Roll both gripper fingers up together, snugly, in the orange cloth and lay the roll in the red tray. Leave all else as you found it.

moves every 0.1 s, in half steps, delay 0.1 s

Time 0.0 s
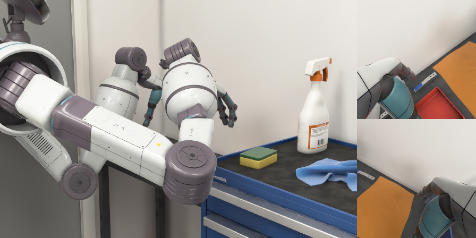C515 R521622689500600500582500558119t521486652i530630654m506630655e504619571 L485634758500600501418501443119t521514652i530370654m506370654e416673703

hold
R500496500e500492497 L500496500
R500484500e502472493 L500484500e500486500
R500470500e501452489 L500470500e501472501
R500456500501500499500e499438487 L500456500501500499500e500460500
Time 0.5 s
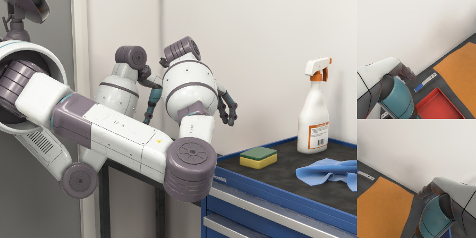C515 R521620690500600499582500558119t521486652i530630654m506630655e504617571 L485632758500600501418501443119t521514652i530370654m506370654e417672703

R500446500e499434490 L500446500e501452501
R500440500e500432494 L500440500e504446504
R500442500e499436496 L500444500e503446503
R500448500e496440493 L500450500e497450500
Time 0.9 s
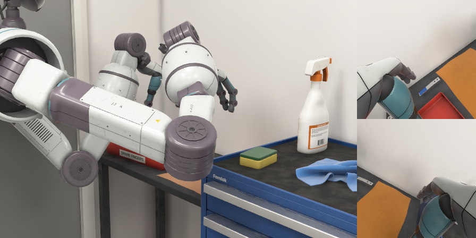C515 R521609690501600500582500558119t521486652i530630654m506630655e505604569 L485620758501600502418502443119t521514652i530370654m506370654e417662703

R500452500501500499500e493442493 L500452500e494450500
R499452499e493442493 L500450500501500499500e493450498
R499452499e493442493 L500450500e493450498
R500456500e492444494 L500456500e490452495
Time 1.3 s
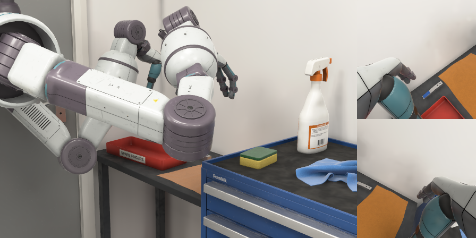C515 R521599689501600500582499558119t521486652i530630654m506630655e504592568 L485610758501600502418502443119t521514652i530370654m506370654e417651704

R500456500e492444494 L500456500e489450497
R500452500e489442494 L500454500e489448497
R500450500e489438494 L500452500e487446498
R500454500e488440492 L500454500e485446495
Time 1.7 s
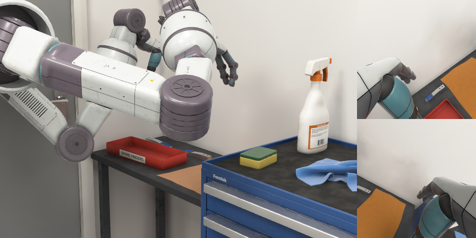C515 R521589689501600501582499558119t521486652i530630654m506630655e502580567 L486600758502600502418503443119t521514652i530370654m506370654e415641703

R499460499e485442492 L499458499e481448493
R500462500e484442491 L499462499e478450493
R500472500e481444490 L500472500e474454491
R500486500499500501500e481454490 L499488501499500501500e471462491
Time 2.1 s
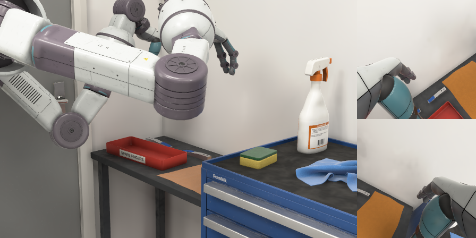C515 R521581689501600500582499558119t521486652i530630654m506630655e499568566 L485593757501600502418502443119t521514652i530370654m506370654e412630702

R500504500e486476494 L500506500497500503500e478482493
R501510501499500501500 L500512500
hold
hold
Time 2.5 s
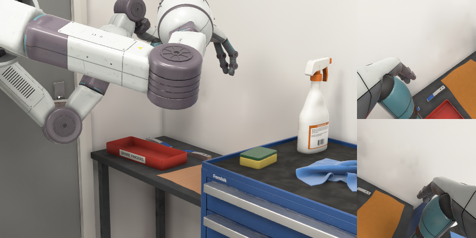C515 R521582689499600499582501558119t521486652i530630654m506630655e496562565 L485594757500600500418500443119t521514652i530370654m506370654e407626700

hold
hold
B500499500
B500496499
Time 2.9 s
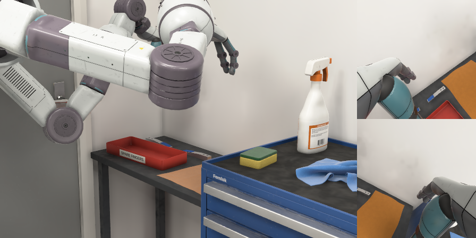C515 R521581690500600499582500558119t521486652i530630654m506630655e497562565 L485593758500600501418501443119t521514652i530370654m506370654e407626701

R501498499 B500491498
B500487497
B500483496
B501479495
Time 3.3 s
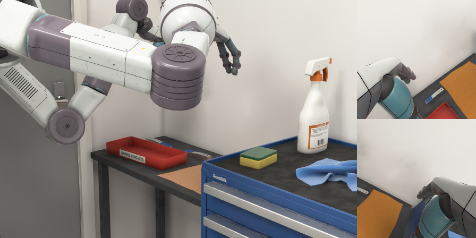C515 R524581686500600499582500557119t521486652i530630654m506630655e498562562 L488593754500600501418501443119t521514652i530370654m506370654e409626698

B501475494
B501472493
B500469492
B500466492
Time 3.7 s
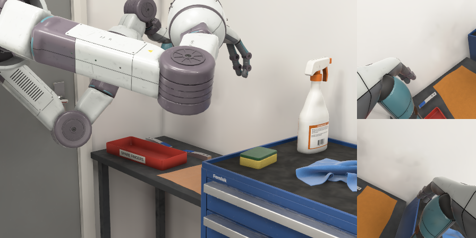C515 R530581674500600499583500556119t521486652i530630654m506630655e502562551 L496592743500600501417501445119t521514652i530370654m506370654e416625689

B500464491
B501462491
B501461490
B501460490
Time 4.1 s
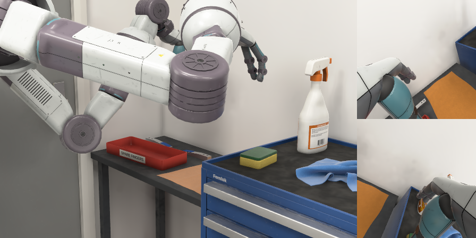C515 R539581657500600499584500554119t521486652i530630654m506630655e508562536 L507592727500600501415501447119t521514652i530370654m506370654e425625676

B500459490
B500459490
B500459490
B501460490
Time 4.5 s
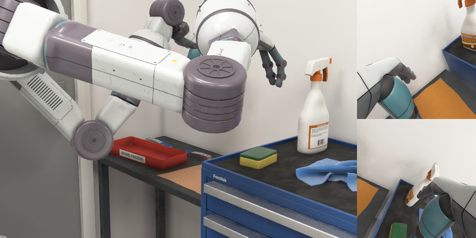C515 R549581638500600499586500551119t521486652i530630654m506630655e514562518 L519592709500600501414501449119t521514652i530370654m506370654e435625660

B501461491
B501463491
B500465492
B500468492
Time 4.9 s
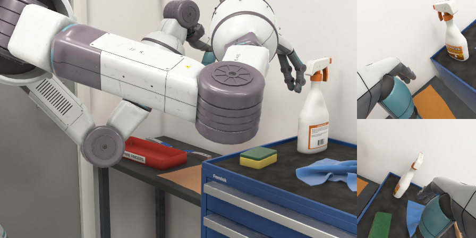C515 R558581620500600499587500549119t521486652i530630654m506630655e520562501 L530592692500600501413501451119t521514652i530370654m506370654e445625645

B500470493
B501473493
B501477494
B501481495
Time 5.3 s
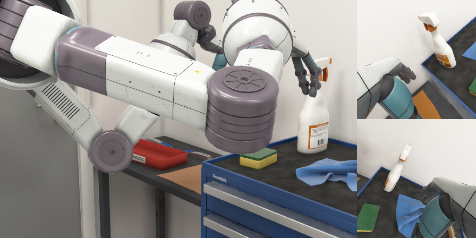C515 R564581606500600500588500547119t521486652i530630654m506630655e524562487 L537592678500600501412501453119t521514652i530370654m506370654e452625633

B500485497
B500489498
B500493498
hold
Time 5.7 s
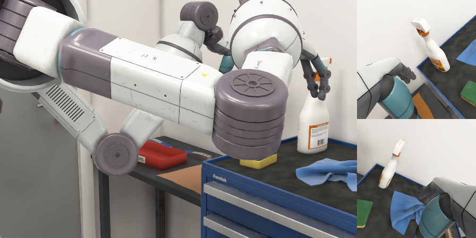C515 R567581600500600500588500547119t521486652i530630654m506630655e526562480 L541592673500600501411501454119t521514652i530370654m506370654e456625627

hold
hold
hold
hold
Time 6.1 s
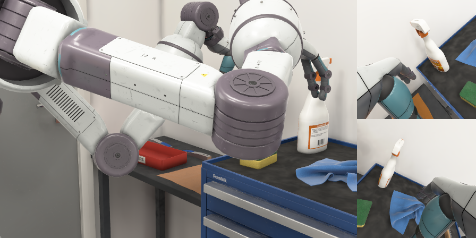C515 R568581600500600499589500546119t521486652i530630654m506630655e526562479 L541592672500600501411501454119t521514652i530370654m506370654e456625626

hold
hold
hold
R500498503
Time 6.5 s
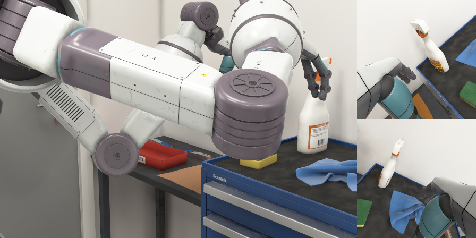C515 R568581599500600499589500546119t521486652i530630654m506630655e526562479 L541592672500600501411501454119t521514652i530370654m506370654e456625626

R497496505e503490500
R495494507e504484499
R495494507e504480499
R494494508500500497500e506478500
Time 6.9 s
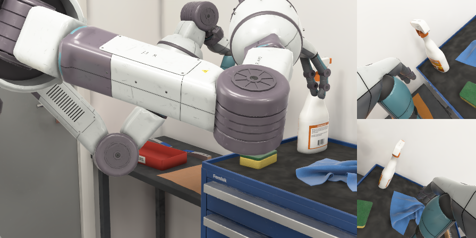C515 R567580600500600499589500546119t521486652i530630654m506630655e527560479 L541592672500600501411501454119t521514652i530370654m506370654e456625626

R494490508e506474500
R491490508e506470500
R490488509e506464500
R490488509500500497500e506460500
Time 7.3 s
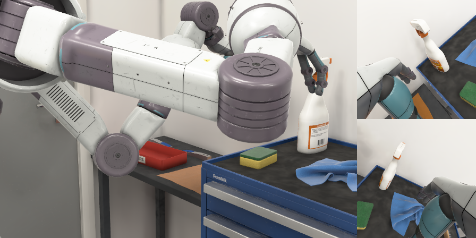C515 R566578602501600499589499546119t521486652i530630654m506630655e528555479 L541592672500600501411501454119t521514652i530370654m506370654e456626626

R491488508500502497500e504458499
R491488505e503456497
R493488504499502499500e503454495
R493492501499504499500e502454496
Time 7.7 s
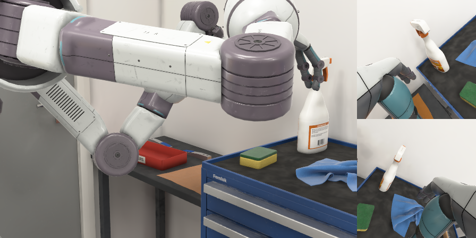C515 R564576603503600499589498545119t521486652i530630654m506630655e529547479 L541592672501600501411501454119t521514652i530370654m506370654e456625626

R493490498e499452493
R493488495501504499500e496450490
R493492493501506499500e495452491
R495492491501506499500e493452490
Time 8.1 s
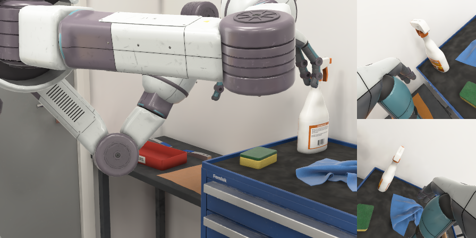C515 R563574603504600499590497543119t521486652i530630654m506630655e529537478 L541593672500600501411501454119t521514652i530370654m506370654e456625626

R496488490500506500500e492450491
R496496487500506500500e491456490
R498492486500508500500e489456488
R498494483500508500500e488458487
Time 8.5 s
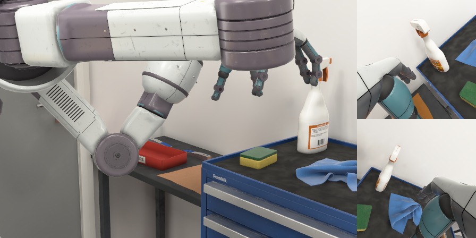C515 R562573601505600499592496539119t521486652i530630654m506630655e527528476 L541592672501600501411501454119t521514652i530370654m506370654e456626626

R498494483501508501500e487460485
R498496483501508501500e487466485
R500496482503508500500e485468486
R501496483501506499500e486470488
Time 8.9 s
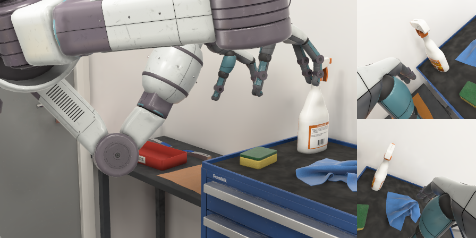C515 R561572598504600499594497534119t521486652i530630654m506630655e525520473 L541592672500600501411501454119t521514652i530370654m506370654e456625626

R501498483500506500500e489476491
R501496486501506501500e489478491
R501496486501506501500e489480491
R499500487501504501500e491486492
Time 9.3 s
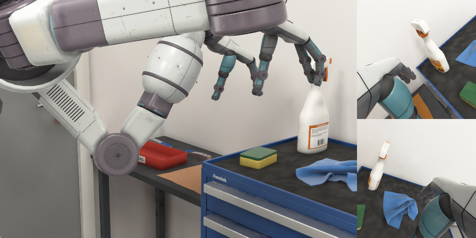C515 R562571594504600501596496529119t521486652i530630654m506630655e522514470 L541592672501600501411501454119t521514652i530370654m506370654e456625626

R499500490500504500500e493490493
R500496494e495486497
R499500496500502500500
hold
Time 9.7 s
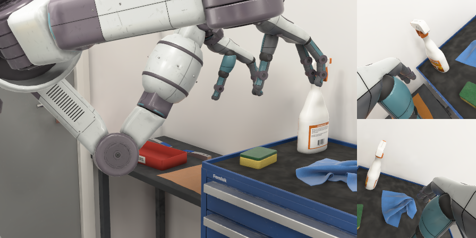C515 R562571592504600501596496527119t521486652i530630654m506630655e520512469 L541592672500600501411501454119t521514652i530370654m506370654e456625626

hold
hold
hold
R482520524500496500500t500503501i500497501m500497500 L487522539500498500500t500497501i500503501m500503500e474522558
R463540549499494501500t500506501i500493501m500493500 L476542578500494500500t500494501i500507501m500507500e447540617
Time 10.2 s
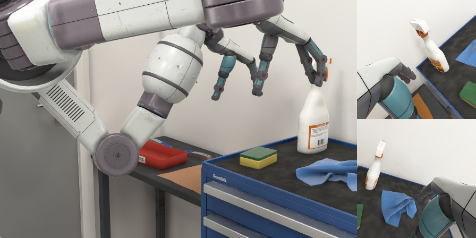C515 R561571592504600501596496526119t521486652i530630654m506630655e520512469 L541592672500600501411501454119t521514652i530370654m506370654e456625626

R450552567499492501500t500510501i500490501m500490500 L467558607500494500500t500490501i500510501m500510500e427548649
R451546571500492500500t500511501i500490500m500489500 L469556609499494499500t500489500i500510500m500511500e420536647
R450548564500492500500t500511500i500491500m500489500 L466556603499494499500t500490500i500509500m500511500e410528645
R450548558499490501500t500510500i500490500m500489500 L466550597499494499500t500490500i500510500m500511500e404516642
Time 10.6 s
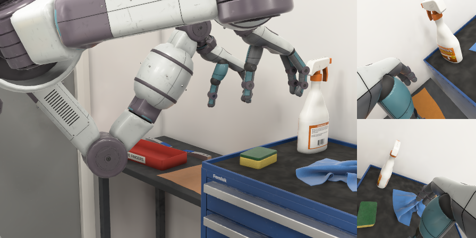C515 R553580603503600501595497531102t522497653i530619655m506620654e526511478 L536602689500600502413501451102t522503653i530381655m506380654e444633652

R452550557500490503500t500510500i500490500m500489500 L466550597499494499500t500490500i500510500m500511500e399506639
R451550560501492501500t500510500i500490500m500489500 L466552600499494499500t500489500i500510500m500511500e397498627
R451550562501492501500t500511500i500490500m500489500 L465558601499492499500t500488500i500510500m500511500e410500591
R450550564499492501500t500509500i500489500m500489500 L466556600t500489500i500511500m500511500
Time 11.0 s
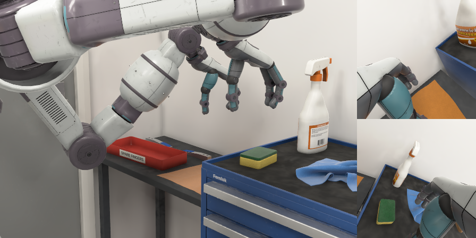C515 R543590615502600501593498537077t521509654i530606655m506606654e533511492 L530612709500600502415501447077t522491653i530394655m506394654e424635679

R453548561499492501500t500509500i500489500m500489500 L468556599499494499500t500490500i500511500m500511500
R453550558501492501500t500509500i500490500m500494500 L469554597500494497500t500491500i500511500m500511500
R451550560501490501500t500509500i500495500m500495500 L468554599500492497500t500491500i500506500m500505500
R450550561500490500500t500500499i500497500m500499500e521520583 L466554597501492499500t500492500i500506500m500505500
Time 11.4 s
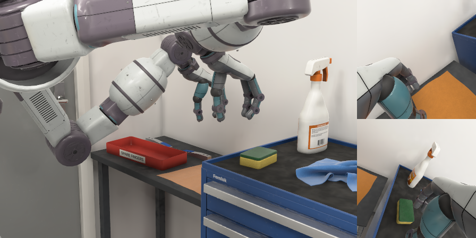C515 R534598626502600500591499541054t521519654i530594655m506594655e540515509 L524622727500600501417501444053t522479653i530406655m506406654e412636688

R451548562500492500500t500507498i500492498m500494499e516518587 L468554599501492499500t500499500m500502500
R451548562500492500500t500501500i500499500m500498500e514524584 L466556597500494500500t500492498i500510498m500506499
R451550560501492501500t500503500i500498500m500499500e511530584 L466556597501494499500t500499500i500501500m500502500
R451550560501490501500t501508499i500496499m500498499 L468554596501494499500t500497500i500502500m500501500
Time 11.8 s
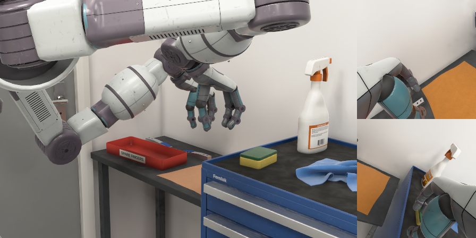C515 R523610640501600500588499548040t522527652i530586654m506589654e543519526 L517634749501600501420501440037t522471653i530415655m506413654e404635692

R451550560500490503500t500499500i500501500m500501500 L468554596501494499500t500492499i500504499m500502499
R451546562500492500500t500498500m500500501 L469550597501494499500t500501500i500498500m500499500
R451548562500492500500t499496501i500505501m500501501 L469554597501494499500
R454548557500492500500 L469554592501494499500
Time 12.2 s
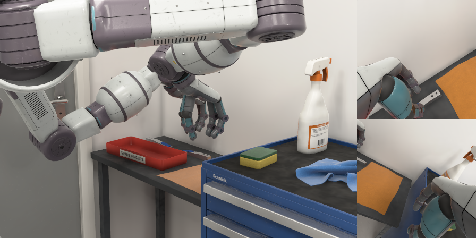C515 R513620653500600500585500553040t522528653i530587654m506589654e544526544 L510645769501600501423501436028t522465652i530419654m506415654e399634697

R471530537501494501500 L480534558
R488510514
L500498497
hold
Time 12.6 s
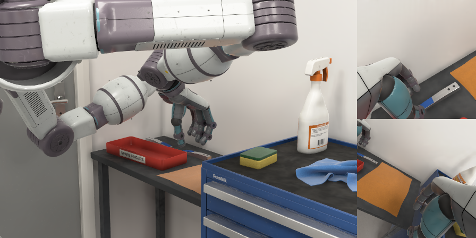C515 R506626661500600499583501556042t521527653i530589655m506589655e544531554 L506652782501600501424501434036t521470653i530414655m506414654e397632701

hold
hold
R501500504 L501502504
R500500503 L500502503
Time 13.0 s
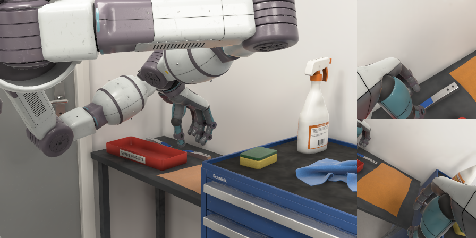C515 R506626660499600500583500556042t521527653i530589655m506589655e544531554 L506652781501600501425502434036t521470653i530414655m506414654e397632700

hold
R500500500
hold
hold
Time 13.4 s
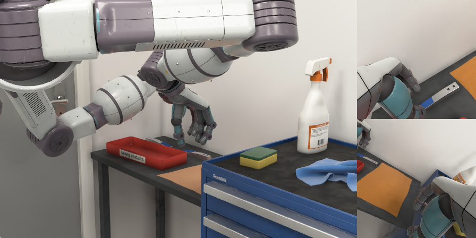C515 R506626661499600500583500556042t521527653i530589655m506589655e544531554 L506652782501600501424502434036t521470653i530414655m506414654e397632700

L521514487500498500500
L540528470
L552538459
L549536462
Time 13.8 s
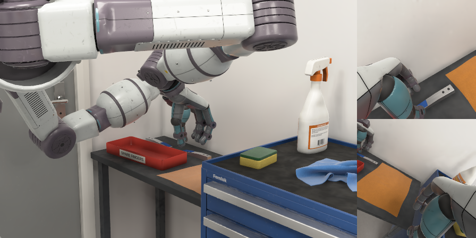C515 R506626661500600500583500556042t521527653i530589655m506589655e544531554 L510655779502600501425502434036t521470653i530414655m506414654e399633698

L540536470
L529536479
L515534489
L504530496
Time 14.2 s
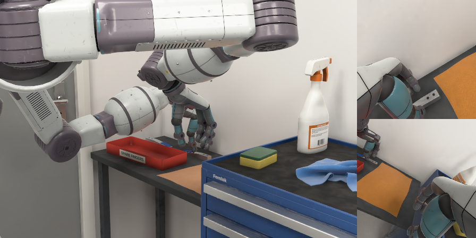C515 R506626661499600500583500556042t521527653i530589655m506589655e544531554 L519663772501600501425502434036t521470653i530414655m506414654e404635694

L499532499
L499530499
L500518500
hold
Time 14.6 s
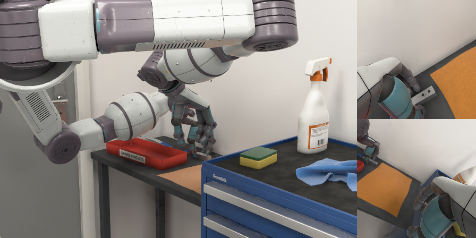C515 R506626661499600500583500556042t521527653i530589655m506589655e544531554 L519669772502600501425502434036t521470653i530414655m506414654e404636693

hold
Lt500500501
Li500501500m500501500
L500504500t500496500i500505500m500504500
L500502500t500495500
L500502500500498500500t500495500i500505500m500504500
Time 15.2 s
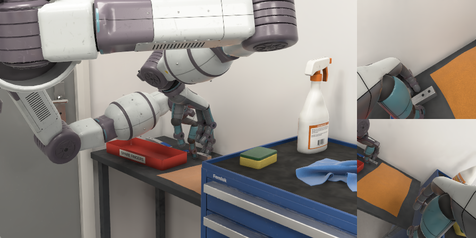C515 R506626661499600500583500556042t521527653i530589655m506589655e544532554 L519669772501600501425502434034t521470653i530415655m506415654e404635693

Lt500495500i500505500m500504500
L500502500500500500500t500495500i500505500m500504500
Lt500495500i500505500m500504500
Lt500495500i500505500m500504500
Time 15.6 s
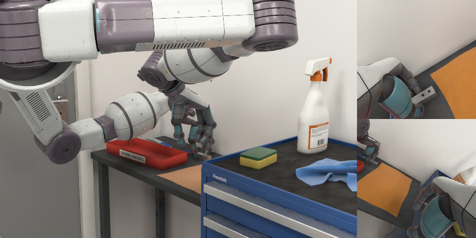C515 R506626661499600500583500556042t521527653i530589655m506589655e544531554 L519669772501600501426501433025t521466653i530421655m506420654e404635693

Lt500494500i500505500m500504500
L501498501t500499500i500501500m500504501
L501478501m500505500
L501454501t500493498i500505498m500501499
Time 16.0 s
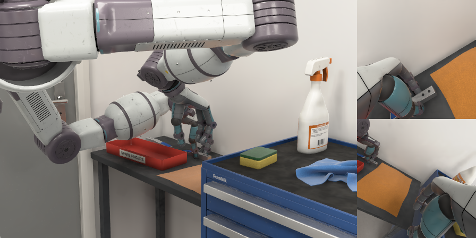C515 R506626661499600500583500556042t521527653i530589655m506589655e544531554 L519669772501600501425501433017t521463654i530425655m506424655e404635693

L500434500t501485496i500509497m500502498
L499432493t502478494i500513496m500503498
L499444466t503478494i499514496m500505498
L502460436t504481494i499515495
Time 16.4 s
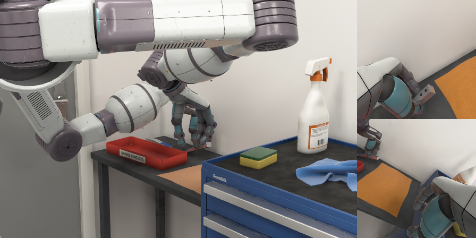C515 R506626661499600500583500556042t521527653i530589655m506589655e544531554 L519658772501600501425502433014t520460653i530426655m506426654e405634695

L504482408500502500500
L506494396
L506502387499502501500
L505502388499502501500
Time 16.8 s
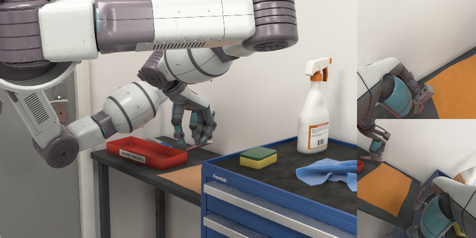C515 R506626661499600500583501556042t521527653i530589655m506589655e544531554 L519653755502600502425503434013t520459653i530425655m506426654e403638688

L505504386
L503506387499502501500
L505506388
L506510396e485516462
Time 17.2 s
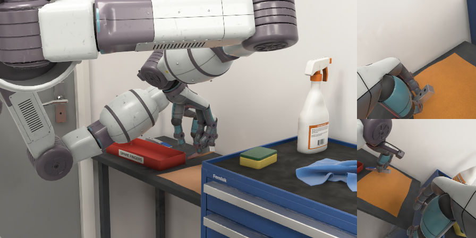C515 R506626661499600500583501556042t521527653i530589655m506589655e544531554 L520653735502600501424502435013t520459653i530425655m506426654e400644677

L504526418499502501500e475508490
L501546448e472506496
L500560476
L500558492
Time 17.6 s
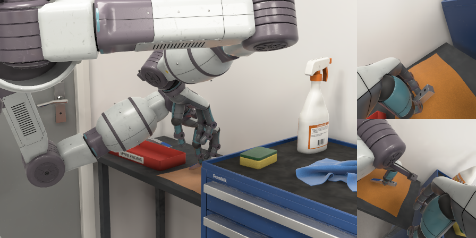C515 R506626661499600500583501556042t521527653i530589655m506589655e544531554 L521658715501600501423502436013t520459653i530425655m506426654e396647672

L500548500
L500536500
L499524501500500500500t501492498i500506498
L497524500t500497499i500503499m500499500
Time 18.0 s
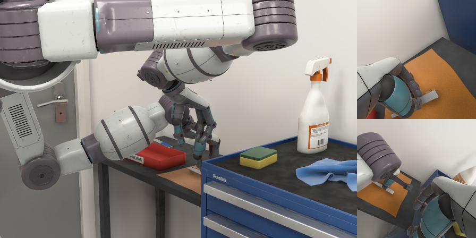C515 R506626661500600500583500556042t521527653i530589655m506589655e544531554 L521666714502600501423502436000t522451651i530432653m506429653e394648670

Lt500502501i500500501m500498501
hold
hold
hold
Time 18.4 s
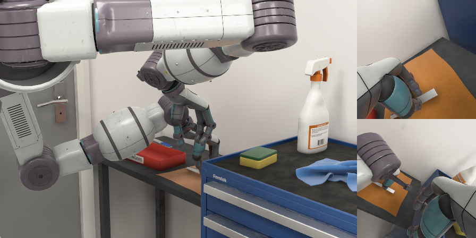C515 R506626661499600500583501556042t521527653i530589655m506589655e544532554 L521666714502600501423502436006t521454652i530428655m506427654e393648669

Li500504498
Li500503499
L501508501t501498500i500501500
L501496501t500499500i500499501
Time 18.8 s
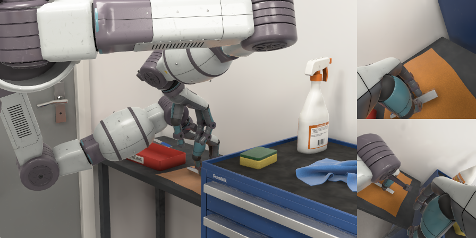C515 R506626661499600500583500556042t521527653i530589655m506589655e544531554 L521667714502600501423502436008t520456652i530429654m506426654e394648669

L501494501t500500499
L500494500t500501500i500499500m500499500
L500490500i500499500m500498500
L500482500t500503500i500496500m500496500
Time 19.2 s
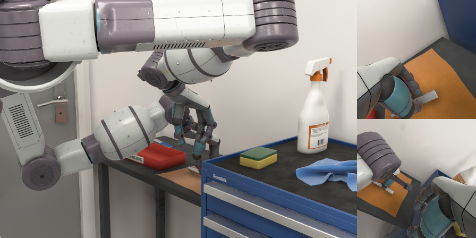C515 R506626661499600500583500556042t521527653i530589655m506589655e544531554 L521666714501600501423502436009t520456652i530428655m506426654e394648670

L499466501t501507500i500491499m500493500
L498454504t501511501i500489500m500491501
L490452525t501511501i500490500m500491501
L477458553m500495500
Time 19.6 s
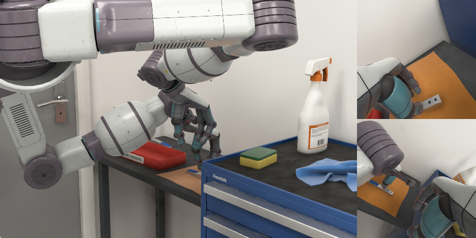C515 R506626661500600500583500556042t521527653i530589655m506589655e544531554 L521661714502600501423502436020t521461652i530422655m506421654e396647671

L463474579t500503500
L458490594499498501500
L453500601
L455500602500498500500
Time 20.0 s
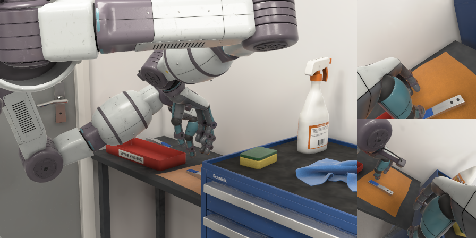C515 R506626661499600500583500556042t521527653i530589655m506589655e544531554 L515653728501600501424501436035t521470653i530414655m506414654e393645679

L455500602
L455500600500498500500
L453500601
L453500601501498499500
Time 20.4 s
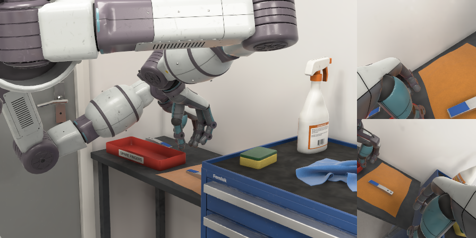C515 R506626661500600500583500556042t521527653i530589655m506589655e544531554 L505653749501600501424501435035t521470653i530414655m506414654e388641688

L455500602
L456500601500498500500
L456500601500498500500
L455500600
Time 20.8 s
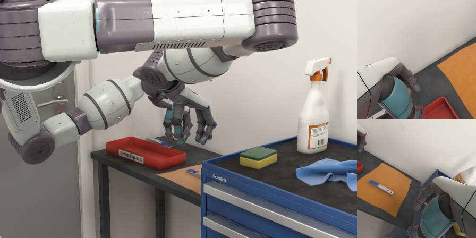C515 R506626661500600500583500556042t521527653i530589655m506589655e544531554 L496653770501600501425501434035t521470653i530414655m506414654e383636697

L453500601501498499500
L453500601
L453500601
L455500600500498500500
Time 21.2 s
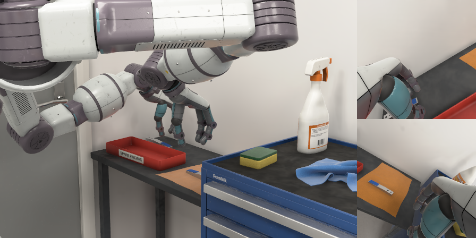C515 R506626661499600500583500556042t521527653i530589655m506589655e544531554 L488652788501600501426501433035t521470653i530414655m506414654e380630706

L456500601
L456500598
L469500568503498500500
L486498529
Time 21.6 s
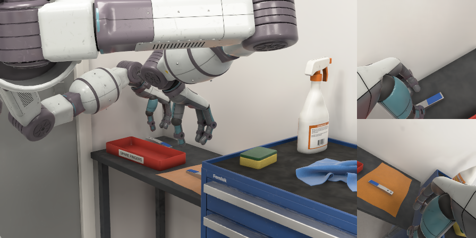C515 R506626661500600500583500556042t521527653i530589655m506589655e544531554 L478652811501600500426501433035t521470653i530414655m506414654e380622715

hold
hold
L501500499
hold
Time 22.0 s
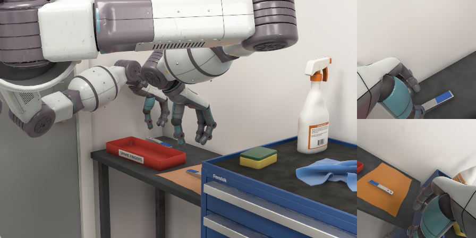C515 R506626661499600500583500556042t521527653i530589655m506589655e544531554 L476652815501600501427502432035t521470653i530414655m506414654e380621716

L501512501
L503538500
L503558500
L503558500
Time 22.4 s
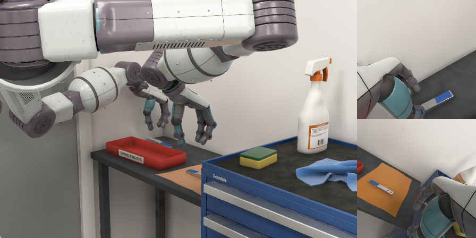C515 R506626661500600500583500556042t521527653i530589655m506589655e544531554 L477655815501600501427502432035t521470653i530414655m506414654e380621716

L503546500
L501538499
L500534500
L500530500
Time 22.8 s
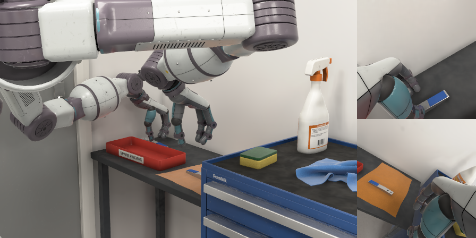C515 R506626661499600500583500556042t521527653i530589655m506589655e544531554 L477665815501600501427502432035t521470653i530414655m506414654e381623714

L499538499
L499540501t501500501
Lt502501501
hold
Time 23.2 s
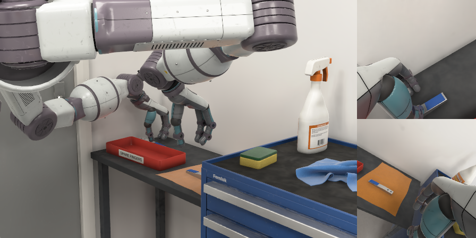C515 R506626660499600500583500556042t521527653i530589655m506589655e544531554 L477665815500600501427501432035t520469652i530414655m506414654e382622714

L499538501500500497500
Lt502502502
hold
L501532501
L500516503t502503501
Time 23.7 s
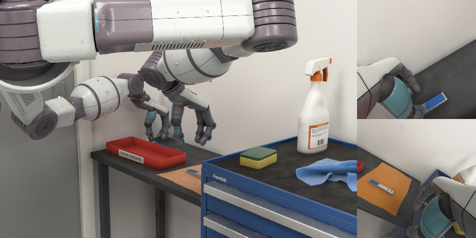C515 R506626660499600500583500556042t521527653i530589655m506589655e544532554 L477665815499600501427500431034t521468653i530414655m506414654e383622714

L496500501502500496500t502504501
L487486501506498497500t502504501
L478480496510494502500t501505501
L469488493511492506500t500501500
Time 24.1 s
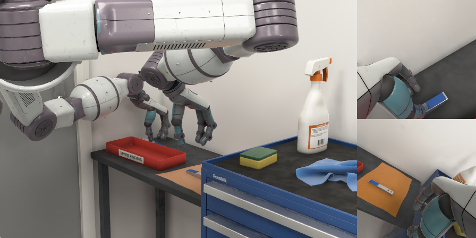C515 R506626661499600500583501556042t521527653i530589655m506589655e544532554 L476665816499600501428500431036t522470654i530414655m506414654e380623714

L468508491509492508500t499499499
L480526496t499498499
L492534500
L499534501
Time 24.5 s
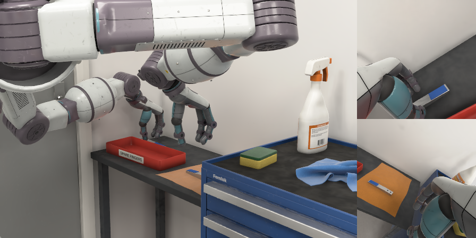C515 R507626660499600500583500556042t521527653i530589655m506589655e544531554 L471664814495600508431502428036t522471653i530414655m506414654e376625711

L499528501
L500516500
L499512499
hold
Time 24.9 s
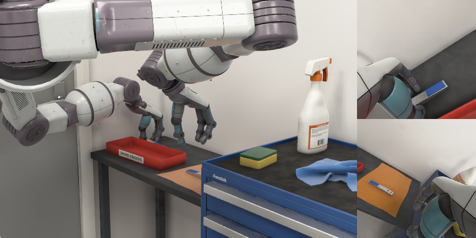C515 R506626661500600500583500556042t521527653i530589655m506589655e544531554 L471669815495600507431502428036t522470653i530414655m506414654e376626711

hold
L500508500t500498500i500504499m500502500
L500504500t500496500i500506500m500504500
Lm500504500
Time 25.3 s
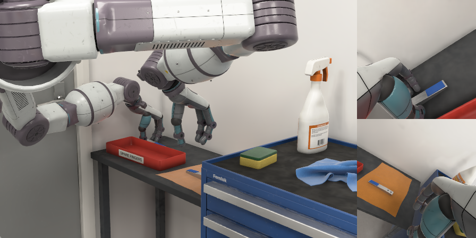C515 R506626661499600500583500556042t521527653i530589655m506589655e544531554 L471669815495600507431502428035t521470653i530414655m506414654e376626711

Lt500496500i500504500m500505500
Lt500496500i500506500m500504500
Lt500496500i500506500m500504500
Lt500496500i500505500m500505500
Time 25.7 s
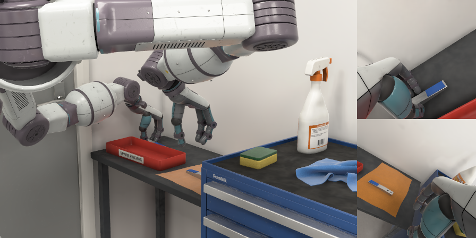C515 R506626661500600500583500556042t521527653i530589655m506589655e544531554 L471669815495600507431502428027t521466653i530420655m506419654e376626711

Lt500496500i500506500
Lt500496500i500506500m500505500
L500500500t500501500i500501499m500505500
L500486497t500498500i500503499m500501500
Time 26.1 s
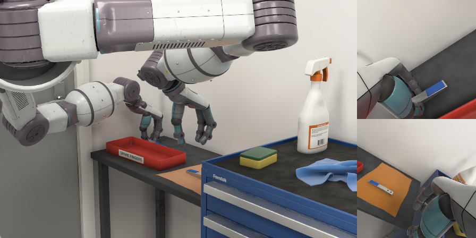C515 R506626661500600500583500556042t521527653i530589655m506589655e544531554 L471668815496600508431502428018t522463654i530426656m506425654e376626711

L502468496t501491498i500507498m500501499
L504452496t501482495i500511497m500502498
L508448491t502478493i500514495m500505497
L514452480
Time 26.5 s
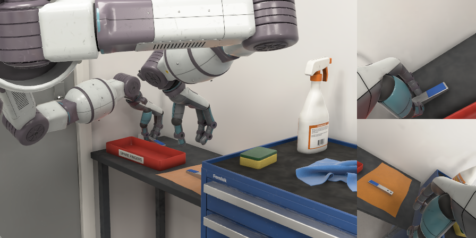C515 R506626661500600500583500556042t521527653i530589655m506589655e544531554 L471663814495600508431502428016t521463653i530427655m506426654e375625711

L520458469i499515495m501506498e510504496
L526458463e513506494
L526464463
L517476477
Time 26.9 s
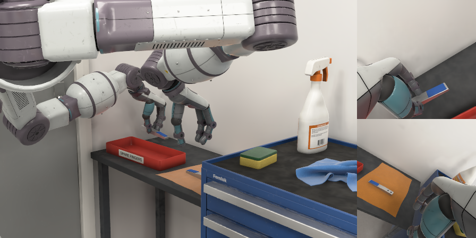C515 R506626661500600500583500556042t521527653i530589655m506589655e544531554 L474655809495600508431502428015t521461653i530427655m506426654e376626711

L505492490
hold
hold
hold
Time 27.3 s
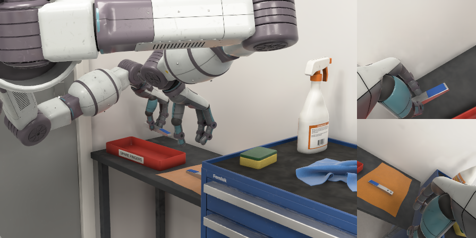C515 R506626661499600500583500556042t521527653i530589655m506589655e544531554 L477651805495600508431502428015t521462653i530427655m506426654e377626711

hold
L501498499
L500498497
hold
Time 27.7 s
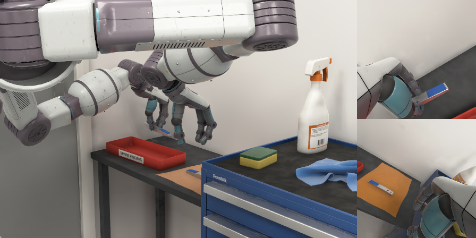C515 R506626661499600500583500556042t521527653i530589655m506589655e544531554 L477651805495600507431502428015t521462653i530427655m506426654e377626711

hold
hold
L524502470t504480494
L550504439499502499500
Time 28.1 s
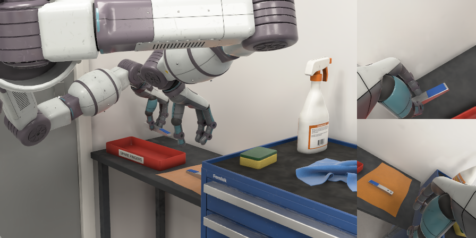C515 R506626661499600500583500556042t521527653i530589655m506589655e544531554 L477651805495600507431502428015t521462653i530427655m506426654e377626711

L565506420497504500500
L564504421497504500500
L562504423499504499500
L561506424499504499500
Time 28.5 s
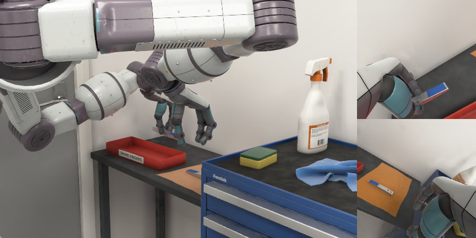C515 R506626661499600500583500556042t521527653i530589655m506589655e544531554 L488652791496600506430502429015t521462653i530427655m506426654e382630706

L561506424
L564506424497504500500
L565504423
L562504423499504499500
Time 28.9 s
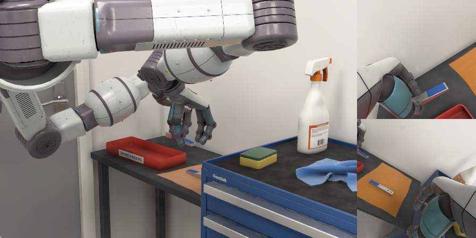C515 R506626661500600500583500556042t521527653i530589655m506589655e544531554 L500653776497600506428502431015t522462653i530427655m506426654e389634700

L558506421499504499500
L554508419497504497500
L551508419497504497500
L547510418497504500500
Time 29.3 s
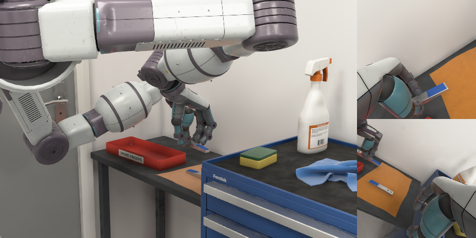C515 R506626661499600500583501556042t521527653i530589655m506589655e544531554 L511654762497600505426502432015t522462653i530427655m506426654e396637693

L543512416497504500500
L541510414499504499500
L537514413499506499500
L534514415499506499500
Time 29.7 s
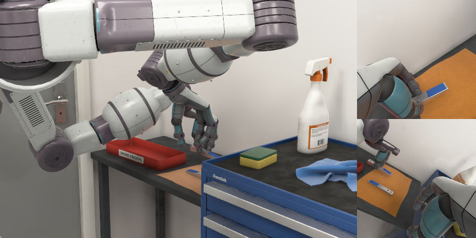C515 R506626661499600500583501556042t521527653i530589655m506589655e544531554 L522657743499600503424501435015t522462653i530427655m506426654e401640686

L531516418499506499500
L530518422499504499500
L523530445
L512542468497502500500
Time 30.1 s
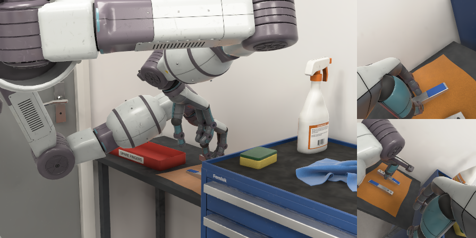C515 R506626661499600500583500556042t521527653i530589655m506589655e544531554 L528659728500600503422502437015t522462653i530427655m506426654e403643678

L503540489
L500530497
L500514500
hold
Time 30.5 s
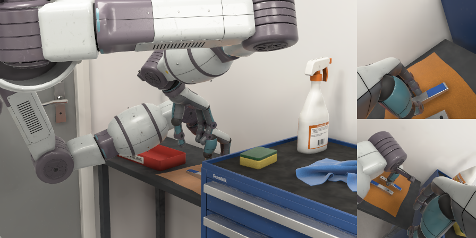C515 R506626661499600500583500556042t521527653i530589655m506589655e544531554 L530667722500600502421501438015t522462653i530427655m506426654e403645674

hold
L500500500
Lt503485496i500511496m500505498
L500502500t501495499i500504499m500502499
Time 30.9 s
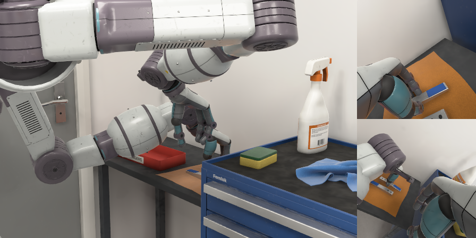C515 R506626661499600500583500556042t521527653i530589655m506589655e544531554 L530668721500600502421501438015t522462653i530427655m506426654e403645674

L500504500t500501500i500499500m500499500
hold
L501500501i500499500m500498500
L503492503t500500499i500499500
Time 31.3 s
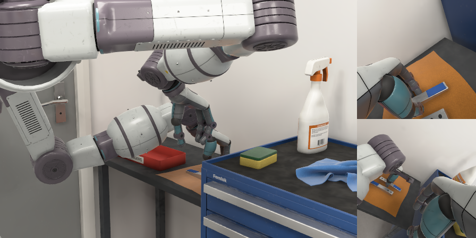C515 R506626661499600500583500556042t521527653i530589655m506589655e544531554 L530669721500600502421501438018t521464654i530426655m506425654e402645674

L501484501t500502500i500497500m500497500
L500480500t500506500i500492499m500494500
L500480500t500509500i500488499m500491500
L497480500t500510500i500488499m500489500
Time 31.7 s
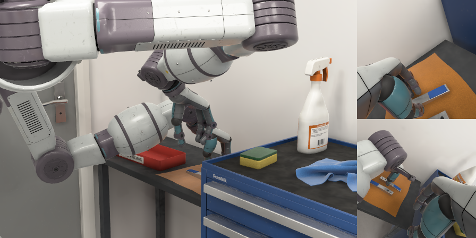C515 R506626661499600500583500556042t521527653i530589655m506589655e544531554 L530666722500600502421501438027t521467653i530421655m506420654e403645674

L496482498t500510500i500489500m500489500
L492488497t500511500i500489500m500489500
L489496494t500511500i500489500m500489500
L485500492t500511500i500489500m500489500
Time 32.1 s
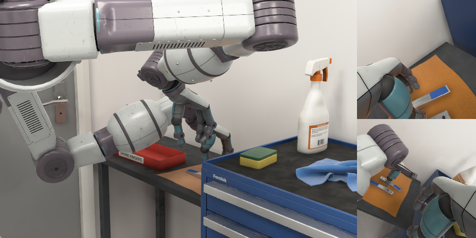C515 R506626661499600500583500556042t521527653i530589655m506589655e544531554 L529663721500600502421501438050t521478653i530408655m506408654e403644675

L485500492t500511500i500489500m500489500
L485498492499502499500t500512500i500489500m500489500
L486500494t500507500
L486504494
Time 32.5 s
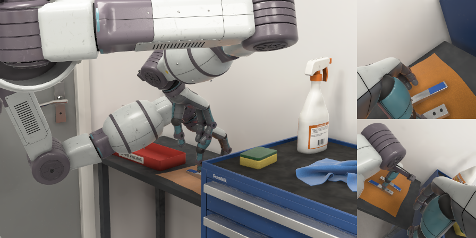C515 R506626661499600500583500556042t521527653i530589655m506589655e544531554 L526662719500600501421501439078t521492653i530393655m506394654e400645674

L488506492t500499500m500498500
L492508494t500499500
L495510497
L496514498
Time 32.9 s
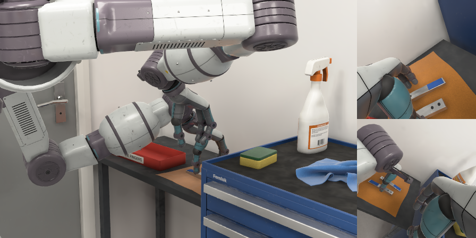C515 R506626661499600500583500556042t521527653i530589655m506589655e544531554 L524664718501600501421501439085t521495653i530390655m506389654e397646673

L497514500
L499514501
L500514500
L500514500
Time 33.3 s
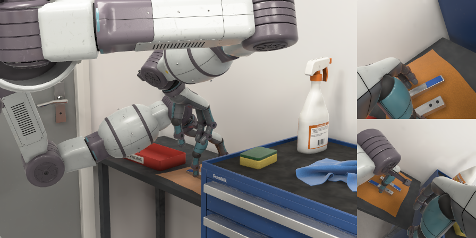C515 R506626661499600500583500556042t521527653i530589655m506589655e544531554 L523666718501600501421501439085t521495653i530390655m506389654e396647673

L500512500
L500508500
hold
hold
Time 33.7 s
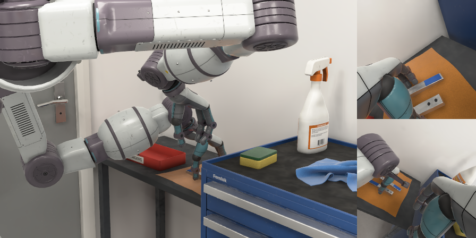C515 R506626661499600500583500556042t521527653i530589655m506589655e544531554 L523669718501600501421501439085t521495653i530390655m506389654e396647672

hold
Lt500497500i500504500m500503500
L501500501t500493500i500507500m500507500
L503500503t500490500i500510500m500510500
Lt500489500i500511500m500511500
L501500501t500490500i500511500m500511500
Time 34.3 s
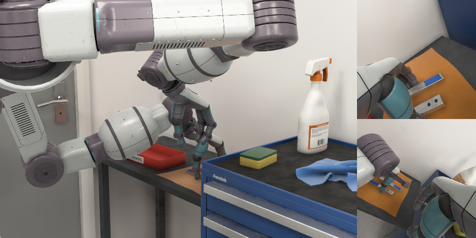C515 R506626661499600500583500556042t521527653i530589655m506589655e544531554 L524669718501600501421501439069t521487653i530398655m506397655e396647672

L501498501t500504500i500511500m500511500
L503498503i500511500m500511500
Lt500499500i499500500m499500500
L501500501t501490499i500500499m500498499
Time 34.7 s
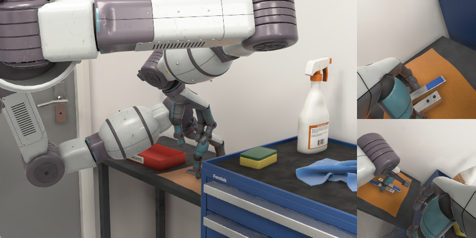C515 R506626661499600500583500556042t521527653i530589655m506589655e544531554 L524668719501600501421501439056t521488653i530411655m506411655e397647672

L501500501t501484499i500502499m500499499
L503500503t501486498i500507499m500503499
Lt500489499i500507500m500505500
Lt500492499i500506500m500505500
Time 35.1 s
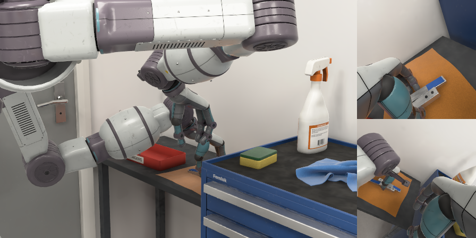C515 R506626661499600500583500556042t521527653i530589655m506589655e544531554 L524668719501600501421501439042t522473652i530412654m506409654e397647673

Lt500493499i500506499m500505500
Lt501492499i500508499m500504500
Lm500504500
Lt501491499i499508499
Lt501489498i499508498m500504499
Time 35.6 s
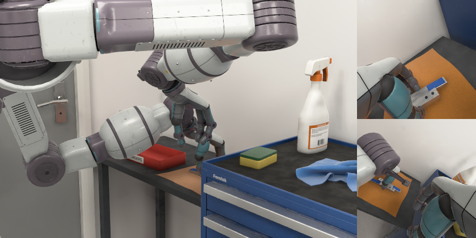C515 R506626661499600500583500556042t521527653i530589655m506589655e544531554 L525668719501600501421501439036t521471653i530415655m506415654e397647673

hold
Lt501490498
hold
Li500507499
Lt501493499i500505499m500502500
L503498500t500497500i500502500m500501500
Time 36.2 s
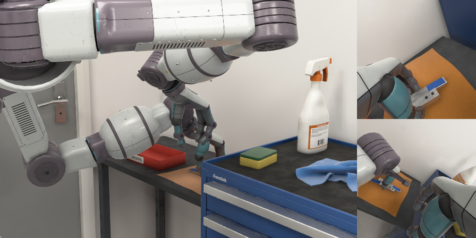C515 R506626661499600500583500556042t521527653i530589655m506589655e544531554 L525668719501600501421501439036t521471653i530416655m506416654e397647673

Lt500501500i500500499m500499500
L500498500i500499500
R503504503 L500496500i500499500m500499500
R512528519 L500484500t500501500i500499500m500499500
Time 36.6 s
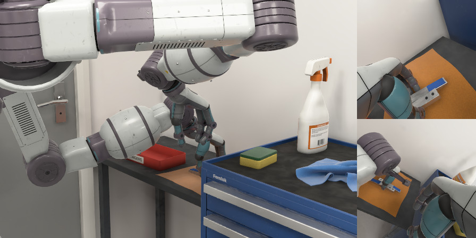C515 R506626661499600500583500556042t521527653i530589655m506589655e544531554 L525668719501600501421501439039t521473653i530414654m506414654e397646673

R521554538500498500500 L499472501t500503500i500497500m500497500
R528572550 L493462504t500504500i500496500m500496500
R530572551500496500500 L483460505499502499500t500502500i500495500m500495500
R531572550501496499500 L450472507500508500500m500496500
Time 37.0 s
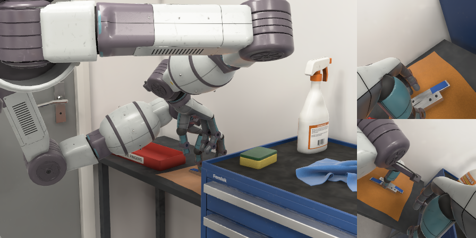C515 R511637669499600499582501557042t521527653i530589655m506589655e543537559 L524662720501600501421501439045t521476653i530411654m506411654e398646674

R528570550 L420490510499512501500
R527570548501498499500e488542540 L400502514499512501500i500499500
R527570551501496499500 L399502516499512501500
R530572551501496499500 L399504516497512503500
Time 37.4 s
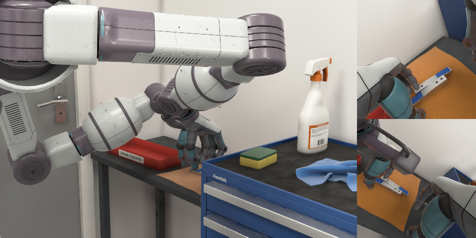C515 R517651679500600499581501559042t521527653i530589655m506589655e541546567 L508660722501600501416501445048t521476653i530408654m506408654e385646677

R529568547 L407506513497512503500
R521542529 L440504508499508501500
R508516512
hold
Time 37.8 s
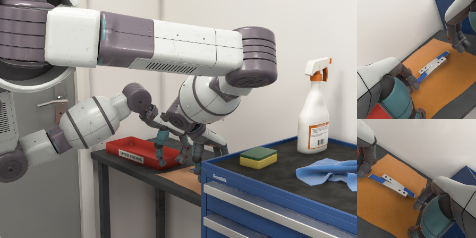C515 R521662686500600499580501560042t521527653i530589655m506589655e538554574 L493661724500600500413500451048t521476653i530408654m506408654e367645679

hold
L500502500
hold
R500500500 L497500503
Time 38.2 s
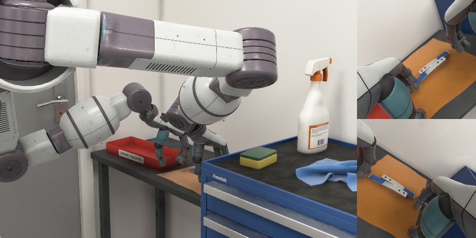C515 R521662686500600500580500560042t521527653i530589655m506589655e538554574 L493660723500600500413500451048t521476653i530408654m506408654e367645680

hold
hold
hold
R496516498 L503516500t500497500i500503500m500503500
R492532497501498499500 L503532500t501497500i500502500m500501500
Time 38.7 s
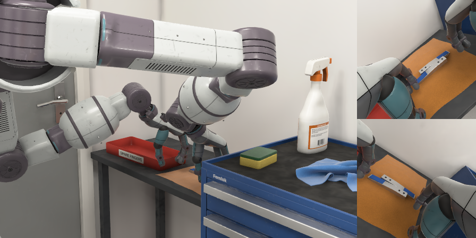C515 R521662686500600500580500560042t521527653i530589655m506589655e538554574 L492660724500600500413500451048t521476653i530408654m506408654e367645680

R490540495 L501542499t500499500i500501500m500501500
R495534497 L503536500500502497500t500499500i500501500
R496530498 L501530501t500495500i500503500m500502500
R497528500 L500528500t500500501i501500500m500501500
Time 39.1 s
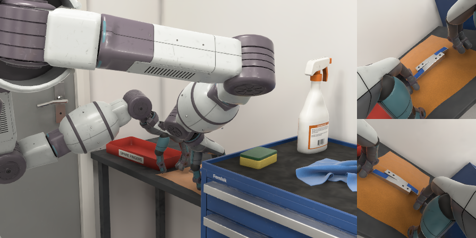C515 R520668686501600501579499561042t521527653i530589655m506589655e537559574 L493666724500600500413500451044t521474653i530410654m506409654e366646678

R500516500 L499516499t500496500i500502500m500502500
R500512500 Lt500501500i500499500m500500501
Lt501502500m500500501
Lt501504500m500499500
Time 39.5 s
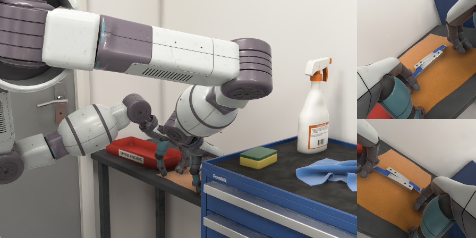C515 R519671685500600501579499561042t521527653i530589655m506589655e536560575 L493669724501600500412501452039t521471653i530412654m506411654e365646677

Rt501499501 L501512501t501504501m500499500
Rt501501501i500498500m500498500 Lt501501501i500501500m500502500
R499512499t501505500i500495500m500495500 L500512500t501498500i500504500m500505500
R497512497 L496512498t500497500
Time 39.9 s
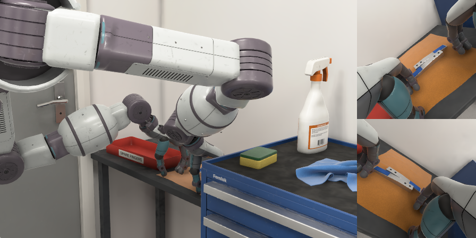C515 R519671685500600500579500561041t520527653i530589655m506589655e536560575 L493670724501600500412501452040t521471653i530411654m506411654e365646677

R497512497t501505500i500495500m500495500 L496512498t500497500i500504500m500505500
R497512497i500495500m500495500 L495512497i500504500m500505500
R497512497t501503500i500495500m500495500 L496512498t501498501i500504500m500505500
R499512496t501503500i500494500m500495500 L494512500t501498501i500504500m500505500
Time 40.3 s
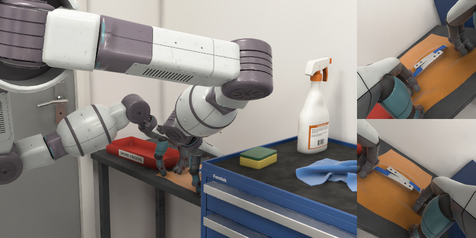C515 R518671685500600500579500561030t520532653i530583655m506583655e536561574 L492670723501600500412501452031t521467652i530415654m506417654e364646677

R497512494t501503501i500494500m500495500 L493512498t501498501i500504500m500505500
R496512496i500494500m500495500 L495512497t500498500i500504500m500505500
R496512496t501503501i500494500m500495500 L495512497t500498500i500505500m500505500
R496512496t501504500i500494500m500495500 L496512498t500498501i500505500m500505500
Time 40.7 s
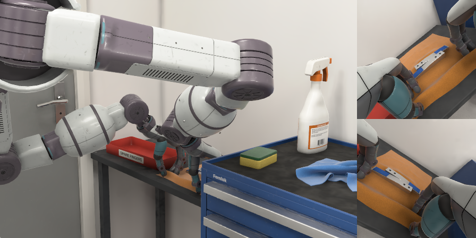C515 R517671684500600501579500561020t521537653i530577655m506577655e537561574 L491669722501600500412501452020t521462653i530419655m506424654e363646676

R496512496t501504500i500493500m500495500 L493512498i500505500m500505500
R496512496t501505500i500493500m500494500 L493512498t501498501i500506500m500505500
R496512496i500493499m500494499 L493512498t501497501i500506500m500505500
R496512496t501505500i500492499m500494500 L493512498t501497501i500506500m500505500
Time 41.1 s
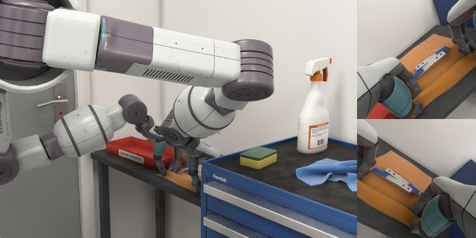C515 R516671683500600501579499561008t521541653i530570655m506570655e537561573 L490669722501600500412501452011t521458653i530424655m506430655e362646676

R496512496t501505500i500493499m500495500 L492512497t500496500i500507499m500505500
R496512496m500495500 L493512498t500496500i500507499m500505500
Rt500504500m500496500 Lt500496500i500507499m500505500
Rt501505499i499493498m500498499 Li500505500
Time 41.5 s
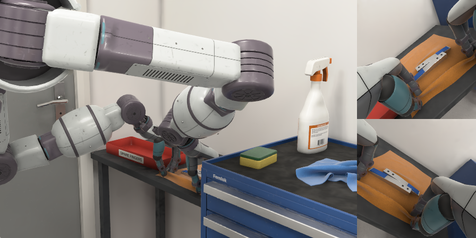C515 R515671683500600501579499561000t521547653i530564655m506563655e537561573 L489669721501600500412501452000t521452653i530431655m506436655e360646675

Rt502515495i499486495m500495497 Lt500496500i500506500
Rt503525490i498479491m501492495 Lt501491497i499508497m500504498
Rt504527489i498478491m501491496 Lt502479493i499515494m501508496
Ri496480491 Lt503470488i498521491m501511495
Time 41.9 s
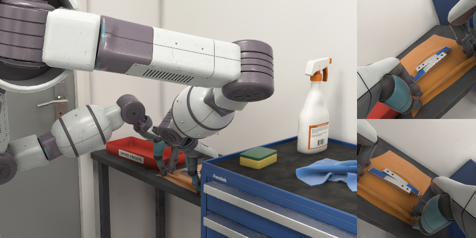C515 R515671682500600501579499561000t521548653i531564655m506561654e537561573 L489669721501600500412501452000t521451654i530433656m506438655e360646675

Lt503471488m501510495
hold
hold
Li504521491
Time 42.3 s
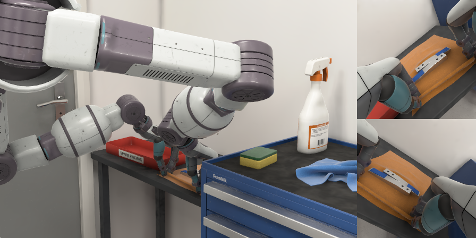C515 R515671683500600501579499561000t520548653i531561654m506561654e537561573 L489669721502600500412501452000t519450653i525432656m505439655e360646675

hold
hold
hold
hold
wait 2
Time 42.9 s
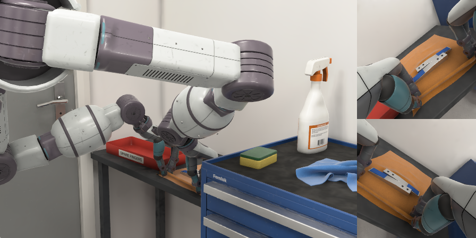C515 R515671683500600501579499561000t520548653i531561654m506561654e537561573 L489669721502600500412502452000t520450654i526432656m505439655e360646675

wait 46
R496504490 L492506494
R487496482 L482500486498500504500
R474494475 L469496477
R466496468 L459496472
R458500462 L452496468
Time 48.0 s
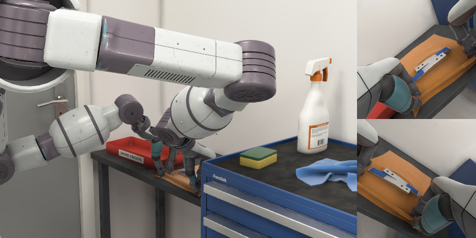C515 R513671681500600501579499561000t520548653i531561654m506561654e537561572 L487669719500600500412500452000t520450653i526432656m505439655e357646674

R457502461499500501500 L451500463
R459504464 L452502465
R465506467e500502497 L455504468
R470506473 L462502475
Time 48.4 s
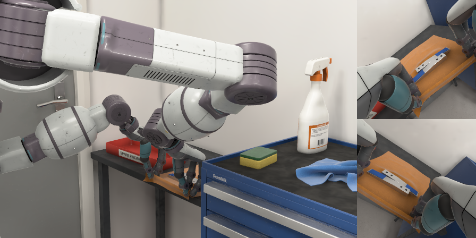C515 R504670673500600501579499561000t520548653i531561654m506561654e538562569 L477668711501600500412500452000t520450653i526432656m505439655e348646669

R478502479 L470502481
R488502487 L484502491
hold
hold
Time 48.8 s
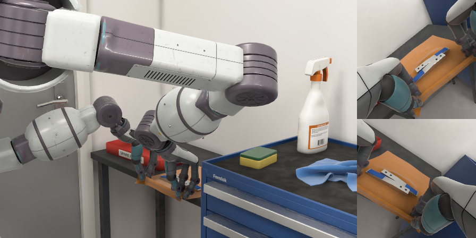C515 R499670669500600501579499561000t520548653i531561654m506561654e538562568 L471668707501600500412500452000t520450653i527432656m505439655e342645666

L497502503
hold
hold
hold
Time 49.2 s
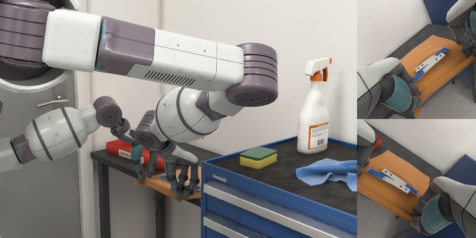C515 R499670669500600501579500561000t520548653i531561654m506561654e538562568 L471668707500600499412500452000t520450653i527432656m505439655e342645666

hold
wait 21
R503500497499500499500
hold
hold
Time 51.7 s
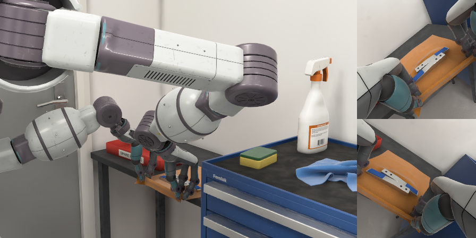C515 R499670669500600500579500561000t520548653i531561654m506561654e538563569 L471669707500600499412500452000t520450653i527432656m505439655e342645666

hold
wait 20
R508488503 L504486507
R515474508 L511474512
R522466513 L519466518
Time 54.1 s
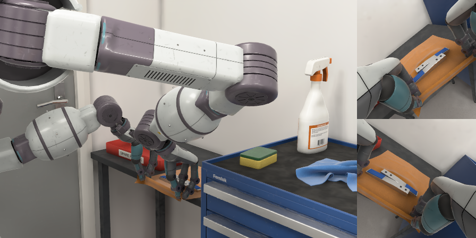C515 R499669670500600500579500561000t520548653i531561654m506561654e538562569 L472667707500600499412500452000t520450653i527432656m505439655e342645666

R525470516 L522470518
R530472521 L527472524
R535474525 L531476529
R538484528 L535484530
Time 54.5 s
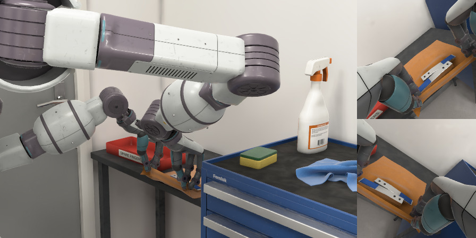C515 R503664673500600500579500561000t520548653i531561654m506561654e539557569 L476662710500600499412500452000t520450653i527432656m505439655e348645671

R539492529 L537492532
R539502529 L537502532
R535510527 L534510532
R533520524 L528520526
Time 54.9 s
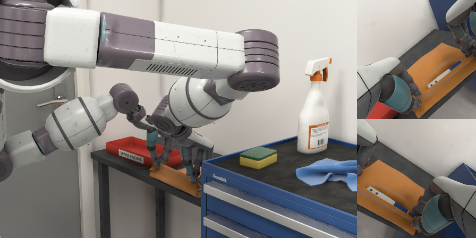C515 R512662679500600500579500561000t520548653i531561654m506561654e539555571 L484660717500600499412499452000t520450653i527432656m505439655e357645676

R529522520 L526524523
R525524516 L522526518
R519524512 L516524515
R512518508 L509516510
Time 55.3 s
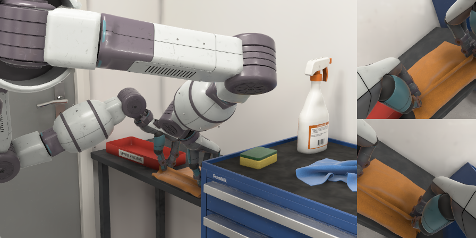C515 R517667683500600500579500561000t520548653i531561654m506561654e538557573 L489665721499600499412499452000t520450653i527432656m505439655e362645678

L503506506
hold
hold
hold
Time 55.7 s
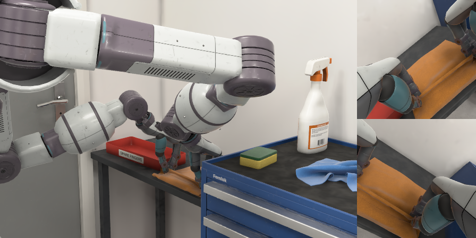C515 R517668684500600500579500561000t520548653i531561654m506561654e537559574 L490667722500600499412499452000t520450653i527432656m505439655e362646678

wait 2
R506500500 L501498504
R507498502t504519493i498492497m500498498 L503498503t503480492i503515494m501504497
R508498503t502499498i499508500m499512500 L505498506t502501498i503494500m500489499
R510498505t502483501i499522501m499528503 L508498506t501519500i502484500m500478500
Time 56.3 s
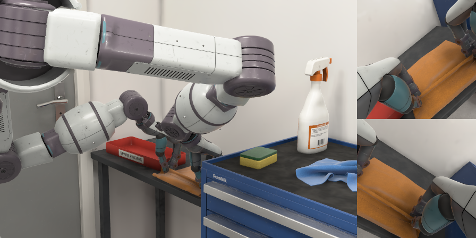C515 R518668684500600500579500561000t520548653i531561654m506561654e537559574 L490667722500600499412500452000t520450653i527432656m505439655e362646678

R509496508t502478501i499525499m500523501 L509496508t499523500i500481499m500474500
R509492508t501480501i499521499m500516499 L511494506t499521501i500484499
R509482508t500491500i500510499m500505498 L511482506t500509500i500493499m501493500
R512470511t500498500i500503500 L514470509
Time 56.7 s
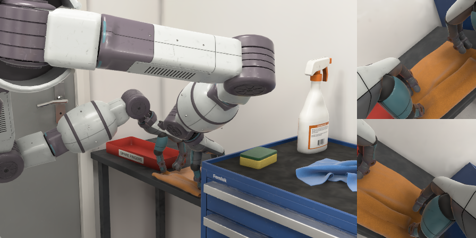C515 R520668686500600500579500561036t521529653i530586654m506586655e537558574 L492666723500600500412500452036t521470653i530414655m505413654e365645679

R522464518 L523464520
R535470527 L535470530
R557486546i500499500 L554488545
R573500558 L570502560
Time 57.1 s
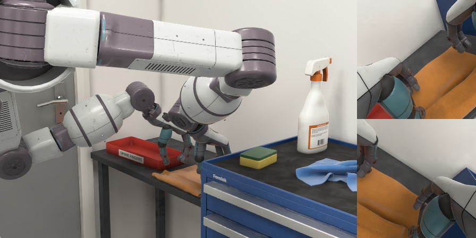C515 R524661689501600500579499561041t521527653i530589654m506588654e538554575 L496660727500600500412500452040t522473653i530412654m506412655e371644683

R581510564 L578510569
R577510559 L574510565
R549504537 L547506541
R519500512
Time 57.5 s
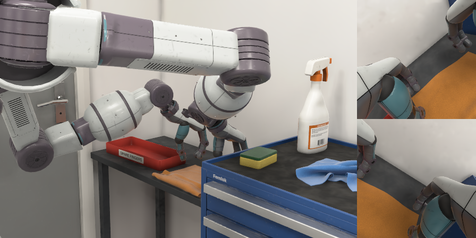C515 R539663701500600499579501561041t521527653i530588654m506588654e535555583 L511661740499600499412499452040t522473653i530412654m506412655e386640690

hold
hold
L500500500
R501502501
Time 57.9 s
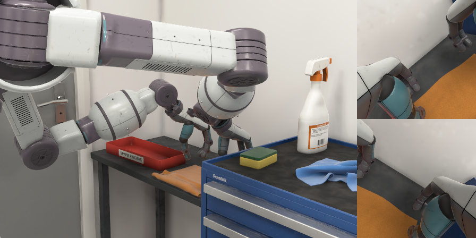C515 R542662703500600500579500561041t521527653i530588654m506589654e534555584 L513661742499600500412499452040t522473653i530412654m506412655e388639691

R501504501 L504504502
hold
L501500499
hold
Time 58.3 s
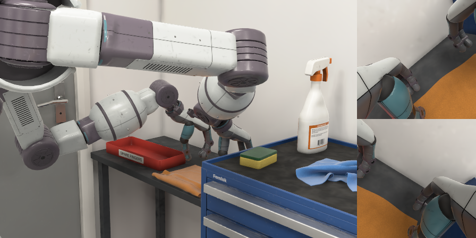C515 R542663703500600500579500561041t521527653i530588654m506589654e534555584 L514661742500600500413500452040t522473653i530412654m506412655e388639691

hold
hold
R495514494 L496516498
R488528489 L490530495501500499500
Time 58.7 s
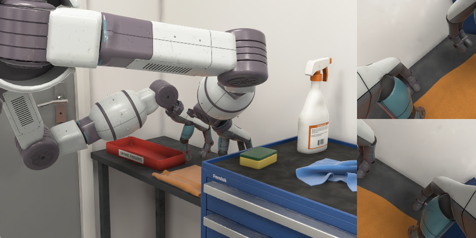C515 R542663703501600500579499561041t521527653i530588654m506589654e534555584 L514661742500600500413500452040t522473653i530412654m506412655e388639691

R485538486 L489538494
R489534491 L493530495
R495528494 L496526498e495508483
R497526500 L499526499e497508484
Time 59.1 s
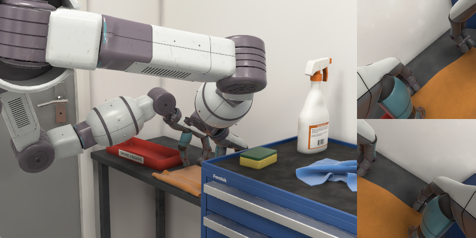C515 R539669701501600500579500561041t521527653i530588654m506589654e534559583 L512667741500600500413500452040t522473653i530412654m506412655e385641689

R500516500 L500516500
L500512500500498500500t500499500
R500510500 Lm499499500
hold
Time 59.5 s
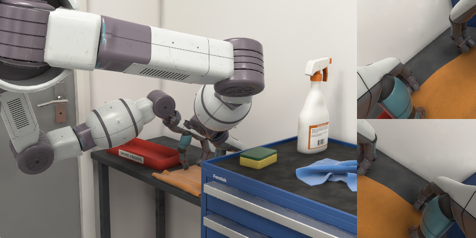C515 R539671700500600500579500561040t521528653i530588654m506589654e533561583 L512669741501600500413501451040t521472653i530412654m506412654e385642687

Rt500501500m500499500 Lt501499500i500501500m500502500
R500510500t500504500i500496500m500496500 L499512501t501496500i500504500m500505500
R496512498 L497512500
R496512498m500496500 L496512498i500504500m500505500
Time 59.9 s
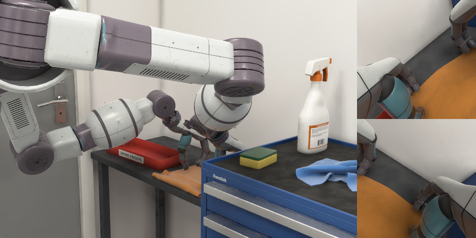C515 R539671700500600500579500561038t521529653i530587654m506587654e533561583 L512669741501600500413501451038t521472653i530413654m506414654e385642687

R497512497t501503500i500496500m500496500 L496512498t500497500i500504500m500505500
R497512497t501503500m500496500 L496512498t500497500i500504500m500505500
R497512497i500496500m500496500 L496512498i500504500m500505500
R497512497500502500500i500496500m500496500 L496512498t501498500i500504500m500505500
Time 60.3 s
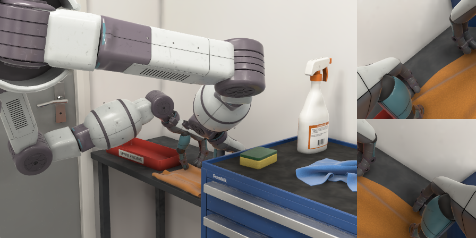C515 R538672699500600500579500561027t521534652i530582654m506581654e533561583 L510669740501600500413501451027t521467653i529419654m506421654e384642686

R497512497t501502501m500496500 L494510500t501498500i500504500m500505500
R496510496i500496500m500496500 L494510500t501498501i500503500m500505500
R495512494t501502501m500496501 L494510500i500503500m500505500
R496512496t501502500i500496500m500496500 L493510498t500498501i500503500m500505500
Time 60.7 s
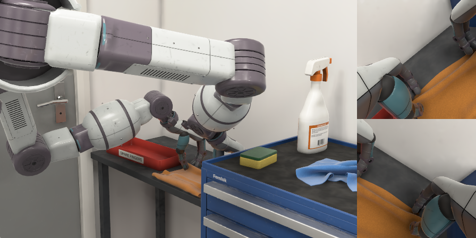C515 R537672699500600500580500560019t521538653i530578654m506577654e533561582 L509669739501600500413501451018t521463652i529423654m506427654e383643686

R495512497t500502500i500496500m500495500 Lt500498500i500503500m500505500
R495512497t500502501i500496500m500495500 L496510498t500498500i500504500m500505500
R495512497i500496500m500495500 L494510500t500498501m500505500
R495512497t501502501i500496500m500495500 L493510498i500503500m500505500
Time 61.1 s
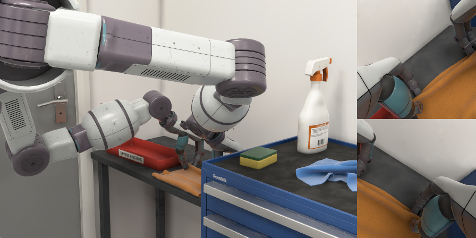C515 R536672698500600500580500560010t521542652i530574654m506571654e534561582 L509669739501600500413501451009t521459652i529427654m506432654e382643686

R496512496t501502500i500496500m500495500 L493510498t500498501i500503501m500504500
R497512497t500502500i500496500m500495500 Lt500498500i500503500m500504500
Rt500502501i500496500m500495500 Lt500498501i500504500
Ri500496500m500495500 Lt500497501i500506500
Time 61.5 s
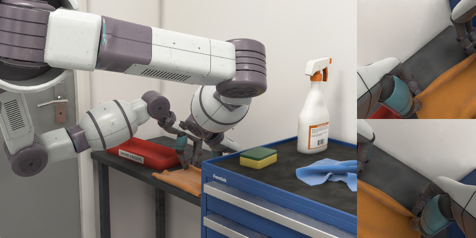C515 R535672698500600500580500560000t521546652i530568654m506564654e534561581 L508669738501600500413501451000t521454653i529431655m506438654e381643685

Rt500503500i500495500 Lt500496500
Rt500502500i500494500 Lt500495500i500506500
Rt500499500i500493499 Lt500498499
Rt501511497i499492497m501496498 Lt501487496i500510496m500505498
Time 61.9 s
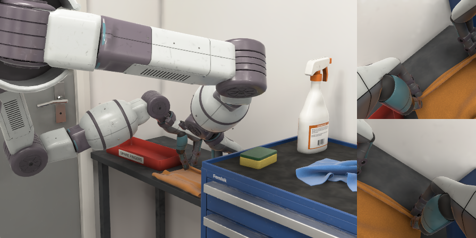C515 R535671698500600500580500560000t521547653i530565656m506561655e534561581 L508669738501600500413501451000t521453654i530434656m506438655e381643685

Rt502521492i499486493m501493496 Lt502477491i499517493m501508496
R499508499t503529489i499482491m501490495 L497508500t503470488i499521491m501510495
R495488494e504482496 L490488495
R488464489 L484466491
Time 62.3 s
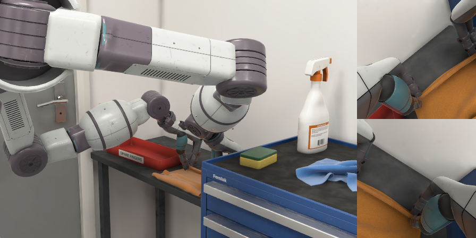C515 R535671697500600500580500560000t522549653i531565655m506561654e534561581 L507669738501600500413501451000t520452653i528435655m506440654e381643685

R484442485i496482492m501491495 L477444486i503521491
R476438479 L469442477
R465446470 L459446469
R457450464 L455450465
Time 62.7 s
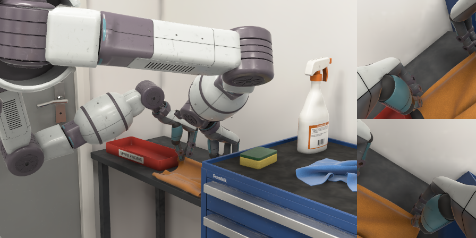C515 R531660694500600501580499560000t521550653i529566655m506560655e536554578 L502659734501600501413501451000t523451653i534436655m506441654e377643686

R447464456 L447460459i494518492
R443476452 L440472454
R438490448 L435486451
R440504449 L436500450
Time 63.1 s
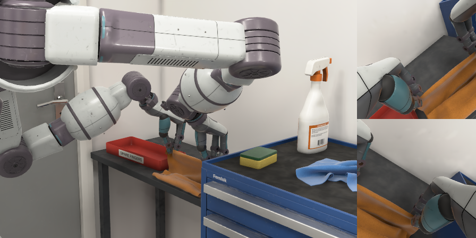C515 R522653687500600501580499560000t521550653i529566655m506561655e539548572 L493651727502600501413502451000t522450653i533436655m506441654e369643684

R446524455 L442520456
R455542462 L451538463
R463552468 L461550471
R472552474 L469552477500500503500
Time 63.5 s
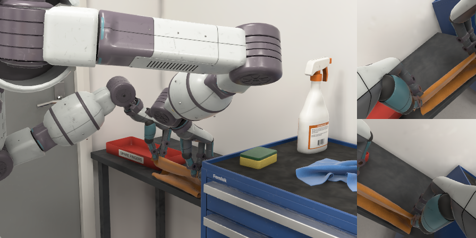C515 R510657677500600501580500560000t521550653i529566655m506561655e540551569 L481655716501600500413501451000t522450653i533435655m506441654e356645677

R477550480 L476550482i496520491
R484546485 L480546486
R489542488 L484542488
R491536490 L486536491
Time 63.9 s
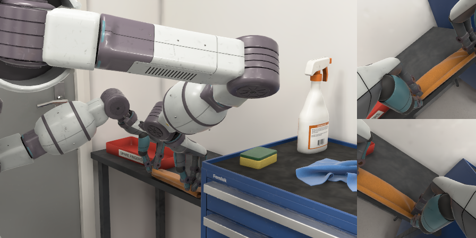C515 R505666673500600500580500560000t521550653i529566655m506561655e539558569 L476664713501600500413501451000t522450653i532435655m506441654e349645671

R493524493 L492524497
hold
hold
hold
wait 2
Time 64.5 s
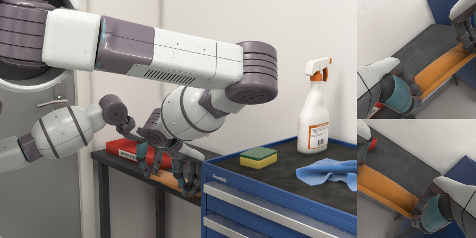C515 R504670672500600500580500560000t521550653i529566655m506561655e538561569 L475668712501600500413501451000t522450653i532435656m506441654e346645669

hold
Rt503523490i500482492m501493495 L497500500t503475490i497518492m501506496
R499502496t502509496i500496497m500504499 L494500500t501493496i498500499m500491500
R497500494t500488500i500514500m500515500 L492500497t500518500i499481500m500478501
R493500493t499477501i499520500m500520500 L492500497t501526501i500473499m500467501
R492498494t500475501i500521500m500525500 L490498495t500532501i500476499m500475500
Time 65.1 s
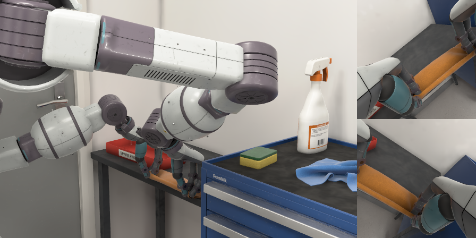C515 R504670672500600500580500560000t522550652i530569654m506566654e538562568 L474668712500600500413500451000t522451652i530430656m506432654e345645669

R491494492t500486500i500512499m500515500 L490494495t499519500i500484499m500485500
R492480494t500496500i500505500 L492482494t499508500m500493500
R492464494i500501500e507472499 L493470495
R492452494 L495462494
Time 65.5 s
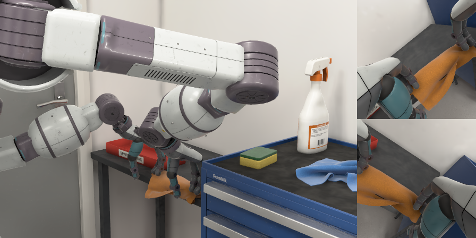C515 R502668670500600500580500560041t521527653i530588654m506589654e538561568 L472666711500600500413500451056t521481653i530404655m506405655e344645668

R496444490 L499462493
R504428483499502501500 L520464490500494500500
R514412477499504501500 L547470487499490501500
R520404471500506500500 L572480481499486501500
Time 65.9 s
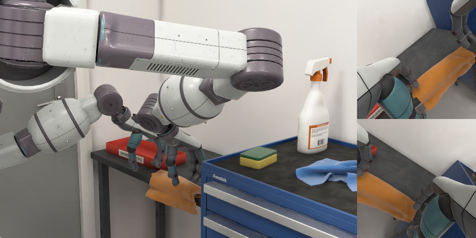C515 R501658669500600500580500560041t521527653i530589654m506589654e541553565 L472659710501600501413501451057t521481654i530403655m506403655e346645670

R521402470500506500500 L582488480500484500500
R521400470499508501500 L586496479500482500500
R520404471499506501500 L582494480500484500500
R512438484 L553496487501490501500
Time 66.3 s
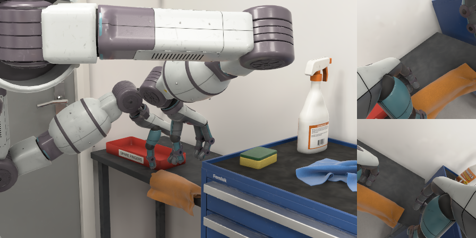C515 R506636662500600501583500556041t521528653i530589654m506589654e543539557 L488656706501600500420500441057t521481654i530403655m506403655e365650668

R505478493
hold
hold
hold
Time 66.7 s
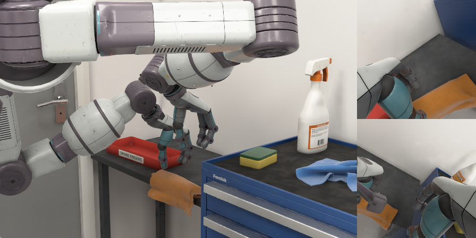C515 R507628660499600500583500555041t521528653i530589654m506589654e544534553 L495655704499600500422500437057t521481654i530403655m506403655e373651666

hold
R500500497 L500498497
R500498497
L499498499
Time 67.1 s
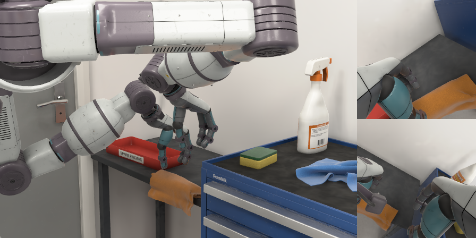C515 R507628660500600500583500555041t521528653i530589654m506589654e544534553 L495655704500600500422500437057t521481654i530403655m506403655e373651666

hold
hold
hold
L511522485505500493500t500501500i500499500m500499500
L520542471509500486500t500503500i500497500m500497500
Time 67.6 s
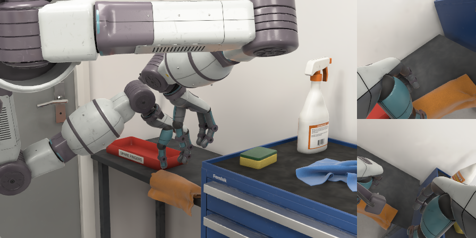C515 R507628660500600500583500555041t521528653i530589654m506589654e544534553 L495655704500600500422500437057t521481654i530403655m506403655e373651666

L519554470511502488500
L511546482508502491500
L506542492
L502538496
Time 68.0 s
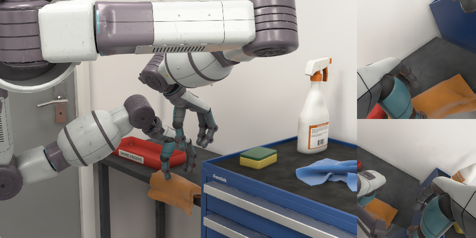C515 R507628659500600500583500555041t521528653i530589654m506589654e544534553 L499663699507600506422509438063t521483654i530400655m506400655e368652660

L500534500
L500532500
L500520500
hold
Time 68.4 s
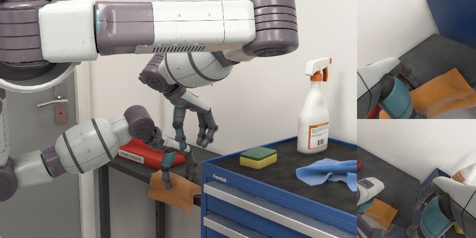C515 R507628660500600500583500555041t521528653i530589654m506589654e544534553 L499670699508599506422510438063t521484654i530400655m506400655e366652657

hold
hold
L499506499t500497499i500502500m500502500
L495506497t500494499i500505500m500505500
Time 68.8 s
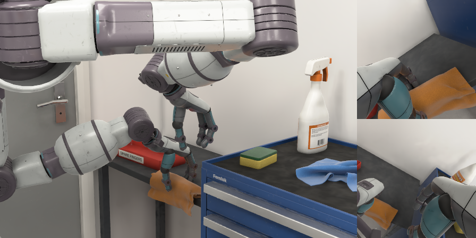C515 R507628660500600500583500555041t521528653i530589654m506589654e544534553 L499671699509599507422511438063t521484654i530400655m506400654e365652657

L493506495t500491500i500508500m500509500
L493506495t500490500i500511500m500512500
L493506495t500490500i500512500m500512500
L493508495t500490500i500512500m500512500
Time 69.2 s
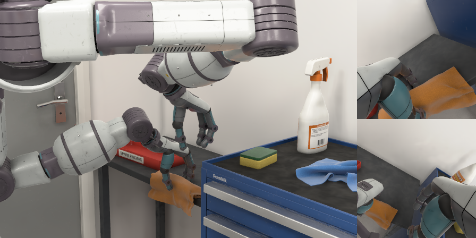C515 R507628660500600500583500555041t521528653i530589654m506589654e544534553 L498671698509599507422512438049t521476653i530406655m505407654e364652656

L493508495t500490500i500512500m500511500
L495510497t501496499i500505499m500502499
Lt501484496i499512497m501507498
L496512498t502474493i499518495m501511497
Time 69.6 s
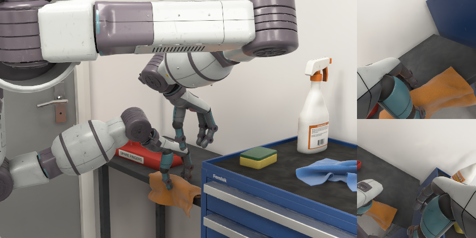C515 R507628660500600500583500555041t521528653i530589654m506589654e544534553 L498670698510599507422512438040t521473654i530413656m505413655e363652656

Lt502472493i499520495m501512497
hold
hold
L497510500
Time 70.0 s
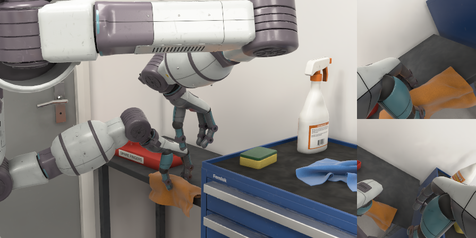C515 R507628659500600500583500555041t521528653i530589654m506589654e544534553 L497670697510599507422512438039t521472654i530413655m506413655e363652656

hold
hold
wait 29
L497496500
L499482501
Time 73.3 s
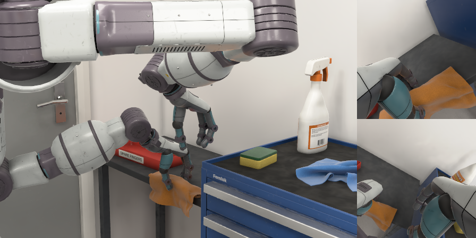C515 R507628660500600500583500555041t521528653i530589654m506589654e544534553 L497670697510599507422512438039t521472654i530413655m506413655e363652656

L507460507
L515442514
L522434518
L527432521
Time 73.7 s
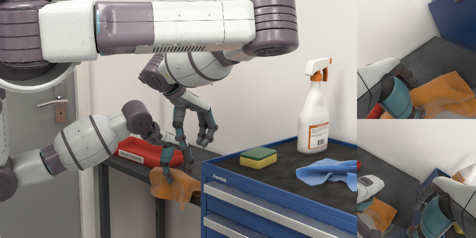C515 R507628660500600500583500555041t521528653i530589654m506589654e544534553 L498665698509599506422511438039t521473654i530414655m506414655e367652658

L530430524
L531432526
L525434534
L516442548
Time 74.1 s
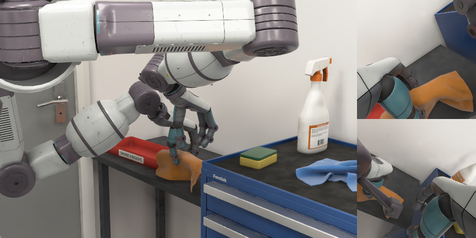C515 R507628660500600500583500555041t521528653i530589654m506589654e544534553 L503651703509599506422511438039t521473654i530414655m506414655e378651665

L498460566499498501500
L480482582
L467494592499496501500
L464498592499496501500
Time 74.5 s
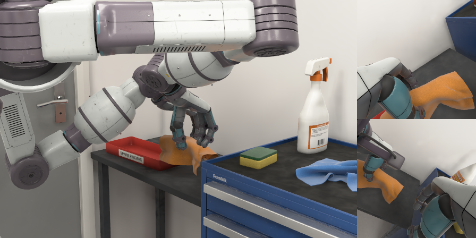C515 R507628660500600500583500555041t521528653i530589654m506589654e544534553 L505641716508600506423510437039t521473654i530414655m506414655e384648674

L464498592499496501500
L465498590500496503500
L467498592500496503500
L467498592
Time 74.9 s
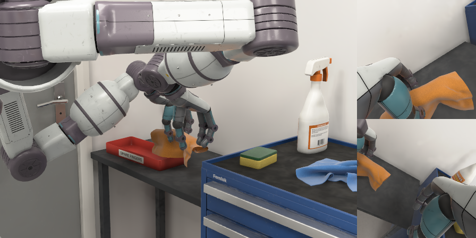C515 R507628660500600500583500555041t521528653i530589654m506589654e544534553 L497641735506600505424508435039t521473654i530414655m506414655e380645682

L467498592499496501500
L464498592
L465496590499496501500
L465498590500496503500
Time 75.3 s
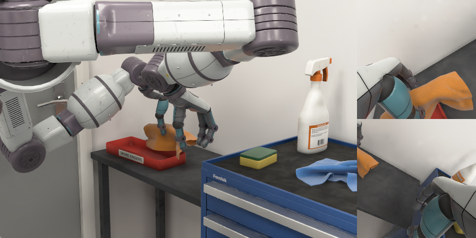C515 R507628660500600500583500555041t521528653i530589654m506589654e544534553 L491640754505600504426506433039t521473654i530414655m506414655e377640690

L467498592500496503500
L467498592
L467496592500496500500
L468498585499496501500
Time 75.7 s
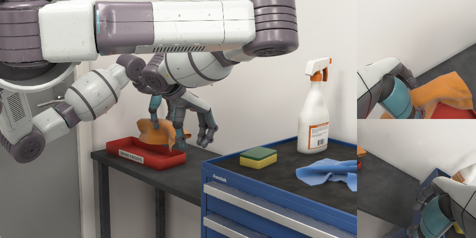C515 R507628660500600500583500555041t521528653i530589654m506589654e544534553 L484640773503600503427504432039t521473654i530414655m506414655e375635699

L479498554
L492498521
hold
hold
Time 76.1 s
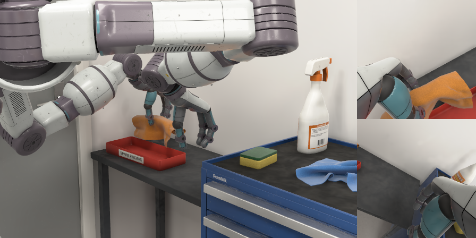C515 R507628660500600500583500555041t521528653i530589654m506589654e544534553 L479640784502600502428503431039t521473654i530414655m506414655e374632704

hold
hold
hold
hold
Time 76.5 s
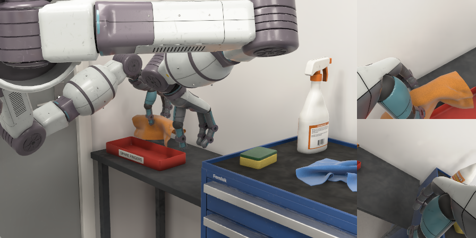C515 R507628660500600500583500555041t521528653i530589654m506589654e544534553 L479640784502600502428503430039t521473654i530414655m506414655e374632703

hold
L499498499
hold
hold
hold
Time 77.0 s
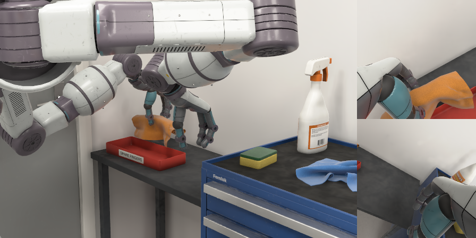C515 R507628660500600500583500555041t521528653i530589654m506589654e544534553 L479640784502600502428503430039t521473654i530414655m506414655e374632703

hold
hold
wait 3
L501522499
L501544499
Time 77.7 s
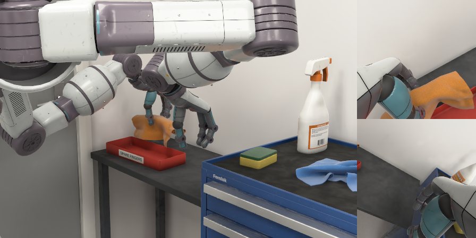C515 R507628660500600500583500555041t521528653i530589654m506589654e544534553 L479640784503600502428503430039t521473654i530414655m506414655e374632703

L493556490
L484548482
L473542473
L466538468
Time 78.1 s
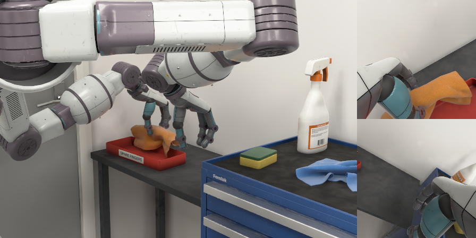C515 R507628660500600500583500555041t521528653i530589654m506589654e544534553 L478650782502600502428503430039t521473654i530414655m506414655e371635699

L465534467
L469536469
L473536473
L477536478
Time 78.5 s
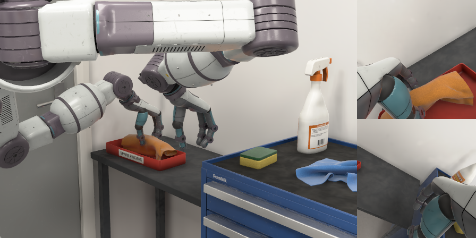C515 R507628660500600500583500555041t521528653i530589654m506589654e544534553 L472657776503600502428504430039t521473654i530414655m506414655e363638692

L480536480
L482536483
L488532489
L496526496
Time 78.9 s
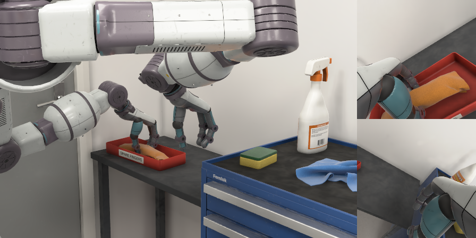C515 R507628660500600500583500555041t521528653i530589654m506589654e544534553 L467666772503600502428503431039t521473654i530414655m506414655e358641687

L501514499
hold
Lt503472493
hold
hold
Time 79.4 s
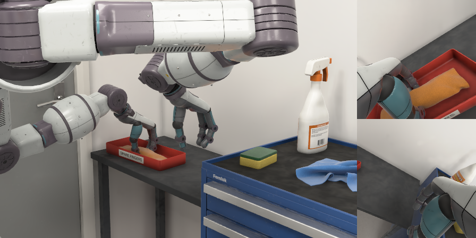C515 R507628660500600500583500555041t521528653i530589654m506589654e544534553 L467668771502600502428503431039t520473654i530414655m506414655e358641686

hold
L500502500
L500500500t502480496i500513497m500507498
L500498500t501494499i500501499m500498499
L500496500t501504499i500493499m500493499
L500484500t501506499i500492499m500492499
L500470500t501507500i500493500
L500462500t500504500i500497500
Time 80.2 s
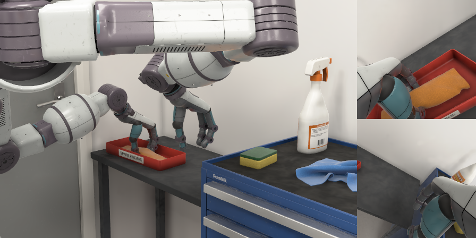C515 R507628660500600500583500555041t521528653i530589654m506589654e544534553 L467667771502600502428503431047t521475653i530408654m506408654e358641686

L501458499t500501500
L503448495i500501500m500501500
L508438488
L519428470
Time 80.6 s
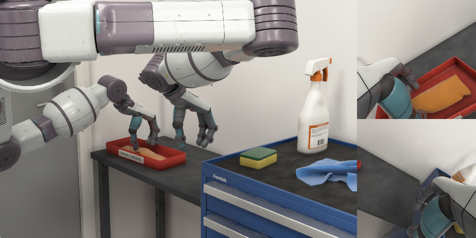C515 R507628660500600500583500555041t521528653i530589654m506589654e544534553 L467658771503600502428503430053t521479653i530405654m506405654e358640688

L528420453500500500500e529500509
L534416442
L534422445
L522450464
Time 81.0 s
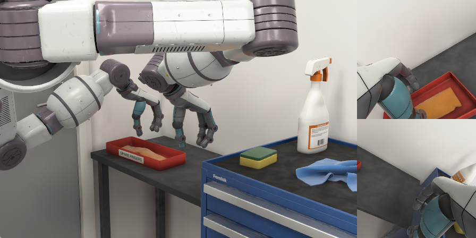C515 R507628660500600500583500555041t521528653i530589654m506589654e544534553 L472642763503600503428504430052t521479653i530406654m506406654e363639691

hold
L500500500
hold
hold
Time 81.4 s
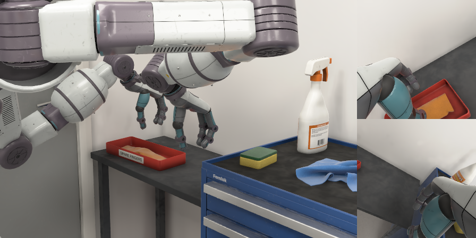C515 R507628660500600500583500555041t521528653i530589654m506589654e544534553 L475636758503600503428504430052t521479653i530406654m506406654e366639692

hold
hold
hold
hold
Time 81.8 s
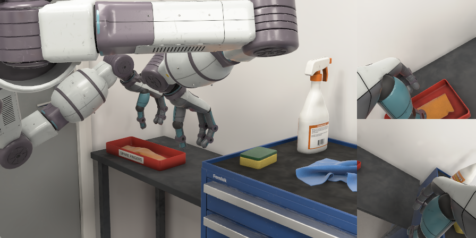C515 R507628660500600500583500555041t521528653i530589654m506589654e544534553 L475636758503600503428504430052t521479653i530406654m506406654e366639692

hold
hold
hold
hold
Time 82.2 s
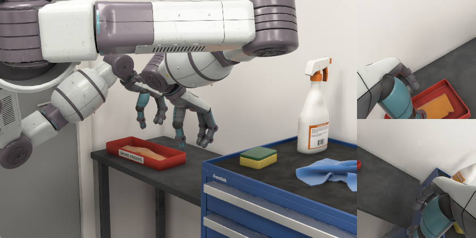C515 R507628660500600500583500555041t521528653i530589654m506589654e544534553 L475636758503600502428504430052t521479653i530406654m506406654e366639692

hold
hold
hold
hold
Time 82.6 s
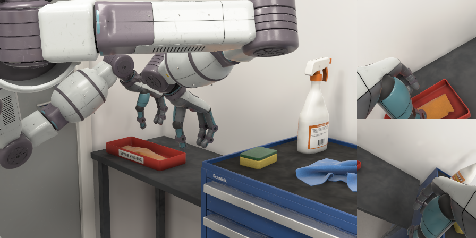C515 R507628660500600500583500555041t521528653i530589654m506589654e544534553 L475636758503600502428504430052t521479653i530406654m506406654e366639692

done
